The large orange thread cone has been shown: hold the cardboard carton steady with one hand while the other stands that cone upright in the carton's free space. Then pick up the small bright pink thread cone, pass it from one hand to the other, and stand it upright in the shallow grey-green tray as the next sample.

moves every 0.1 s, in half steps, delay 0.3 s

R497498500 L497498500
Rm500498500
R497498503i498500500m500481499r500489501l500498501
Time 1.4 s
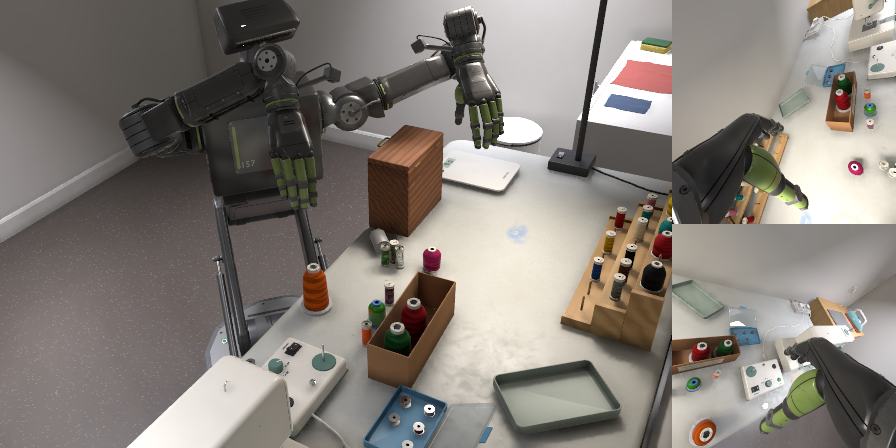C533 R479657521500600500524500403096t515488623i521606624m504606625r487607622l472604602e402640552 L563663580500600501476499597096t515512623i521394624m504394625r487393622l472396602e572653667

R497498503i496500500m500456485r500458494l502476507
Ri495500500m502444462r502436467l506446496
Ri496500500m502457456r503447447l507438468
Rm502480467r502475452l504460454
Rl502486464
Rm500498493r500500493
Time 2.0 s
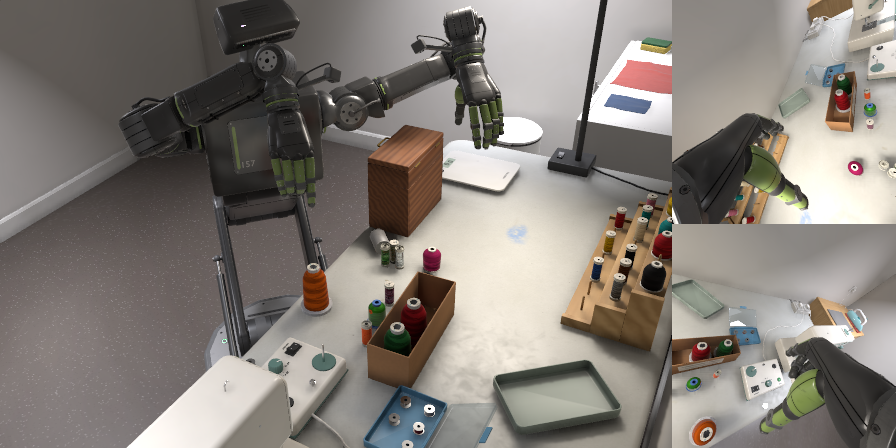C533 R479657521500600500524500403077t515488623i517605624m505554601r488552605l475565607e402640552 L563663580500600501476499597096t515512623i521394624m504394625r487393622l472396602e572653667

Rm500500495r500500498l501500497
Rl501500498
Rr500500499l501500498 Li501500500r500511501l500502501
Li502500500m501500500r500542494l502524507
Rl500500498 Lm502500500r502564467l506554496
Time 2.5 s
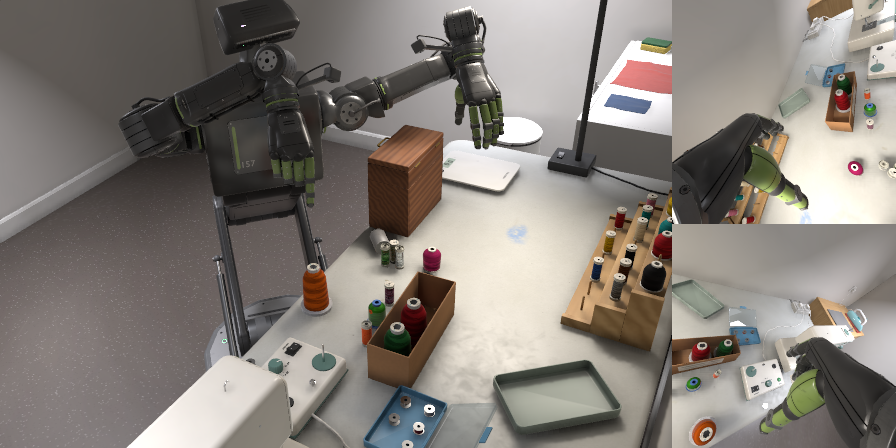C533 R479657521500600500524500403072t515488623i515605624m506543575r490540567l479538563e402639552 L563663580500600501476499597096t515512623i521394624m504394625r487393622l472396602e572653667

Li502500500r503553448l507562468
Lr502526452l504540454
Rl500501499 Ll502514464
Lr500500492
Ll501500497
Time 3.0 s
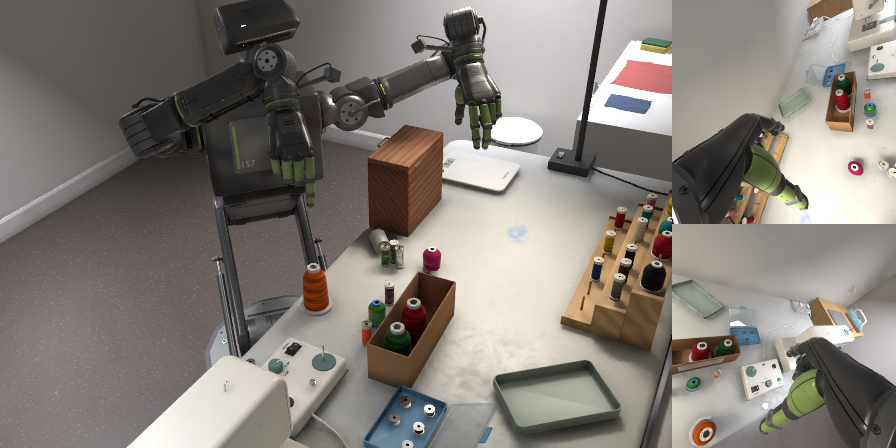C533 R479657521500600500524500403072t515488623i515605624m506544574r490540566l479538561e402639552 L563663580500600501476499597096t515512623i523395624m506394625r490460582l478458588e572653667

Lr500499499l501500498
L497498503l501500498
L499502501499500501500
L499506501499502504500l500500498
L499510501499504504500e502512507
L500512500499504504500e500510508
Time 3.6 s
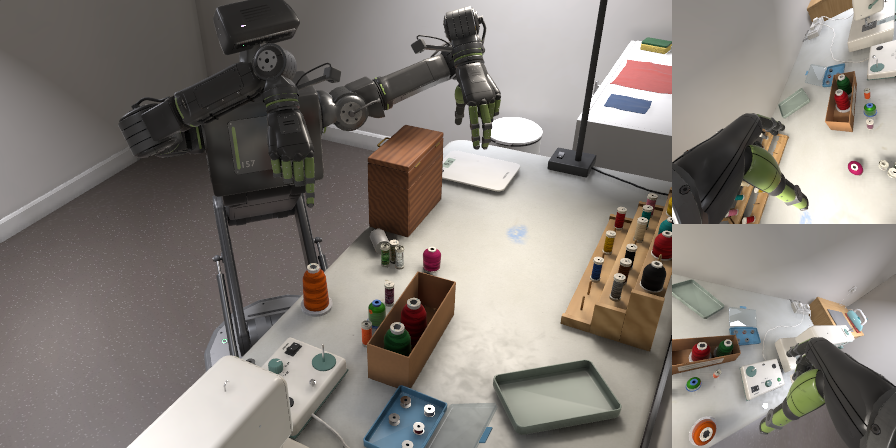C533 R479657521500600500524500403072t515488623i515605624m506544574r490540566l478539560e402639552 L563663581500600501476499597096t515512623i524395624m506394625r490460566l479462562e572654667

L499514499497504506500l500499499e503518505
L497520497498504509500e506526503
L496522496496506510500e506528503
L493526493496508510500e506530503
L487528491495510512500e506532500
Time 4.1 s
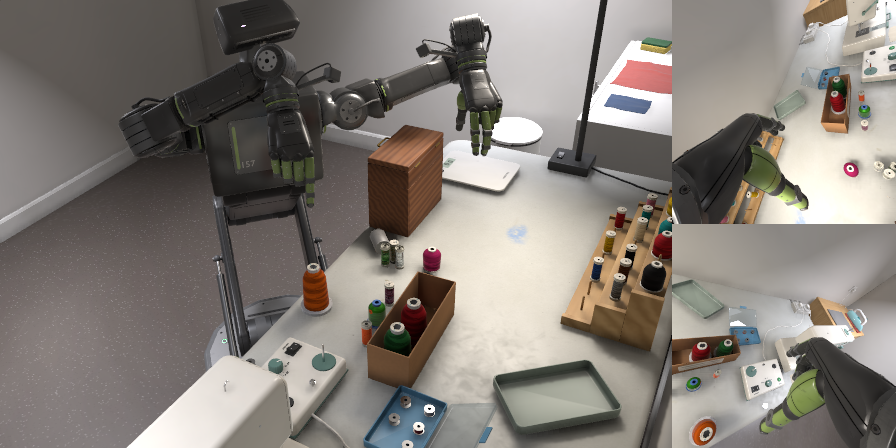C533 R479657521500600500524500403072t515488623i515605624m506544574r490540566l478539560e402640552 L564667580494600499479499598096t515512623i524395624m506394625r490460566l478461560e572657668

L482528487495512512500e507534495
L479528484495512512500e508538491
L475530480495514514500e508534485
L466530475494516516500e509534481
L459528471494518513500e506534478
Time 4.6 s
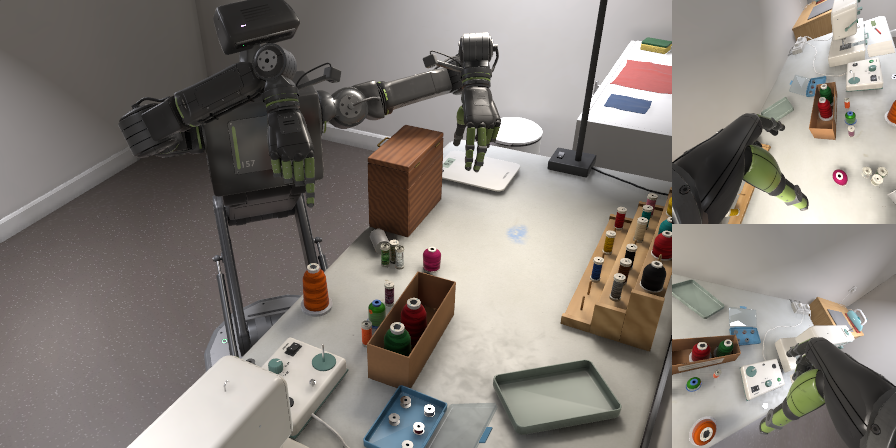C533 R479657521500600500524500403072t515488623i515605624m506544574r490540566l478539560e402639552 L560675577484599497488502599096t515512623i524395624m506394625r490460566l478461560e574665668

L453526469492520512500e506534476
Re503498500 L446522468492522512500e505526470
Re504500501 L439520467493524510500e505522464
L432516466493526510500e506516460
L427516467493526510500e505512459
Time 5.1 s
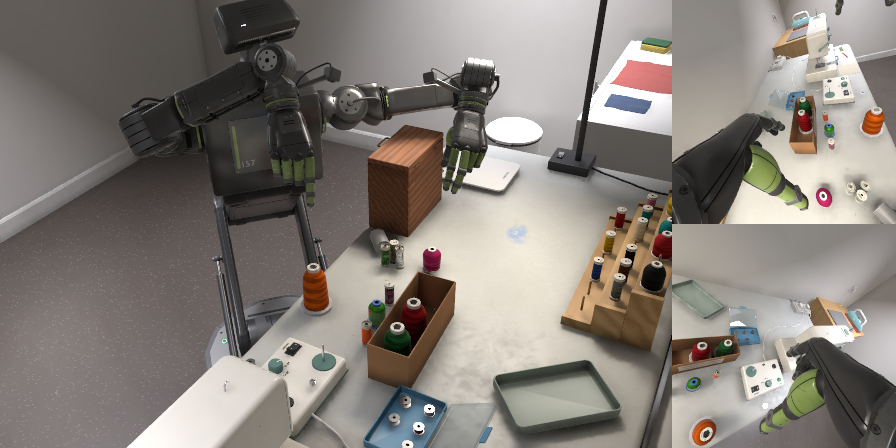C533 R479657521500600500524500403072t515488623i515605624m506544574r490540566l478539560e402639552 L550684570470595495505507600096t515512623i524395624m506394625r490460566l478461560e576675663

L425514470493526507500e503506457
L422512473493526505500e502500453
L419508476495526503500e502492453
L421508480494526500500e499486450
Re501500501 L425508484497526497500e496480453
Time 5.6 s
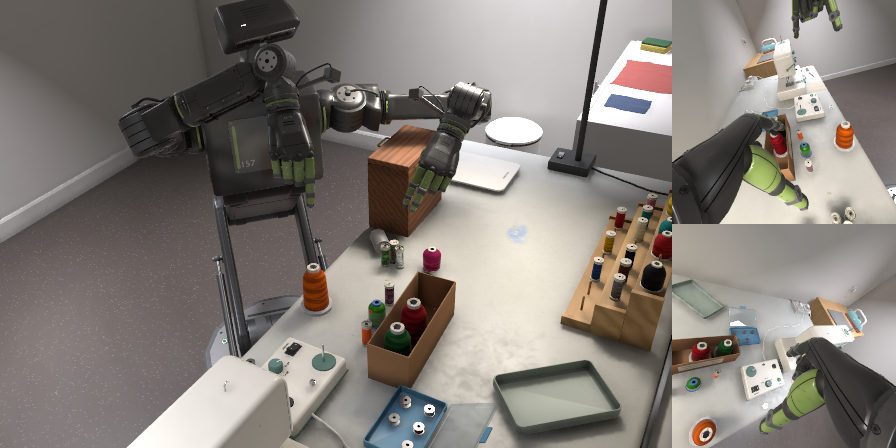C533 R479657521500600500524500403072t515488623i515605624m506544574r490540566l478539560e402639552 L530689561462592498529513595096t515512623i524395624m506394625r490460566l478461560e577679651

Re501498501 L427508488497524497500e496472456
L432508492497522495500e494470462
L439510496498520493500e492466464
L446512497498518490500e493464469
L452512500498516490500e490458472
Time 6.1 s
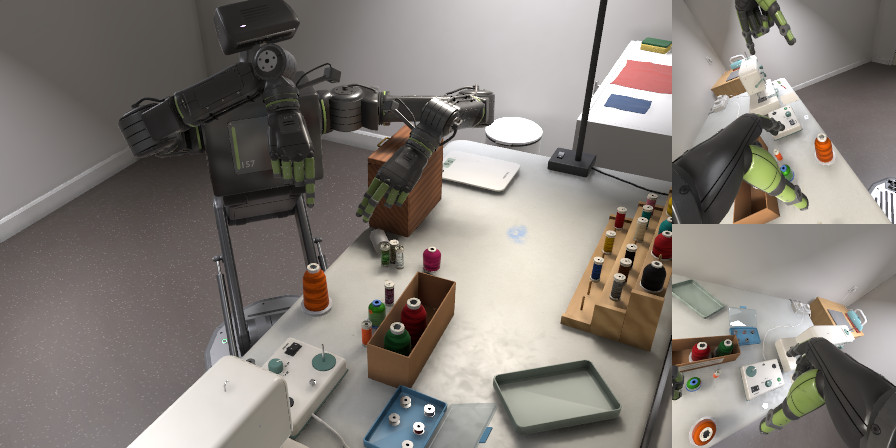C533 R479657521499600500524500403072t515488623i515605624m506544574r490540566l478539560e402639552 L510691556463593505551516585096t515512623i524395624m506394625r490460566l478461560e576675638

L460514502498516490500e489458477
L468512503499512489500e489460479
L475512504499510489500e488460484
L480512504499508489500e486462485
L486512504499506489500e487460491
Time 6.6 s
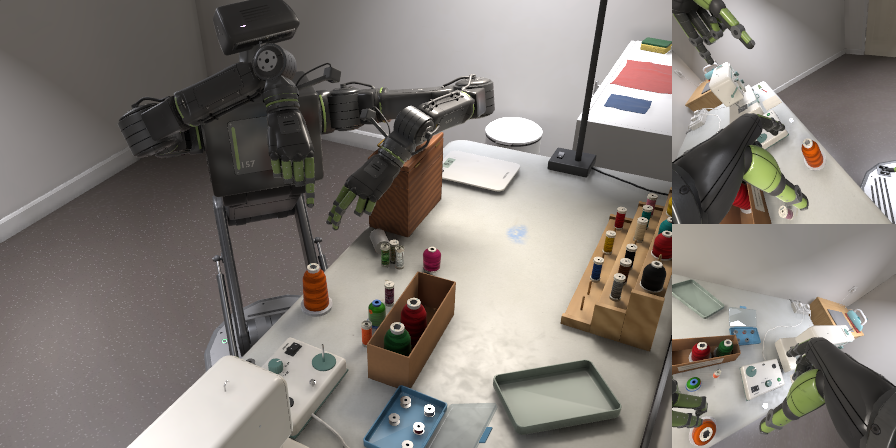C533 R479657521500600500524500403072t515488623i515605624m506544574r490540566l478539560e402639552 L498695556473596509565512575096t515512623i524395624m506394625r490460566l478461560e574664629

L492510503499504489500e487462494
L495508503501504490500e488468495
L497508503500504492500e490472496
L500506503500502492500e490476496
L500504503498500493500e492480500
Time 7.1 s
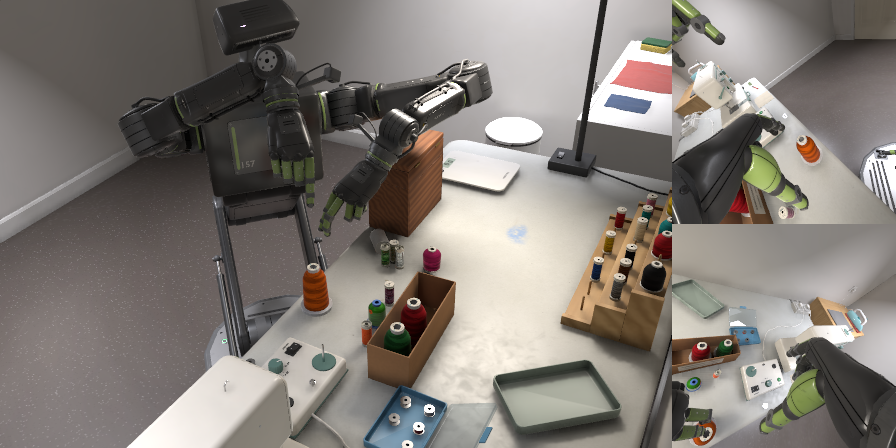C533 R479657521500600500524500403072t515488623i515605624m506544574r490540566l478539560e402639552 L495699557483598510571505571096t515512623i524395624m506394625r490460566l478461560e570653626

L500504503500500494500e494484500
Le496490499
hold
L499498501
hold
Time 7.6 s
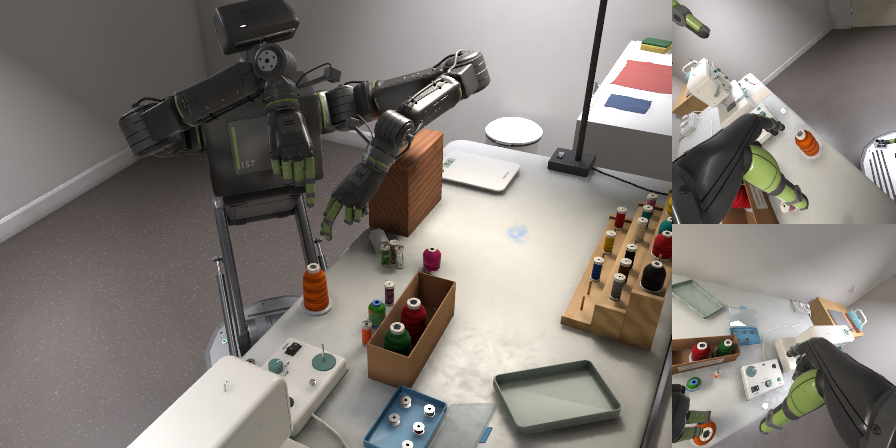C533 R479657521500600500524500403072t515488623i515605624m506544574r490540566l478539560e402639552 L496701557490599510572500570096t515512623i524395624m506394625r490460566l478461560e568647625

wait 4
L496496502
hold
hold
L497498503
hold
R498506496499498499500t500510501i500485501 L493502499t500490501i500514501m500511500
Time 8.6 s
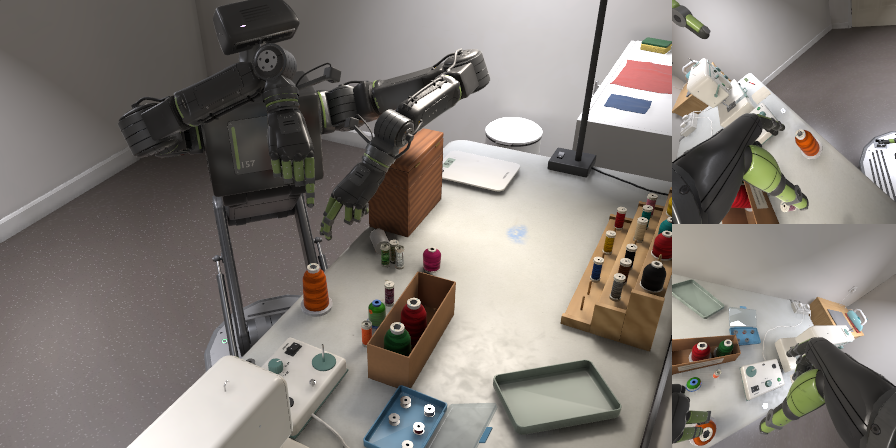C533 R479657521500600500524500403072t515488623i515605624m506544574r490540566l478539560e402639552 L496701557490599510572500570096t515512623i524395624m506394625r490460566l478461560e568646625

R499520483499492499500t500512501i500483501 L483510492t500488501m500512500
R498540469497484497500t500513501i500485501 L468516485t500488501m500512500
R499558453496476496500t500512500i500487500 L452518476t500495500m500505500
R498572442496472496500t500513500i500487500 L442518469t500497500i500501500m500501500e461474444
R501580436496470496500t500513500i500488500 L436518467t500492501i500504500m500503500r500500498l501500498e454472440
R504578439494470495500t500512500i500488500 L442524472499500499500t500497500i500501500m500501500r500500499l501500500e459486444
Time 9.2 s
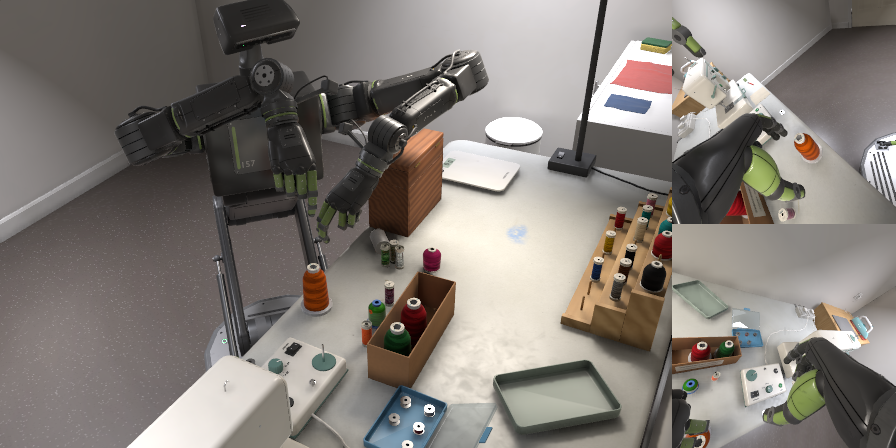C533 R479663516501600498533498405051t515500624i515588625m506544574r490540566l478539560e400643550 L491704555490599510572500570077t515500624i524409625m506406625r490460566l478461560e566646622

R503568446494474495500t500511500i500489500 L461538484t500500499i500499500m500502500
R502552459496478496500t500509500i500488500 L481542494t500503500r500500501l500500501
R501536472497484497500t500509500i500495500 L493532499t500502500
R501522484497492497500t500510500i500495500 L499520501
Rt500501499i500497499
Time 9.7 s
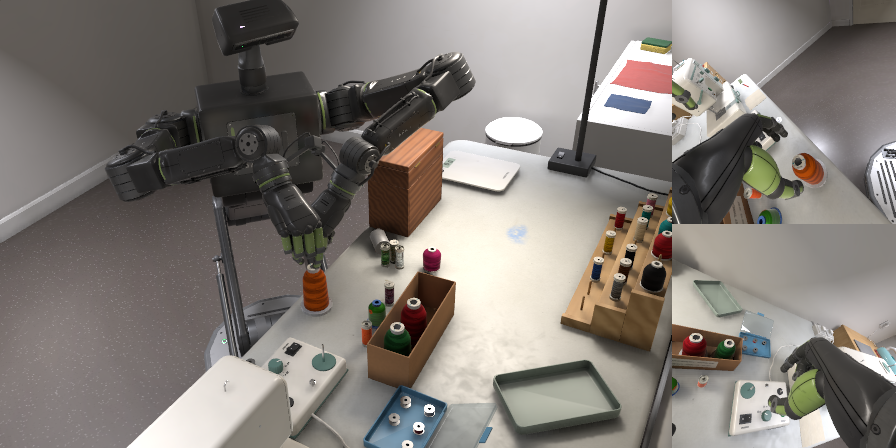C533 R480684500505600495556493418023t515519624i516569625m506543574r490540566l478539560e394659545 L478712548491599510572500569072t515496624i524410625m506408625r490460565l479461560e556641607

Rt501510497i502485496m500500498r500501498l501500498
R499496501t500501500i500498500m500500501r500501500l501500500
Rt501513497i501490497m500500499r500500498l500500498
R499498501t499499501i498507502m500500501r500500501l500500501
Rt500502500i500499500 L499508501t500496500i500505500m500505500
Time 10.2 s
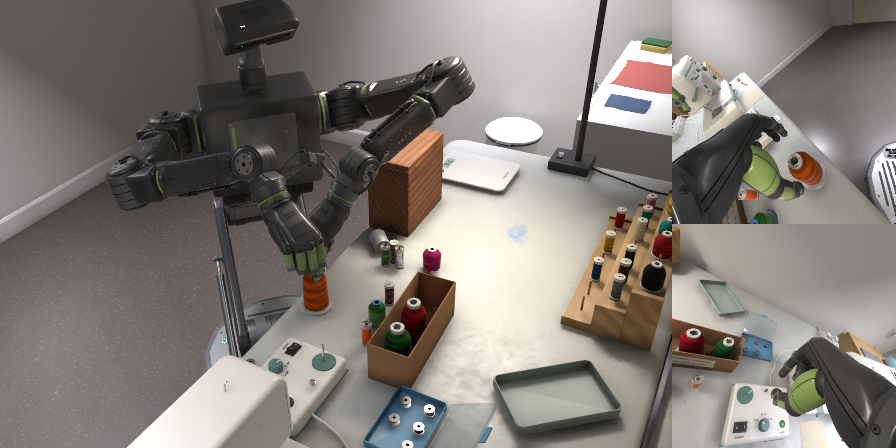C533 R480688497507600494561491421006t516529623i517557624m506543573r490540565l479539559e392663544 L477716548490599510572500569073t515497625i524409625m506409625r490460566l479461560e555643605

Rt500508498i501492497m500500498r500500498l500500498 L496530502
R499498501500498500500t500498501i500504501m500500501r500500501l501500500 L495548503t500496500i500505500m500505500
Ri499507502m500500501 L497556503t500496500i500505500m501505500
Rr500500502l500500502 L497552503t500496500i500505500m501505500e500530482
L497540503t500496500i500505500m500505500e505532486
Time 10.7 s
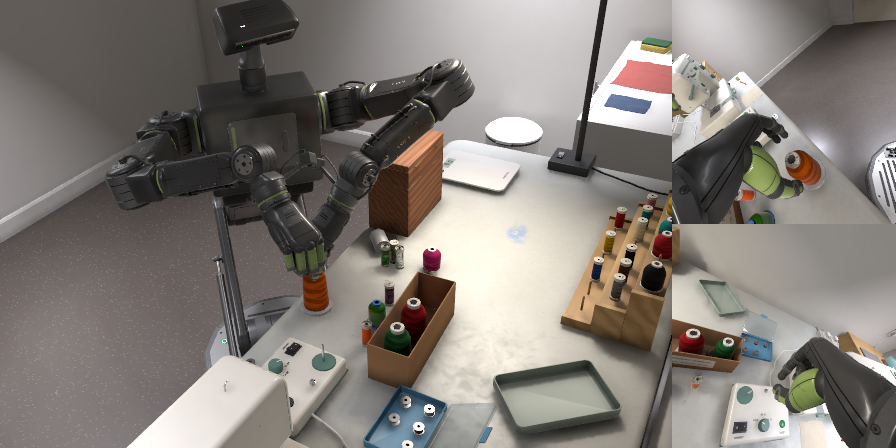C533 R480688497507600494561491421000t516537622i517553623m506543573r490540565l479539558e392663544 L477720548490599510572500569066t515494625i524413625m506413625r490460566l479461560e555644604

L499522501t500496500i500505500m500505500e502522491
L499508501t500496500i500505500m500505500e501510496
Lt500496500i500505500m500505500
Lt500496500i500505500m500505500
Lt500496500i500505500m500501500
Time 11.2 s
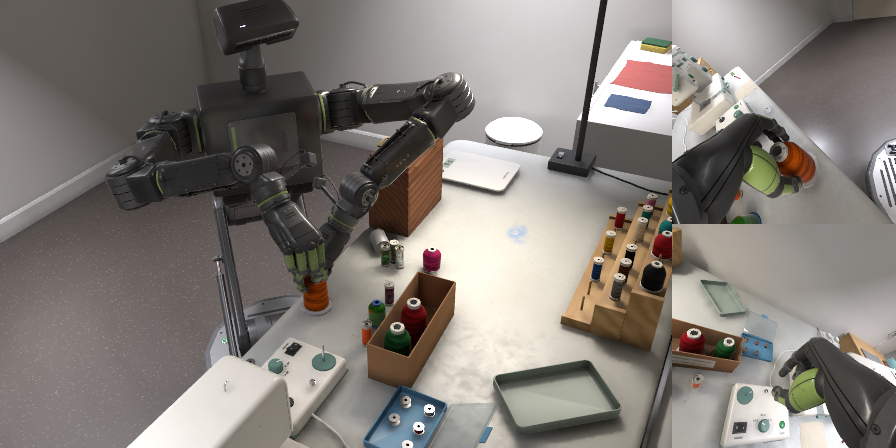C533 R481688497507600494561491421007t515531624i516562626m506544575r490540566l478539560e392663544 L477731548490599510572500569055t515490625i524419625m506419625r490460566l479461560e555650600

Lt500497500i500501500m500502500
Lt500489498i499504499m500505498r500500498l500500498
Lt501481497i499508498m500509497r500500497l501500497
Lt501479496i499510498m500510497
Lt501479496i499511498m500511497r500500497l501499497
Lr500500497
Ll500500498
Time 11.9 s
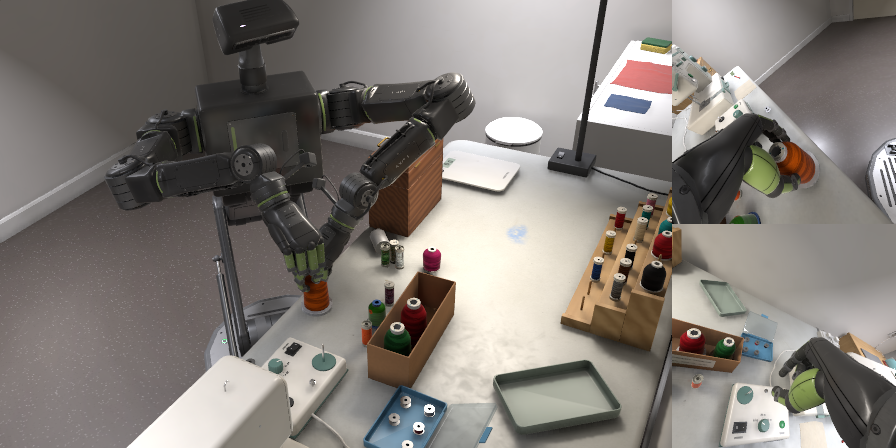C533 R480688497507600494561491421007t515531624i516562626m506544575r490540566l478539560e392663544 L477731548490599510572500569046t515486624i524424625m506424625r490460564l479461558e555651600

Lr500500497l500500498
R502502504 L499488501
R512510508499496499500 L500472500t502479497r500499497l500499498
R523520513499492499500 L506450500
R535528518499488499500 L515424498500502500500r500499498l500499498
R545534522497484497500 L536414492500508500500
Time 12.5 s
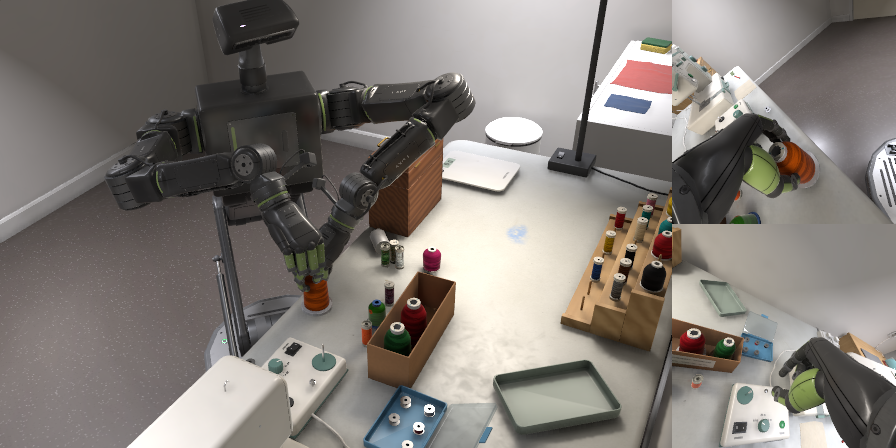C533 R481688497507600494561491421007t515531624i516562626m506544575r490540566l478539560e392663544 L477731548490599510572500569046t515485624i524425625m507424625r490460560l479460554e555650600

R551536524497482497500 L566416484500512500500e532512539
R555536525497482497500 L590432481501514501500r500499499l500499499e530520538
R555534525497482497500 L602448476501514501500e527528530
R555534525496480496500 L609462474500516500500e519528517
R555534525496480496500 L612470471500516500500r499499499e512522508
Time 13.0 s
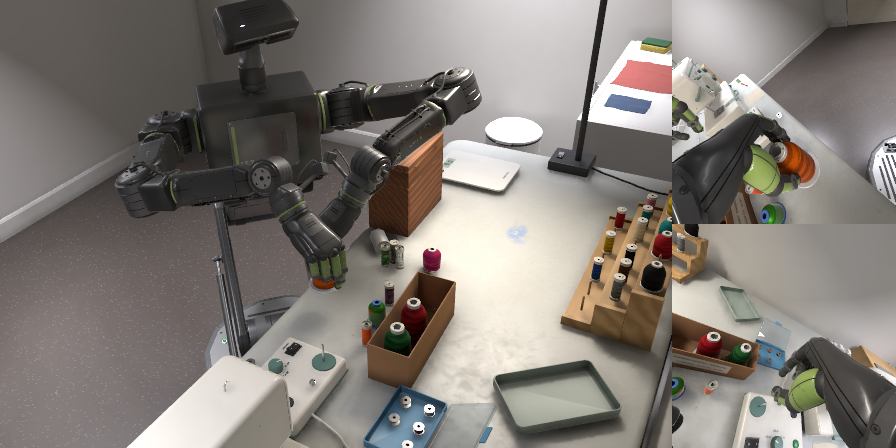C533 R491696501509599493570489430007t515531624i516562626m506544575r490540566l478539560e397668543 L485713545491599510575500566046t515485624i524425625m507424625r490459557l478459552e561650608

R552536525496480496500 L612476471500516500500e504518498
R548540524496480496500 L612480471500518497500e496514486
R539546519497484497500 L605484473500518497500e489510474
R526546513499488499500 L591492477500514500500e486510471
R512540508499492499500 L566502484500510500500
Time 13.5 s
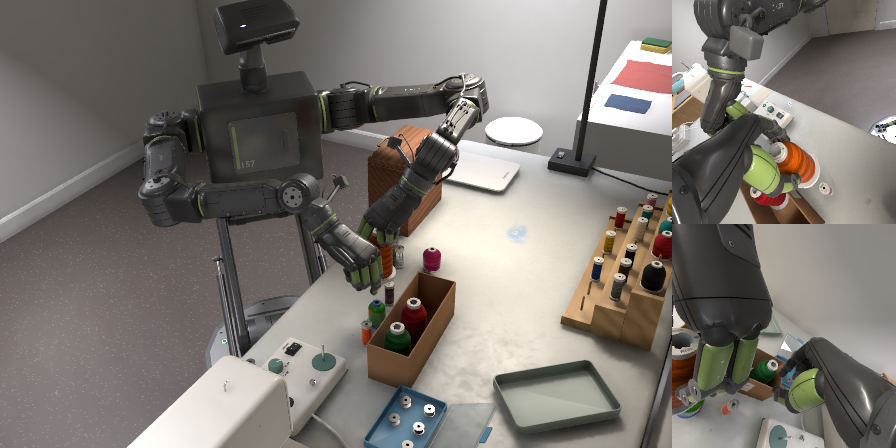C533 R507707508513599492582485444007t515531624i516562626m506544575r490540566l478539560e407674544 L515703538491599512584501555046t515485624i524425625m507424625r490457556l478458551e566657613

R503528505 L539512489500508497500
R497518503 L518514495
hold
hold
hold
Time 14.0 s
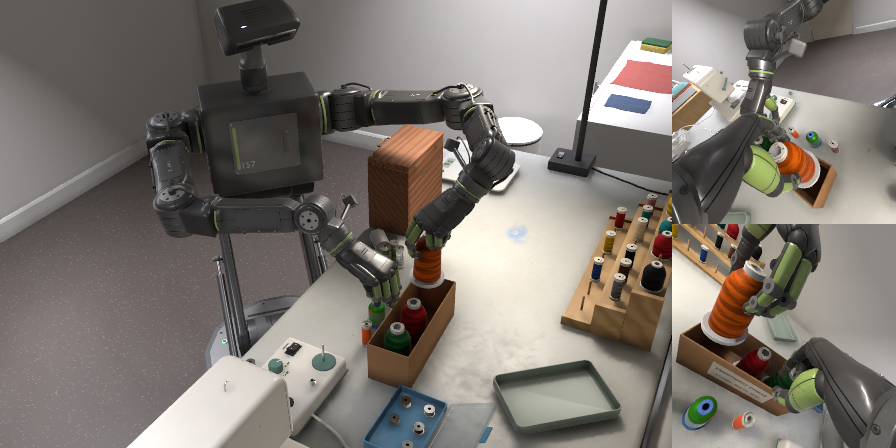C533 R514718511515599492587483453007t515531624i516562626m506544575r490540566l478539560e412681546 L536702532492599513589502545046t515485624i524425625m507424625r489457556l478458551e564660608

hold
hold
R496494502
hold
hold
hold
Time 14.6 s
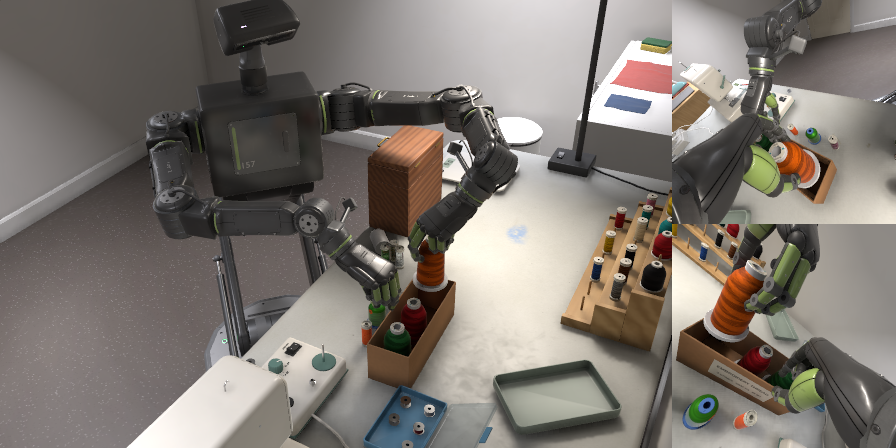C533 R514719511515599492587483453007t515531624i516562626m506544575r490540566l478539560e411682546 L538704531493599514590501544046t515485624i524425625m507424625r489457556l478458551e563660607

R499508501
R499520501
R497526503
R497526503
R497524503
R499520501
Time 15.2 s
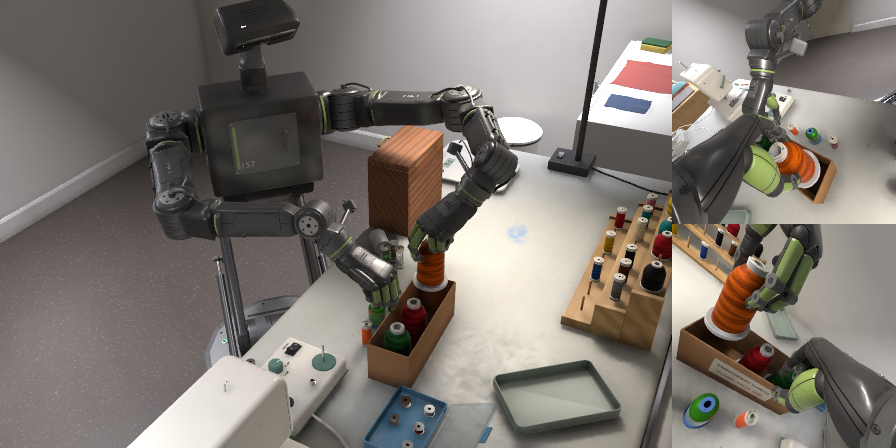C533 R514721511515599492587483453007t515531624i516562626m506544575r490540566l478539560e411683546 L538704531493599514590501544046t515485624i524425625m507424625r489457556l478458551e563660607

R499514501
R497508500
R496504502
hold
hold
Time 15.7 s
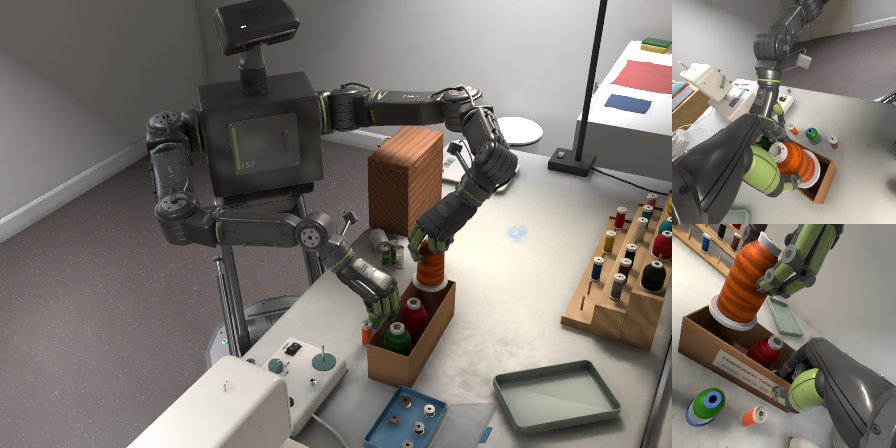C533 R514728511515599492587483453007t515531624i516562626m506544575r490540566l478539560e411686546 L538704531493599514590500544046t515485624i524425625m507424625r489457556l478458551e563660607

R499496501
Rt500504500i501494500
hold
Rt500504500i501494500
Rt500504500i500495500
Rt500504500i500499499
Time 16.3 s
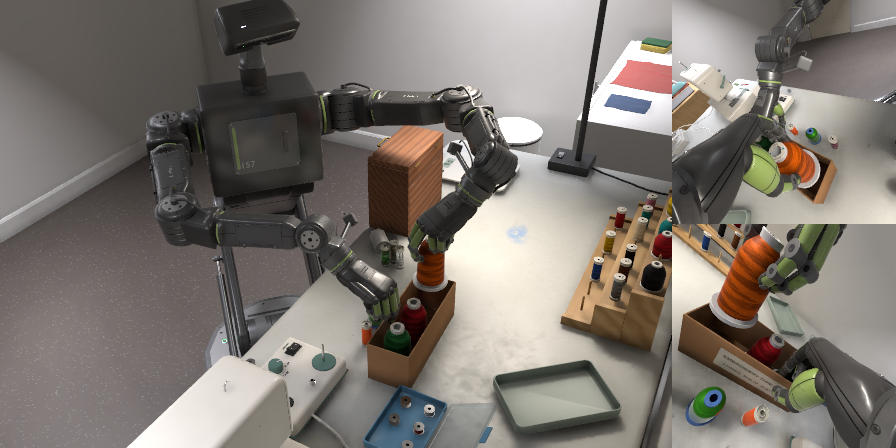C533 R514728511515599492587483453007t515531624i516562626m506544575r490540566l478539560e411687546 L538704531493599514590501544046t515485624i524425625m507424625r489457556l478458551e563660607

hold
Rt500504500i500500499
Rt500504500
hold
Rt500504500
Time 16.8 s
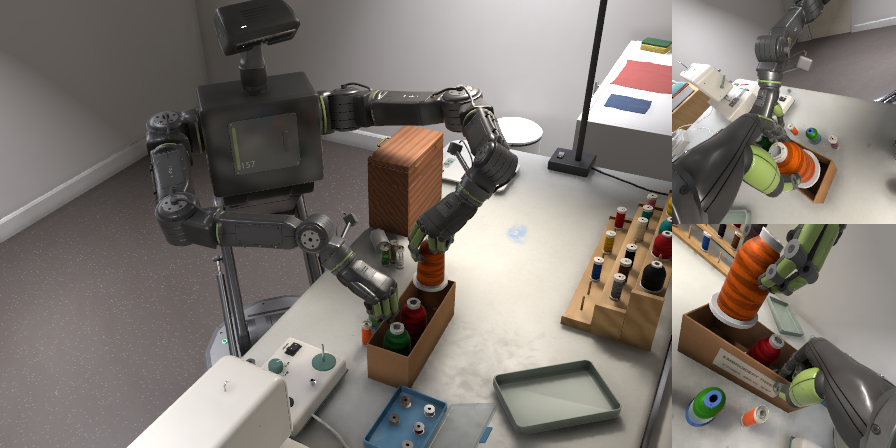C533 R514728511515599492587483453000t516538624i516558626m506544575r490540566l478539560e411687546 L538704531493599514590501544046t515485624i524425625m507424625r489457556l478458551e563660607

Rt500502499i501495499m500500499r500500499l501500499
Rt500506497i501491497m500500497r500500497l501500497 L496500502500502500500
Rt501509496i502488496 L494510500499504499500
Rm500500497r500500497 L491518498500506497500
Rm500500497r500500497l501500497 L491522498500506497500
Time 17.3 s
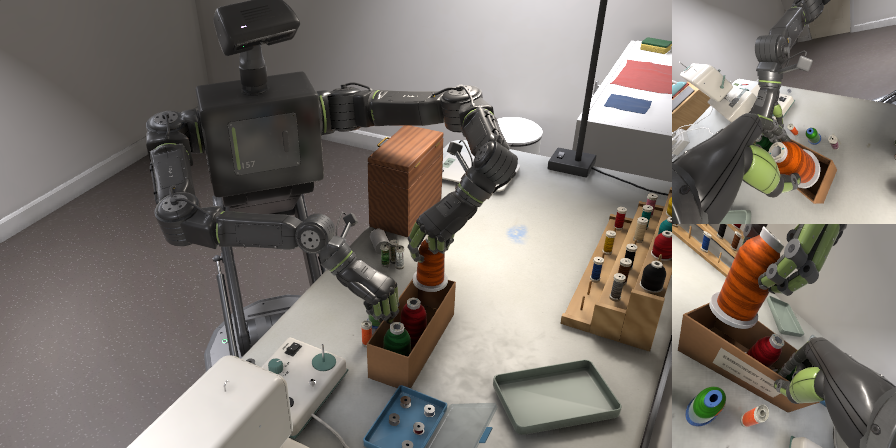C533 R514728511515599492587483453000t516542624i516557626m506544574r490540566l479539560e411687546 L538704531493599514590501543046t515485624i524425625m507424625r489457556l478458551e563660607

Rm500500497 L494524500
Rm500500497r500500497 L496538502
Rm500500497r500500497l500500498 L499552501
L499558501e501522496
Rm500500497r500501497l500500498 L497558500e500522494
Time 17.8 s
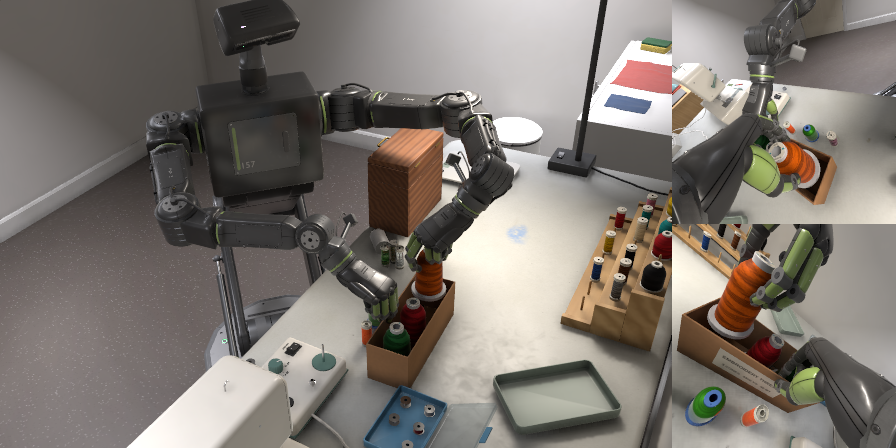C533 R514728511515599492587483453000t516542623i517556625m506544569r490540561l479539555e411687546 L537711531495599514592499540046t515485624i524425625m507424625r489457556l478458551e563663606

L496550502e500524494
Rm500500497l500501498 L497540503e500522497
L499526501e498512496
Rm500501498r499501499 L499518501
L497510500
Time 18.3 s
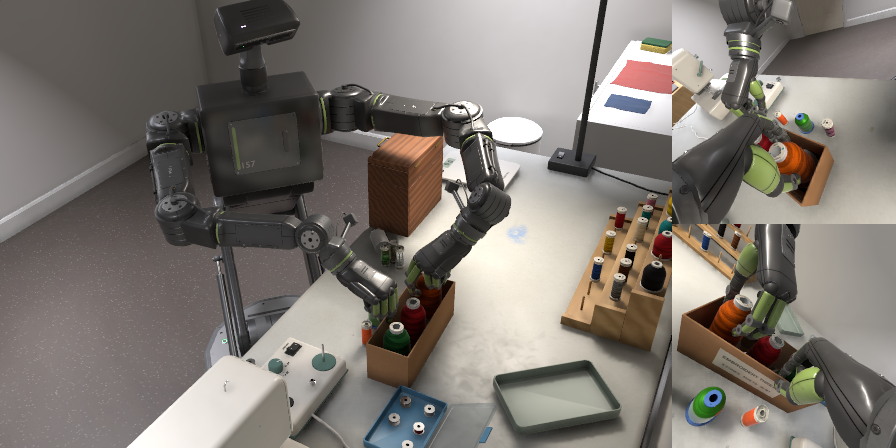C533 R514728511515599492587483453000t516542623i517555625m506544565r490540558l479539553e411687546 L537726531494599514592500540046t515485624i524425625m507424625r489457556l478458551e564669605

Rm500501499r500501499l500501499 L497506503
hold
hold
Rr499502499l500501500
hold
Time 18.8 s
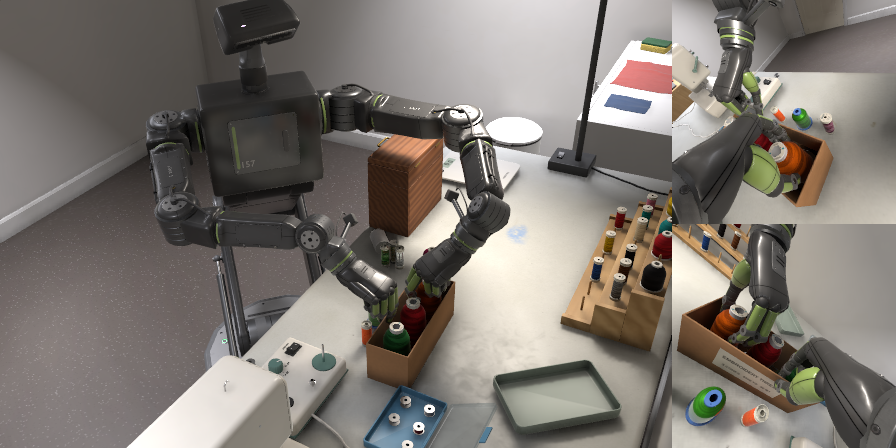C533 R514728511515599492587483453000t516542623i517555625m506545563r490541557l478541551e411686546 L537730531494599513592500540046t515485624i524425625m507424625r489457556l478458551e564671605

Lt501484498i499508499m499508499
Lt500495500i500503500m500503500
Lt500501500i500499500m500499500
Lt500503500i500497500m501497500
Lt500504500i500495500m500495500
hold
Lt500501500i500497500r500501501l500501501
Lt500499500r501503503l500500503
Lr500502506l500501504
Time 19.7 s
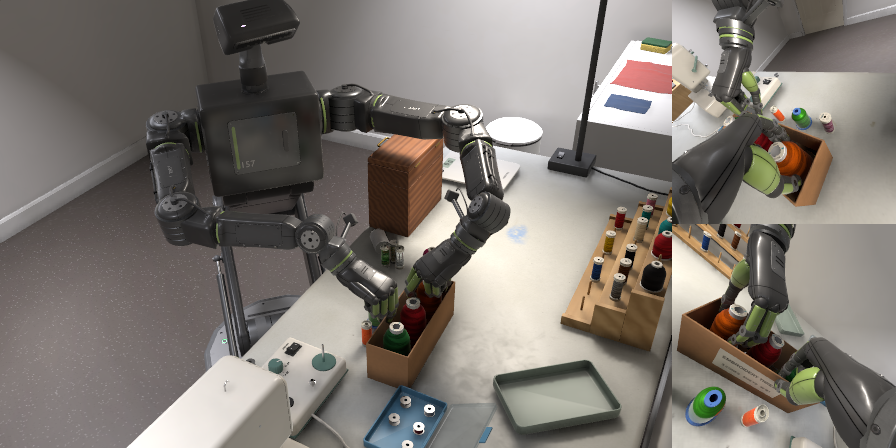C533 R514728511515599492587483453000t516542623i517555625m506545563r489543556l478542551e411687546 L537731531495599513592500540052t515489625i524422625m507421625r489457556l478458551e564671605

Lr500501504l501502506
L497492500r500500503
L497484500t500499500r500500502l501501502
L497474503r500500502l500500502
L497460503r500500502
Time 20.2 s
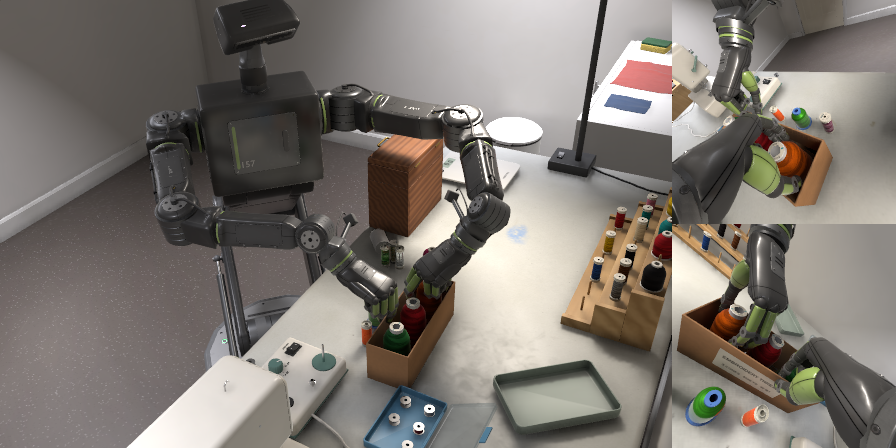C533 R514728511515599492587483453000t516542623i517555625m506545563r489543556l478542551e411686546 L537731531494599513592500540055t515489625i524419625m507419625r490460561l478459555e564671605

L497446503r500500502
L497442503r500500502l501500501
L499448501r500500502e494474497
L497468500e494482495
L496486502
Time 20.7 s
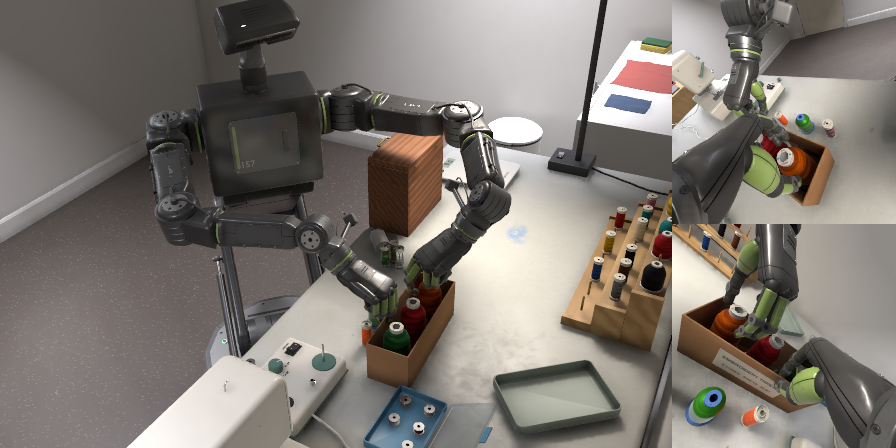C533 R514728511515599492587483453000t516542623i517555625m506545563r489543556l478542551e411686546 L537723531495599513592500540054t515488625i524419625m507419625r490460564l478460559e564668606

hold
L499498501
Rt501507498i501493498 L499496501500498500500t500506500i500494500m500494500
R499494501t500502499i500498499 L499480501500494503500t500509500i500490500m500490500l500501500
R497488503t500499500i500501500 L500464503502490504500
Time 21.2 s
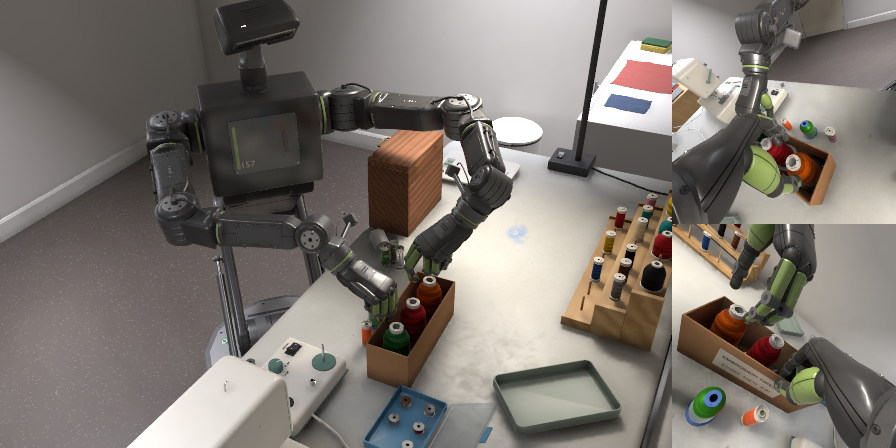C533 R514728511515599492587483453000t516542623i517555625m506545563r489543556l478542551e411687546 L537716531495599513592500540054t515488625i524419625m507419625r490460566l479460559e563665606

R497474503t500497500i500503500 L505456507503482508500
R496458502t500495500i500505500 L506456508506474514500
R499444501t500481500i499517500m500498503r500498504l501498503 L509456511507468517500
R498440509499498499500t500471501i499527500m500499503r500499503l500499503 L509458511505466518500
R492452539496486499500t500468501i499529500m500499507r500498507l500499504 L511458512505464518500
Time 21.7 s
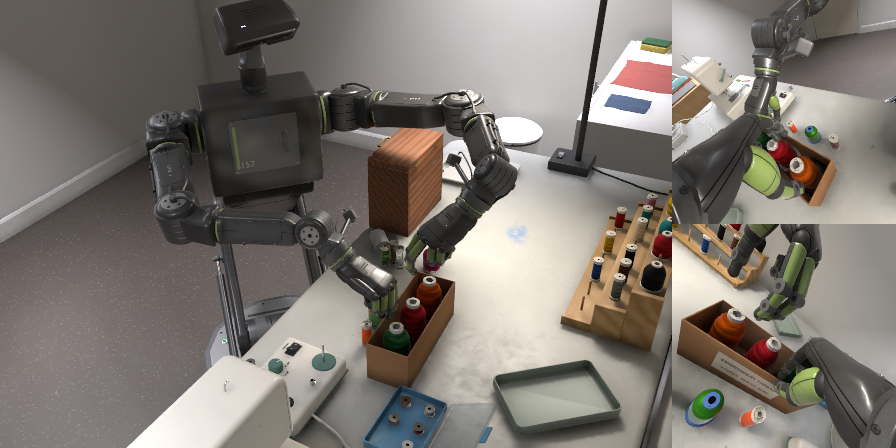C533 R514725511515598492587483453000t516540624i517557625m506545563r489543556l478542551e411685546 L538709531488598515587503550073t515497625i524409625m507409625r490460566l479461560e564663608

R488468573491476498500t499477500m500499507r500500504l500499502e471500493 L511460512507464517500e516490539
R497488602489468498500m500500507r500499503l501498504 L511460512507466517500
R509504618486464498500m500500505r500500502 L509460514507466519500
R522512622486464498500r500500502l501499503 L512460513507464519500
R534514621487464499500r500500502 L514460515507464517500
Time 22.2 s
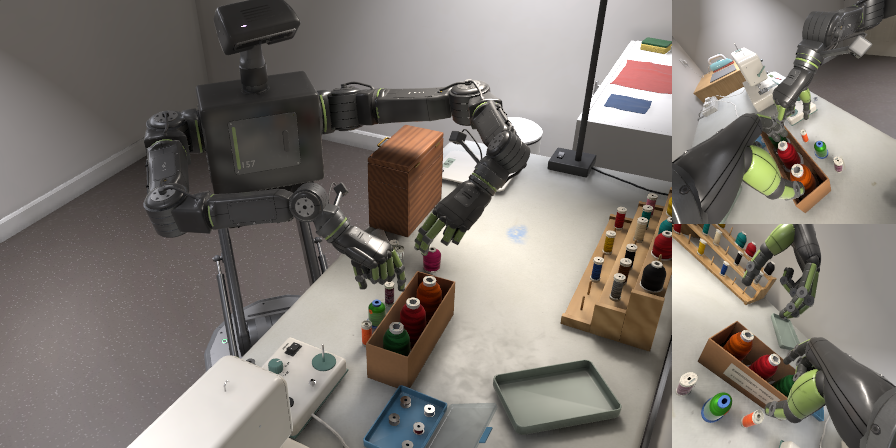C533 R513713522518598489591479465047t515505625i515590625m506543571r490541562l478540555e407680544 L540698534468594513565512575073t515497625i524409625m507409625r490460566l479461560e569662618

R542516618489462498500r500500502l501500502 L514460515507466517500
R546516614487462496500e549488511 L511460515507466517500
R553520609487464496500r500499501e560476516 L509458514507464517500
R558520603487466496500e571470523 L511458515505464518500
R560522589489468498500 L511456515505466518500
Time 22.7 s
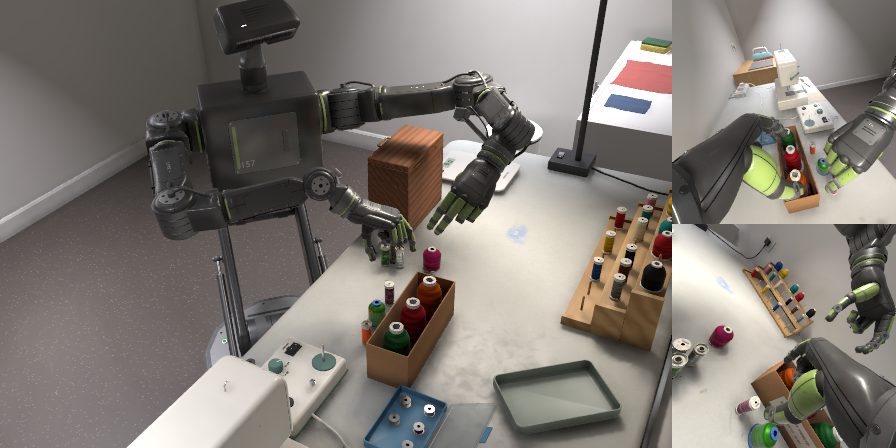C533 R522717554525596484597475501050t515502624i515591625m506543574r490541565l479539559e410683545 L544687537449586505534515593073t515497625i524409625m507409625r490460566l479461560e573661630

R556522572489470498500 L511458515508466518500
R545520548491478498500 L508460512507470517500e502494534
R533520529496484499500e539492522 L503466511505474512500
R519520515499490499500e531484517 L500474508503482508500
R512518508499496499500e519486512 L500482506503488505500
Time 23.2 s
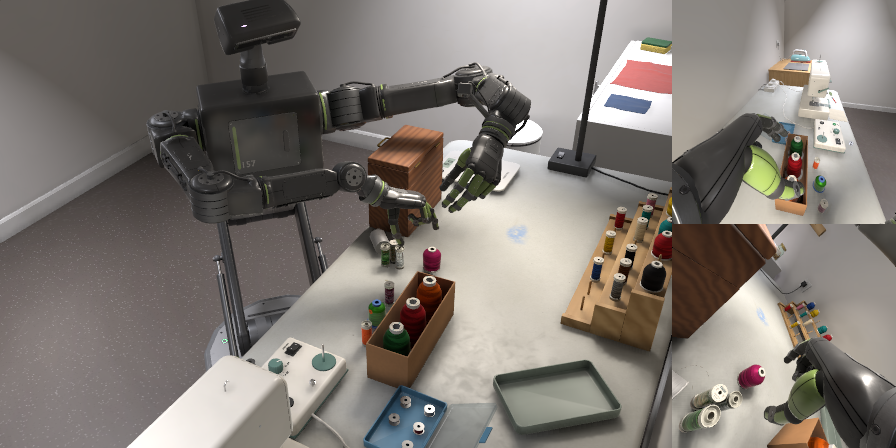C533 R538723578532593481591476533050t515502624i515591625m506543574r490540566l479539559e428678552 L547676540437577491499511599073t515497625i524409625m507409625r490460566l479461560e575661641

R506510503499498499500e510494507
R500502500e506498503
L497498503500500500500
hold
R497500503t500505500i499495500
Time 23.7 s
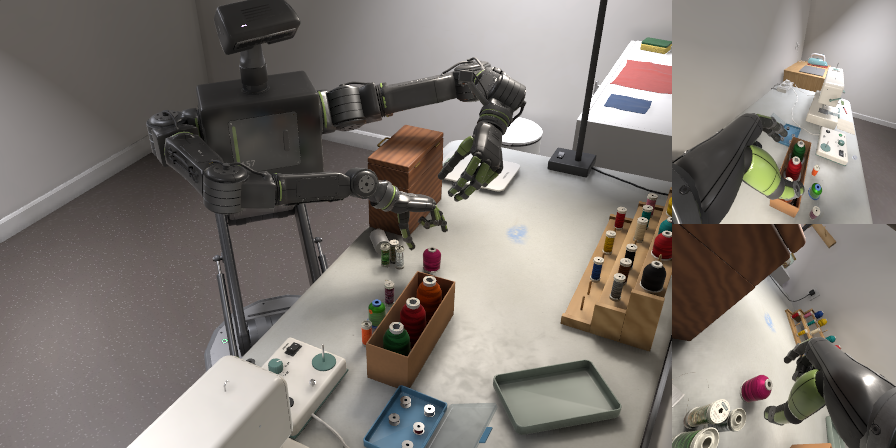C533 R543728581533592481589476540050t515502624i515591625m506543574r490540566l479539559e434676555 L548671541434573484486508599073t515497625i524409625m507409625r490460566l479461560e575660646

R499512501
R503526500t500505500i500495500
R504534498t500505500i500495500
R503534497t500505500i500495500
R503532497i500495500e507514507
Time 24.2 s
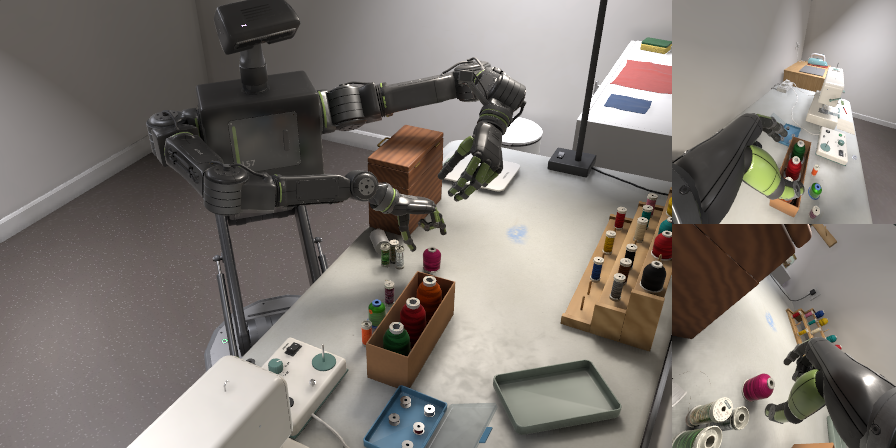C533 R543730580533592481589476540044t515506624i515586625m506543574r490540566l479539559e434676555 L548671541434573484486508599073t515497625i524409625m507409625r490460566l479461560e575660646

R503528497t500504500i500495500e512512508
R501524499t500504500i500495500e507510507
R500516500i500495500e506508505
R499508501t500504500i500495500e504504504
Rt500504500i500495500e504502504
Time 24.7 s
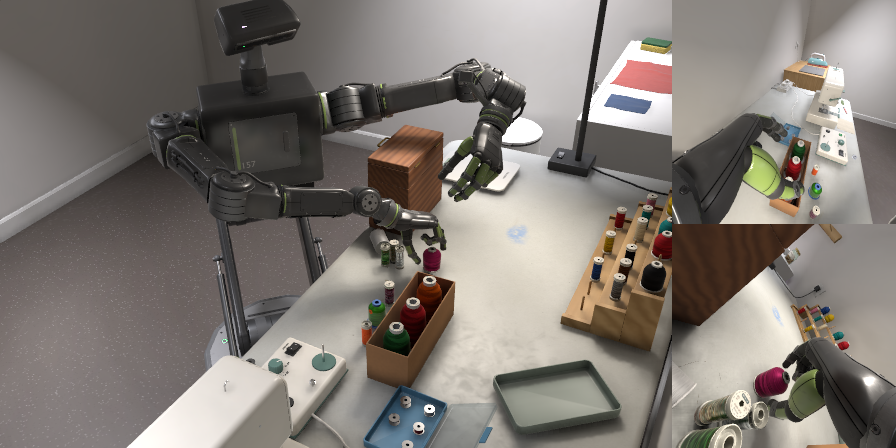C533 R545740580533592481589476540035t515512624i515579625m506543574r490540566l479539559e436681557 L548671541434573484486508599073t515497625i524409625m507409625r490460566l479461560e575661646

Rt500504500i500495500
Rt500504500i500495500
Rt500502500i500497500
Rt501507499i501492498m500500498r500500499l500501499
Rt502512498i502487497m500500497r500500497l500500497
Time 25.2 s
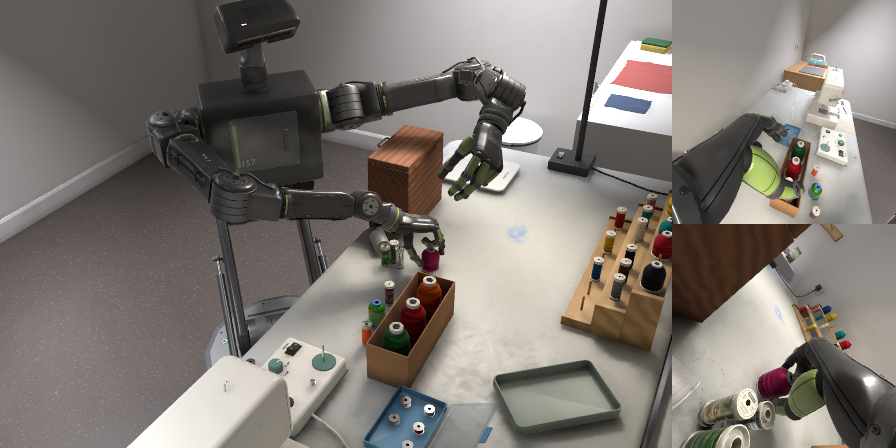C533 R545741579533592481589476540027t515517624i515573626m506543574r490540566l479539559e437682557 L548671541434573484486508599073t515497625i524409625m507409625r490460566l479461560e576660646

R497498500t501514498i502486497m500500497
Rt501516497i501486497m500500497r500500497l501500497
Ri501486497m500500497r500500497l501501497
Rm500500497
Rm500500497r500500497l500500498
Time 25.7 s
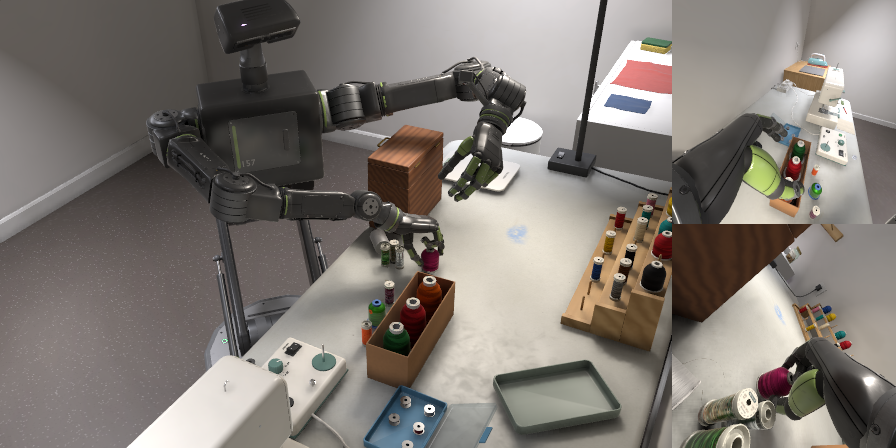C533 R545741579533592481589476540025t515518624i515571625m506543571r490540563l479539557e437682557 L548671541434573484486508599073t515497625i524409625m507409625r490460566l479461560e576660646

R499496501t501514498m500500497r500501497l500500498
R500484500
R500468497500502500500m500500497r500501498l500501498
R504450490500506500500
R505438480500508500500t501515497m500501498r500501498
R504432469500512500500e494470497
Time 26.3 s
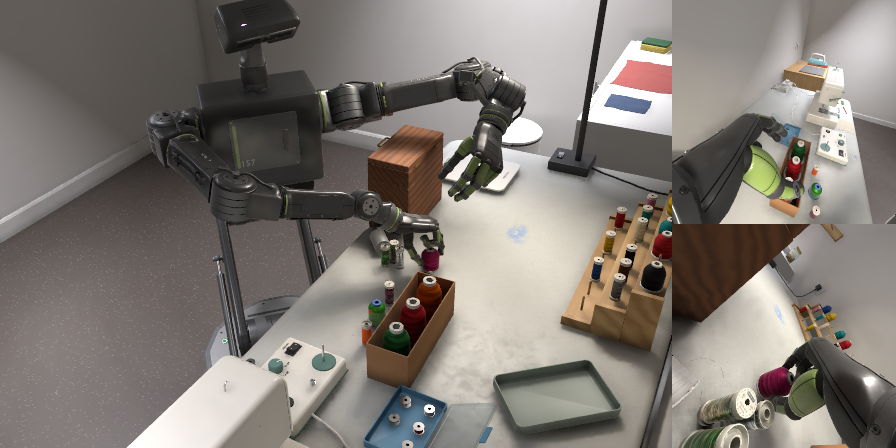C533 R545740579533592481589476540024t515518624i515571625m506543566r490541559l479540553e437681557 L548671541434573484486508599073t515497625i524409625m507409625r490460566l479461560e576660646

R500430457499516499500m500501498r500501499l500501499e491480495
R496434451500518500500e490490493
R492438449500520500500e490490493
R486448453500520500500r500501499e487480494
R482456457499518499500 L499498501
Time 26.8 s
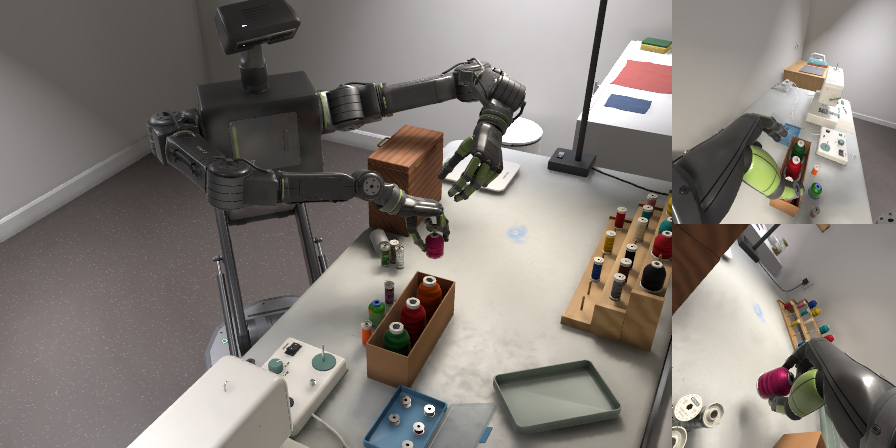C533 R546725572531592478592476531025t515518624i514571625m506544564r490542557l478541552e435673556 L548671541434573484486508599073t515497625i524409625m507409625r490460566l479461560e575661646

R473456455499518499500
R464454447500522500500 L495498503
R457456449500524500500 L481504510500498500500
R452458449500524500500 L466510520500496503500
R445460453500524500500 L454516534500490506500
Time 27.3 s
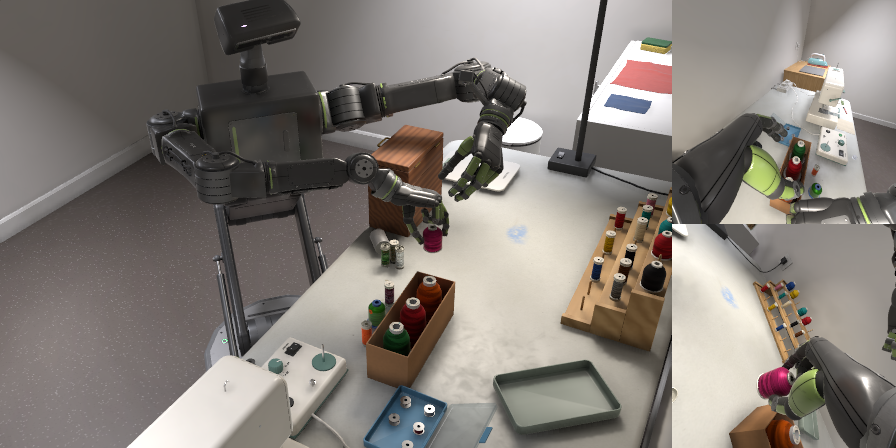C533 R542712558527592472596476514025t515518624i514571625m506545562r490543556l478541551e430668553 L548671541434573484486508599073t515497625i524409625m507409625r490460566l479461560e575661646

R441464455500524500500 L448518537502486507500
R440464457500524500500e457466491 L447520517505482510500
R440464459500524500500 L448522489506478511500
R447466463500520500500 L457524461505482510500
R459468468500516500500 L466526448502488507500
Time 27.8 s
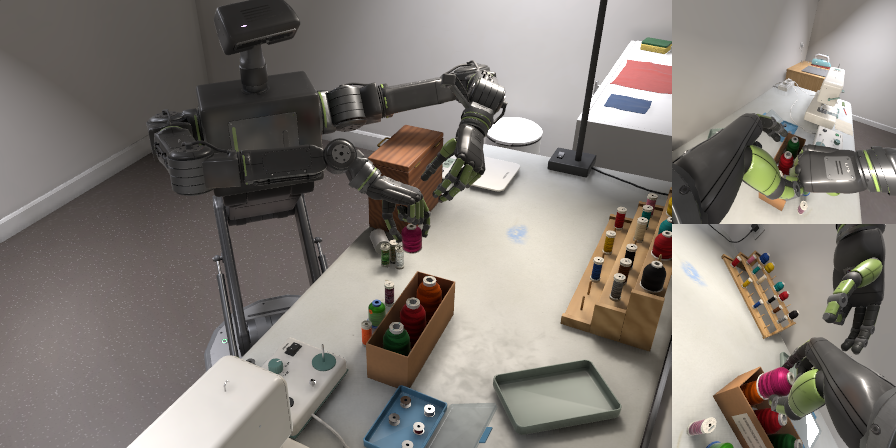C533 R529701544520592467597476492025t515518624i514571625m506545562r490543556l478541551e419660549 L539675547433571480479507597073t515497625i524409625m507409625r490460566l479461560e576665653

R472474477500512500500 L474524458502492504500
R484480485499508501500 L479518476
R493488496499504501500 L488508492
L494500500
hold
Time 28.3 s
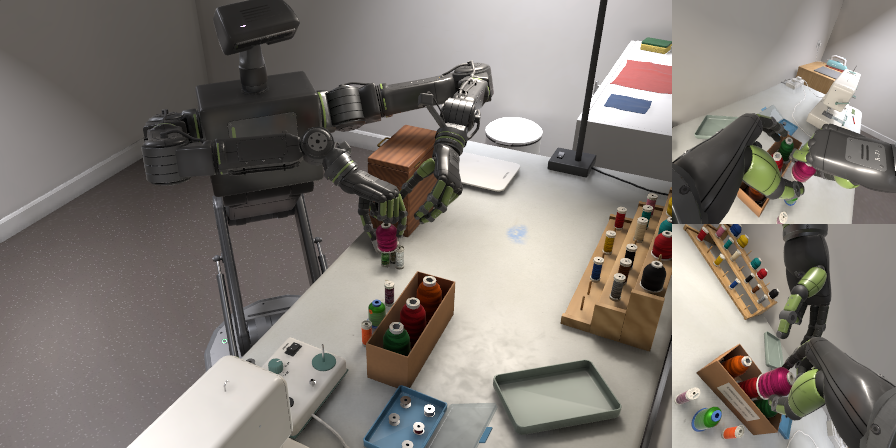C533 R517693534515592464594475475025t515518624i514571625m506545562r490543556l478541551e410653548 L528682538431567473465502594073t515497625i524409625m507409625r490460566l479461560e576662647

hold
L484506497503500500500t500496500i500506500m500505500
L471514493506500503500
L464520492507502504500t500496500m500505500e496486480
L467522492506502503500t500496500i500505500m500505500e496486480
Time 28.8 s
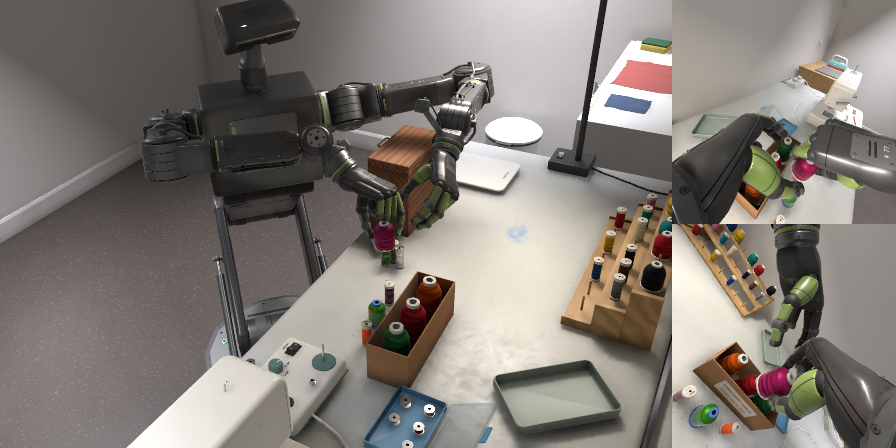C533 R516692533514592464593476474025t515518624i514571625m506545562r490543556l478541551e409653548 L527683537431567473464501593073t515497625i524409625m507409625r490460566l479461560e576662645

L468520493t500496500i500505500m500505500
L473520494t499496500i500505500m500505500
Rt500515497 L477518496t499496500i500505500m500505500
L481512497500500500500t500496500i500505500m500505500
Lt500496500i500505500m500505500
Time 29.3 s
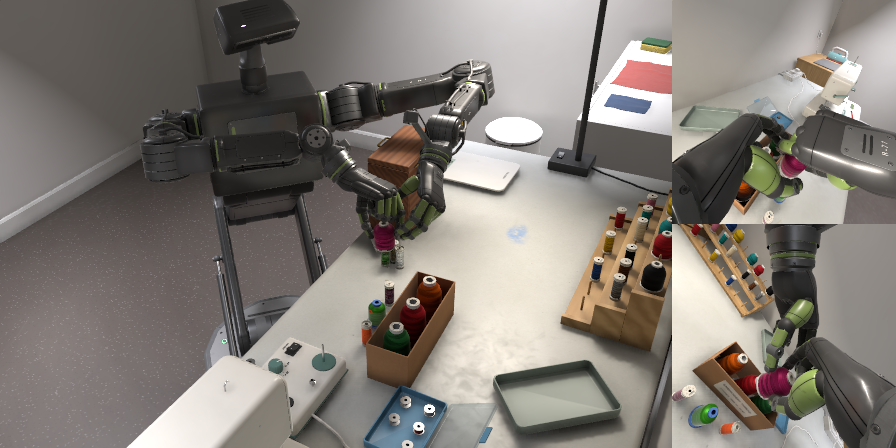C533 R516691533514592464593476474025t515518624i514571625m506545562r490543556l478541551e409652548 L519689534429567477465496594060t516492625i524417625m506417625r490460566l479461560e575658640

L494500500t500496500i500505500m500505500
Lt500496500i500505500m500505500
Lt500496500i500505500m500505500
Lt500495500i500499500m500501500
Lt500495500m500499500
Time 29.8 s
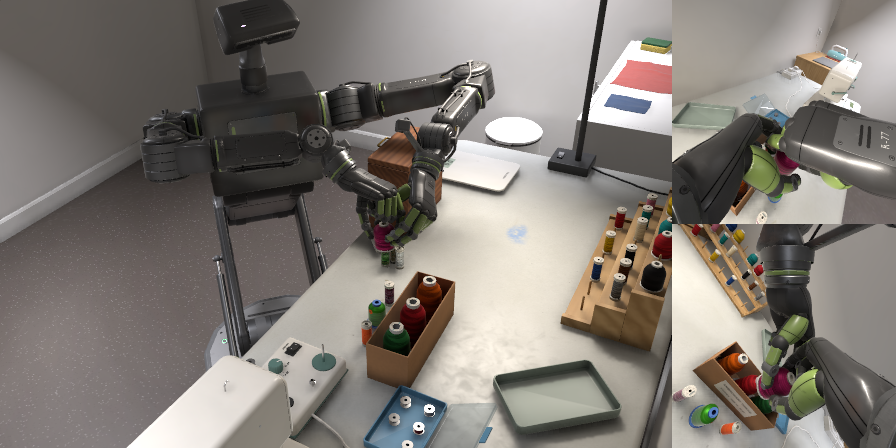C533 R516692533514592464593476474025t514518624i514571625m506545562r490543556l478541551e409653548 L516692534429567477465496594047t515486625i524425625m506424625r490460566l479461560e574658637

Lt500495500
Lt500498500i499503500m500503499
Lt500494498i499506499m500507498r500500499l500499499
Lt501489498i499509499m500510498r500500497l501500497
Rt500512498i502490498 Lt501486497
Rt500504500i501496500 Lr500500497l501499497
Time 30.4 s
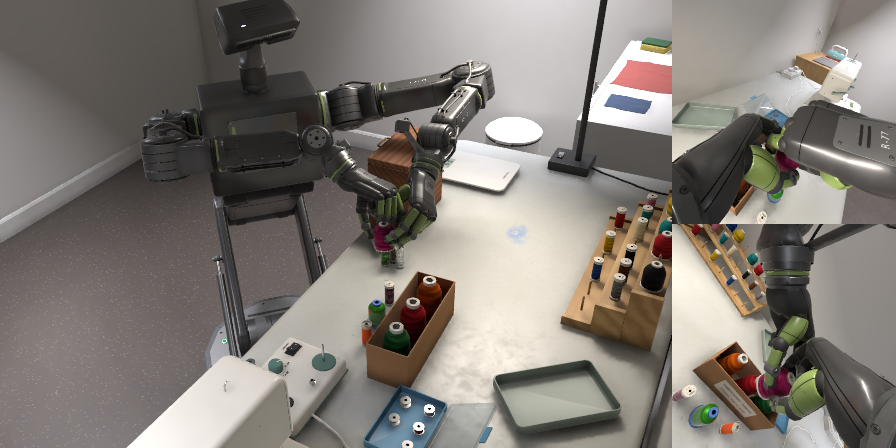C533 R516692533514592464593476474025t514518624i515571625m506545562r490543556l478541551e409652548 L516692533429567477465496594040t515480625i524425625m506425626r490460566l479461560e574658637

Rt500499500i500501500 Lm499508498r500500497l501499497
Rt500497500i499503500
Rt500495500i500505500 Lr500500497l500500498
Rt500491500i500512500m500499505r500500503l500500503
Rt500494500i500509500m500499506r500499504l500499503 L499496501r500499497l500500498
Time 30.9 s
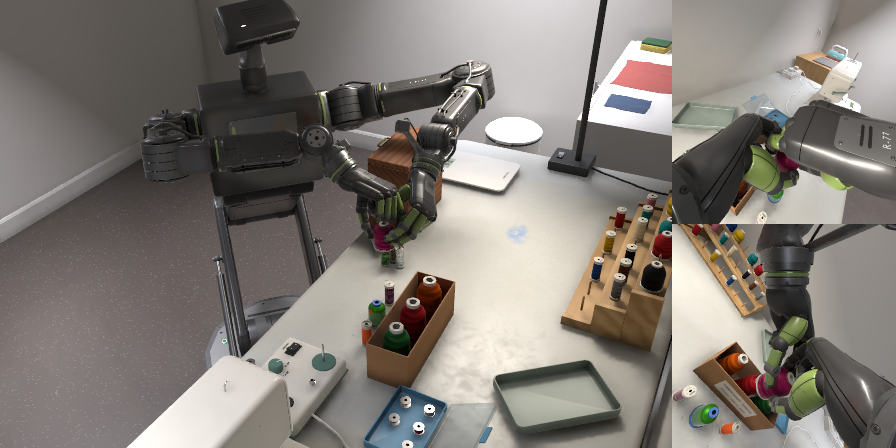C533 R516692533514592464593476474026t514517624i515572625m506545562r490543556l478541551e409652548 L516692533429567477465496594038t515480624i524427626m507427626r490460562l479460556e574658637

Rt500498500i500506500m500500506r500498507l501498506
Rm500500506r500499504l500499504
Rt501501500m500500506r499500504l500500503 Lt500486498r500499498l500499499
Rr500500502l500500502
R497496503r500500502
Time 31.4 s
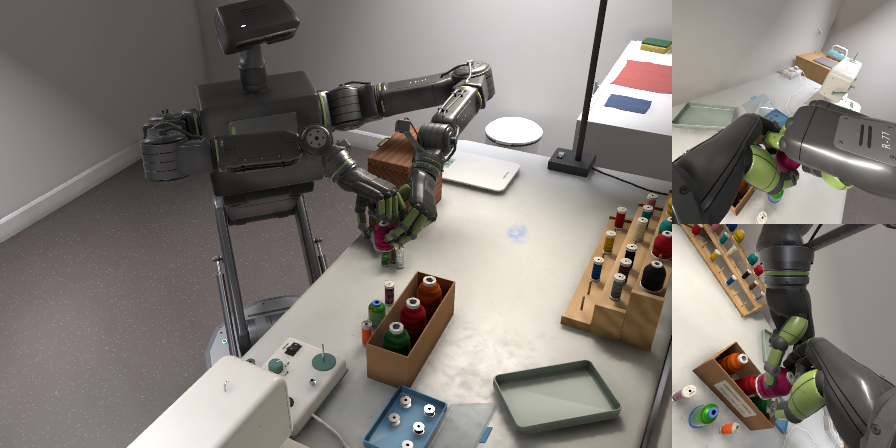C533 R516692533514592464593476474039t514509624i515583625m506544568r490542560l478540554e409652548 L516692533429567477466496594037t515480624i524427626m506427626r490460558l479460553e574658637

R496492504r500500502 Lt500486497r499498499l500499499
R495480509r500500502l501500501
R494466513 L499498501
R490450520r500499501 L507502495500494500500
R487440523l500499501 L519506488500488500500
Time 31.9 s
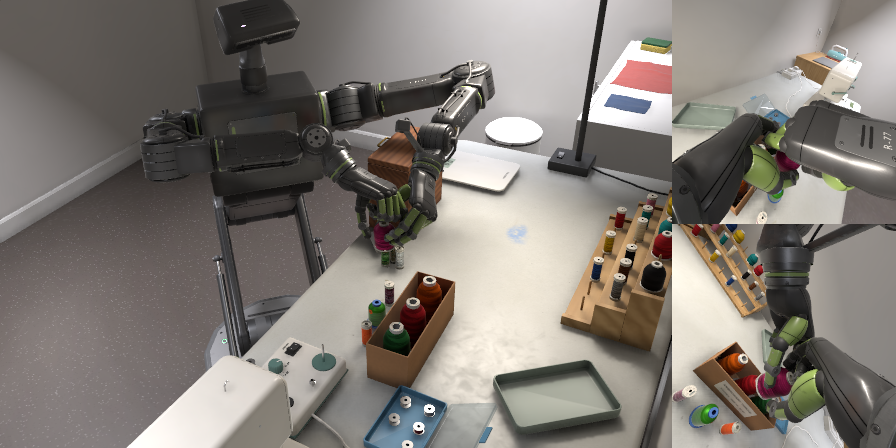C533 R516691533514592464593476474039t515510624i515583625m506544574r490541564l478540558e409652548 L516692533429567477465496594037t515480625i524427626m506427626r490458556l478459552e574658637

R484448518 L537508480500478500500
R481464510 L557506473500468503500
R473476500 L579500463500460503500
R464480495 L597498458501454501500
R460484491 L602496452500450500500
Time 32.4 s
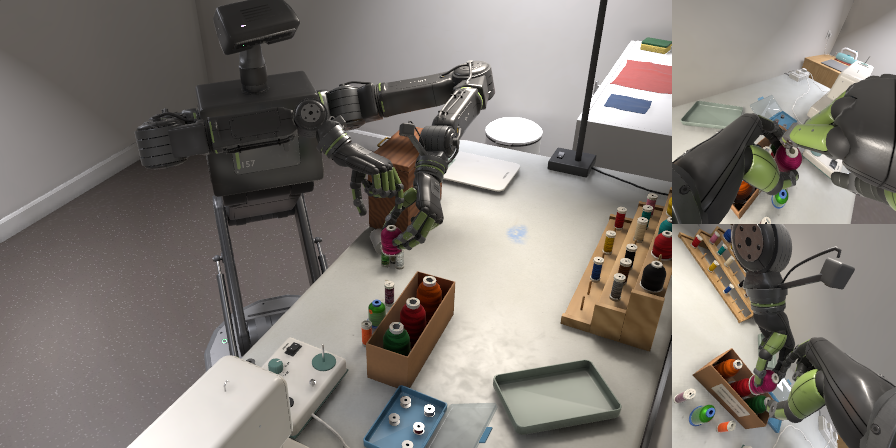C533 R514679538514592463593476474039t515510624i515583625m506544574r490540566l479539559e408645551 L521694530431566470457496590037t514480624i524427626m506427626r490457556l478458551e574658637

R461486489 L599498449499448501500
R461488489 L596504444499448501500
R461488489 L593514438500448503500
R460486491 L583528432500448503500
R461486492 L574540427500450500500
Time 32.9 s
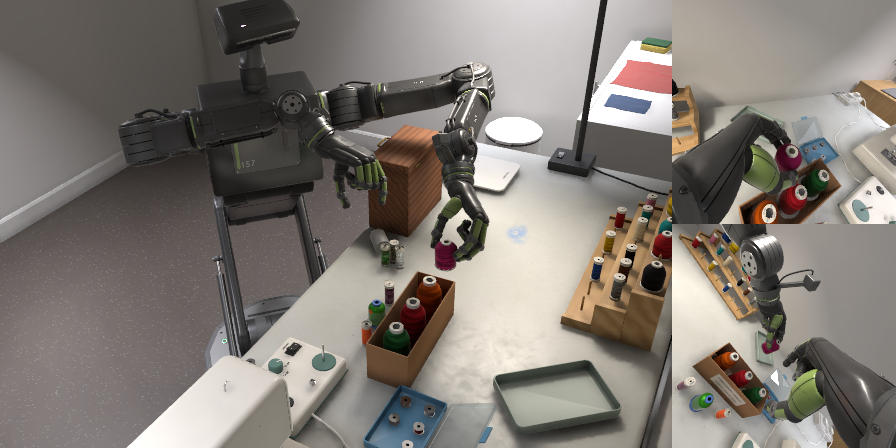C533 R506675536514592464593476474039t515510624i515583625m506544574r490540566l478539560e399644550 L544694519446565447427495568037t514480624i524427626m506427626r490457556l478458551e574658634

R466486493 L565552424500450500500e459514399
R471488493 L554564425499452501500e449524392
R479490497 L538578427499454501500e437540390
R486492498 L526586432500460500500e427556392
R492494500 L513586447500468500500e428562409
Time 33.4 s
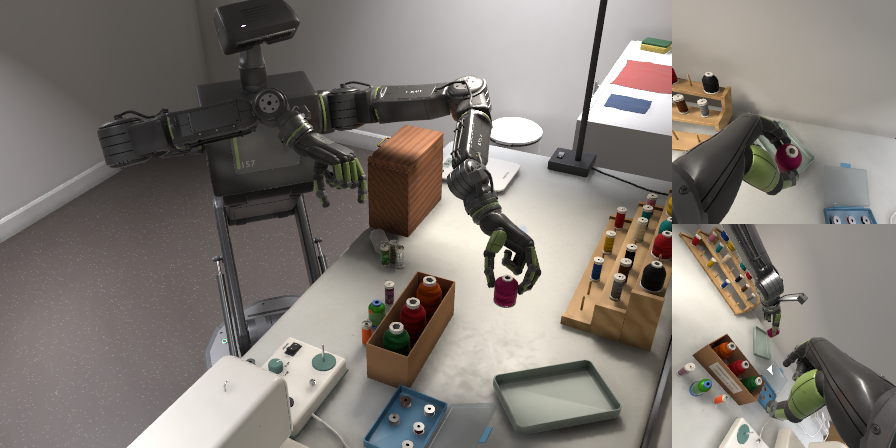C533 R495671533514592464593476474039t515510624i515583625m506544574r490540566l478539560e390644549 L571703497478564427403493523037t514480624i524427626m506427626r490457556l478458551e567659613

L504578466500478500500e440560435
L498560482500488500500e457548458
L497540492500494500500
L496518499
hold
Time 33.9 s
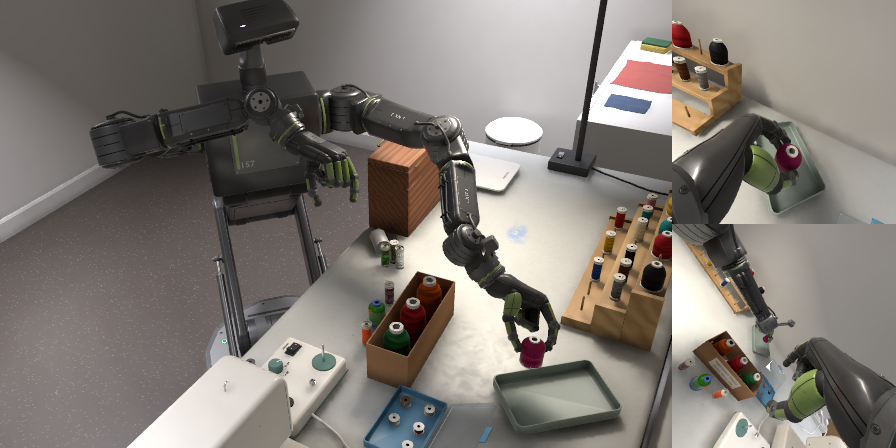C533 R492670532514592464593476473039t515510624i515583625m506544574r490540566l478539560e387643550 L579726481502564423401492491037t514480624i524427626m506427626r490457556l478458551e550673589

hold
hold
hold
L496510502500500497500
L495524503e496528499
L493534502500500497500
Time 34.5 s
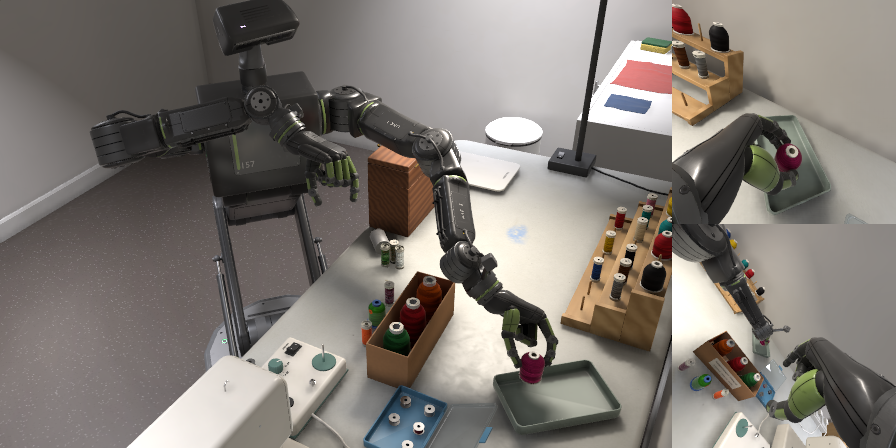C533 R493670532513592464593476474039t515510624i515583625m506544574r490540566l478539560e387644550 L579731480504564423401492488037t514480624i524427626m506427626r490457556l478458551e547677586

L495534503498500496500
L495526503
L497516503
L499508501
L499504501
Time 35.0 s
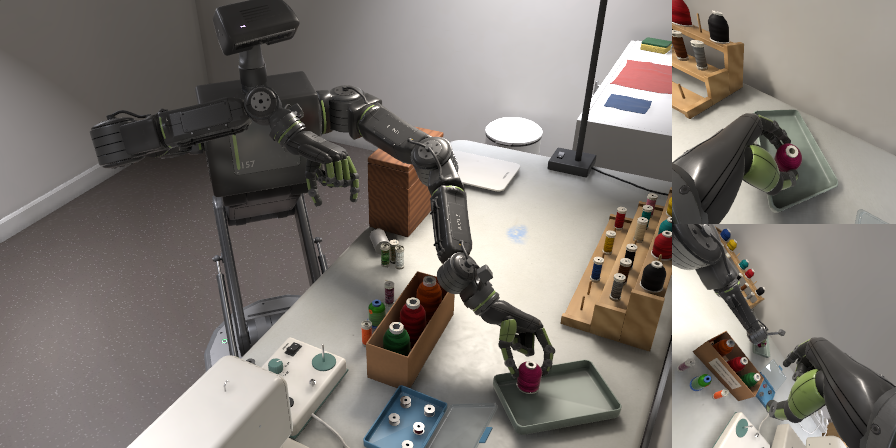C533 R493670532513592464593476474039t515510624i515583625m506544574r490540566l478539560e387644550 L578738479505564423401494488037t514480624i524427626m506427626r490457556l478458551e546683586

hold
hold
hold
Lt500493499i500503499m500504499
Lt499500500i499500500m500501500
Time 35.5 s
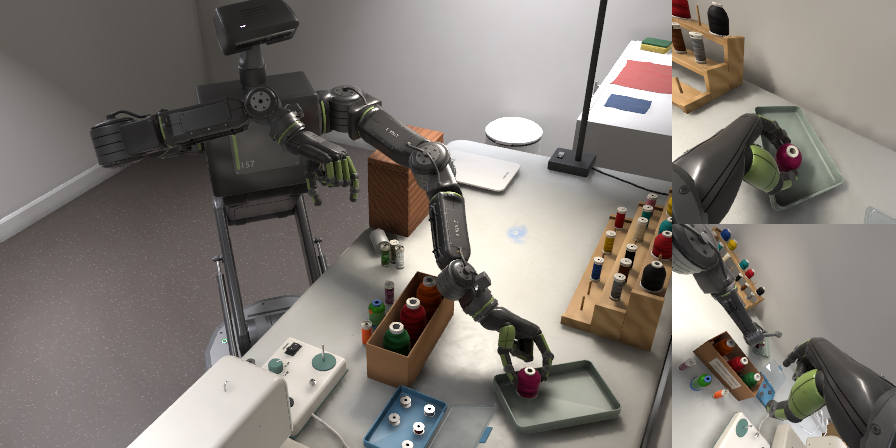C533 R492670532514592464593476474039t515510624i515583625m506544574r490540566l478539560e387644550 L578741480506563423401494488039t515481624i524427625m506427626r490457556l478458551e545685585

Lt500502500i500498500m500498500
Lt500504500i500496500m500496500
Lt500510500i500489500m500489500r500501502l500501501
Lt500513500i500487500m500486500r501503503l500500503
Lt500509500m500489500r500502506l500501503
Lm500495500r500501504l501502506
Lt501501500i500499500r500500503
Lr500500502l500500503
Lr500500502l500500502
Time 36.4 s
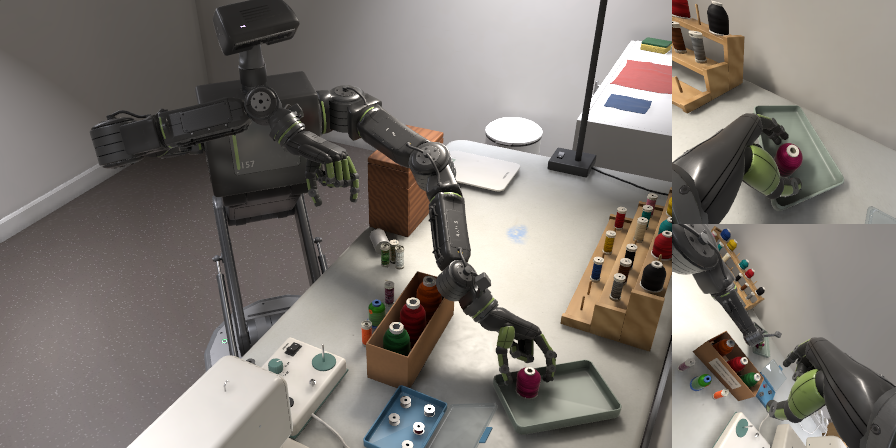C533 R493670532513592464593476474039t515510624i515583625m506544574r490540566l478539560e387644550 L578742480506563423401494488064t514493625i524414626m506413626r490460559l478459553e545685585

L497496503r500500502
L496490507r500500502
L496480513r500500502l501500501
L498466523r500500502
L496448531e541472532
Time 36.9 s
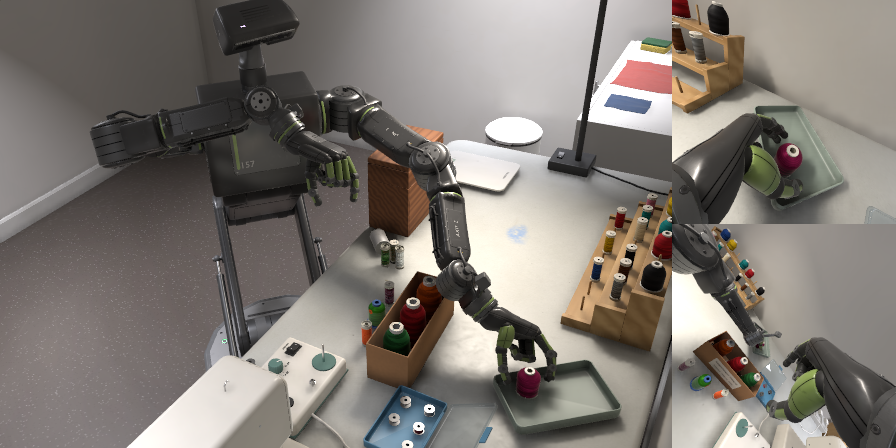C533 R493670532513592464593476474039t515510624i515583625m506544574r490540566l478539560e387644550 L578742480506563423401494488067t515494624i524413626m506412626r490460563l478461558e545685585

L496434531
L495424520
L495422512
L496424507
L496436507e506466508
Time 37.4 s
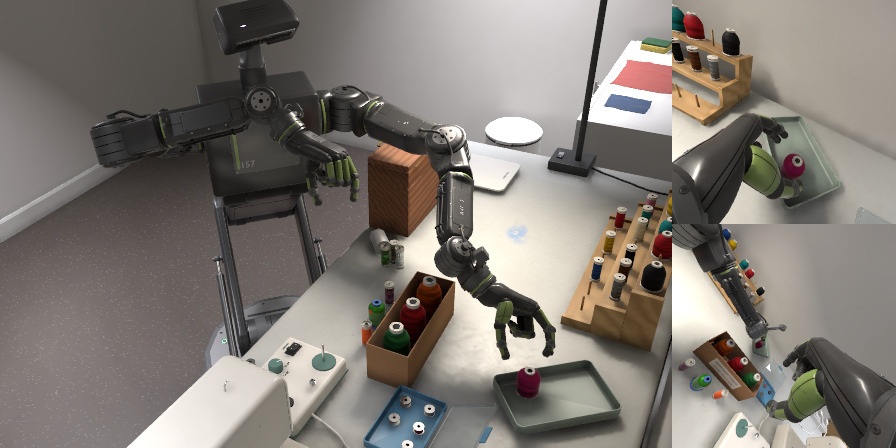C533 R493670532514592464593476474039t515510624i515583625m506544574r490540566l478539560e387643550 L577729486506563423401495488066t515494624i524413626m506412626r490460566l479461559e554678592

L497452506
L499472504
L497488503
hold
L497496500
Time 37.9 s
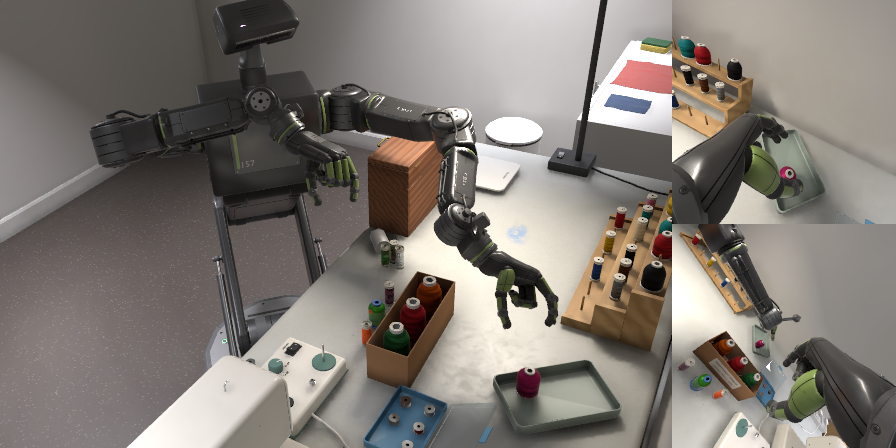C533 R492670532514592464593476474039t515510624i515583625m506544574r490540566l478539560e387643550 L577713488506563423401495488066t515494624i524413626m506412626r490460566l479461559e557669596

hold
hold
hold
hold
hold
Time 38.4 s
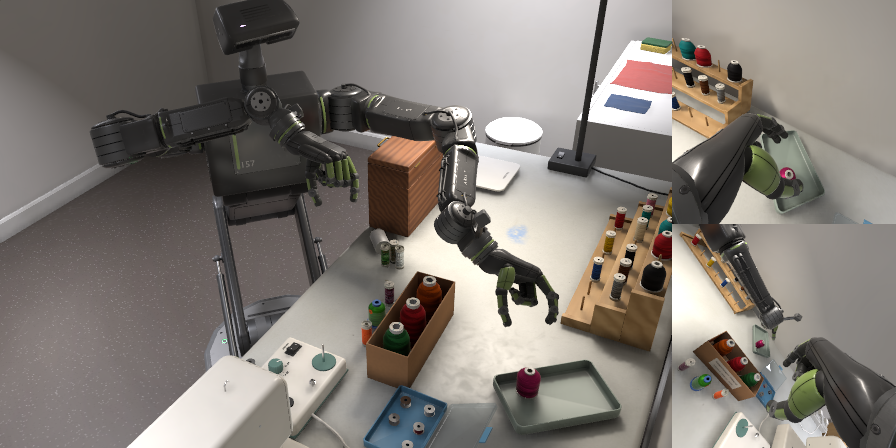C533 R493670532513592464593476474039t515510624i515583625m506544574r490540566l478539560e387643550 L577713488506563423401495488066t515494625i524413626m506412626r490460566l479461559e557668597

hold
hold
hold
hold
hold
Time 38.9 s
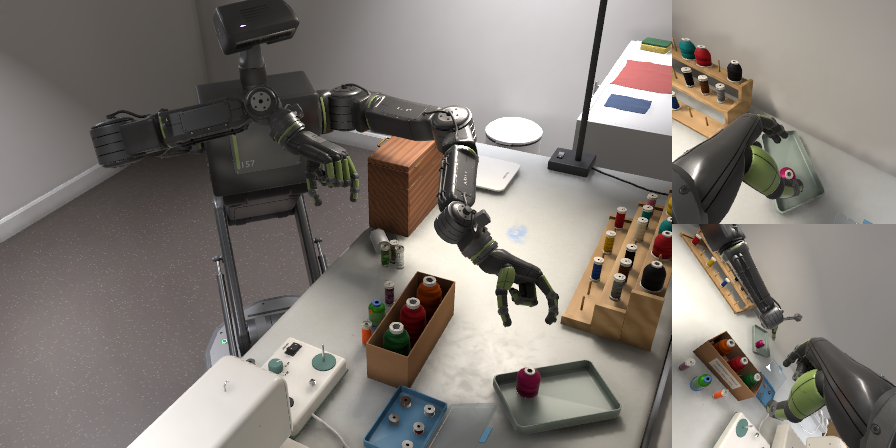C533 R493670532513592464593476474039t515510624i515583625m506544574r490540566l478539560e387643550 L577713488506563423401495488066t515494624i524413626m506412626r490460566l479461559e557668597

done
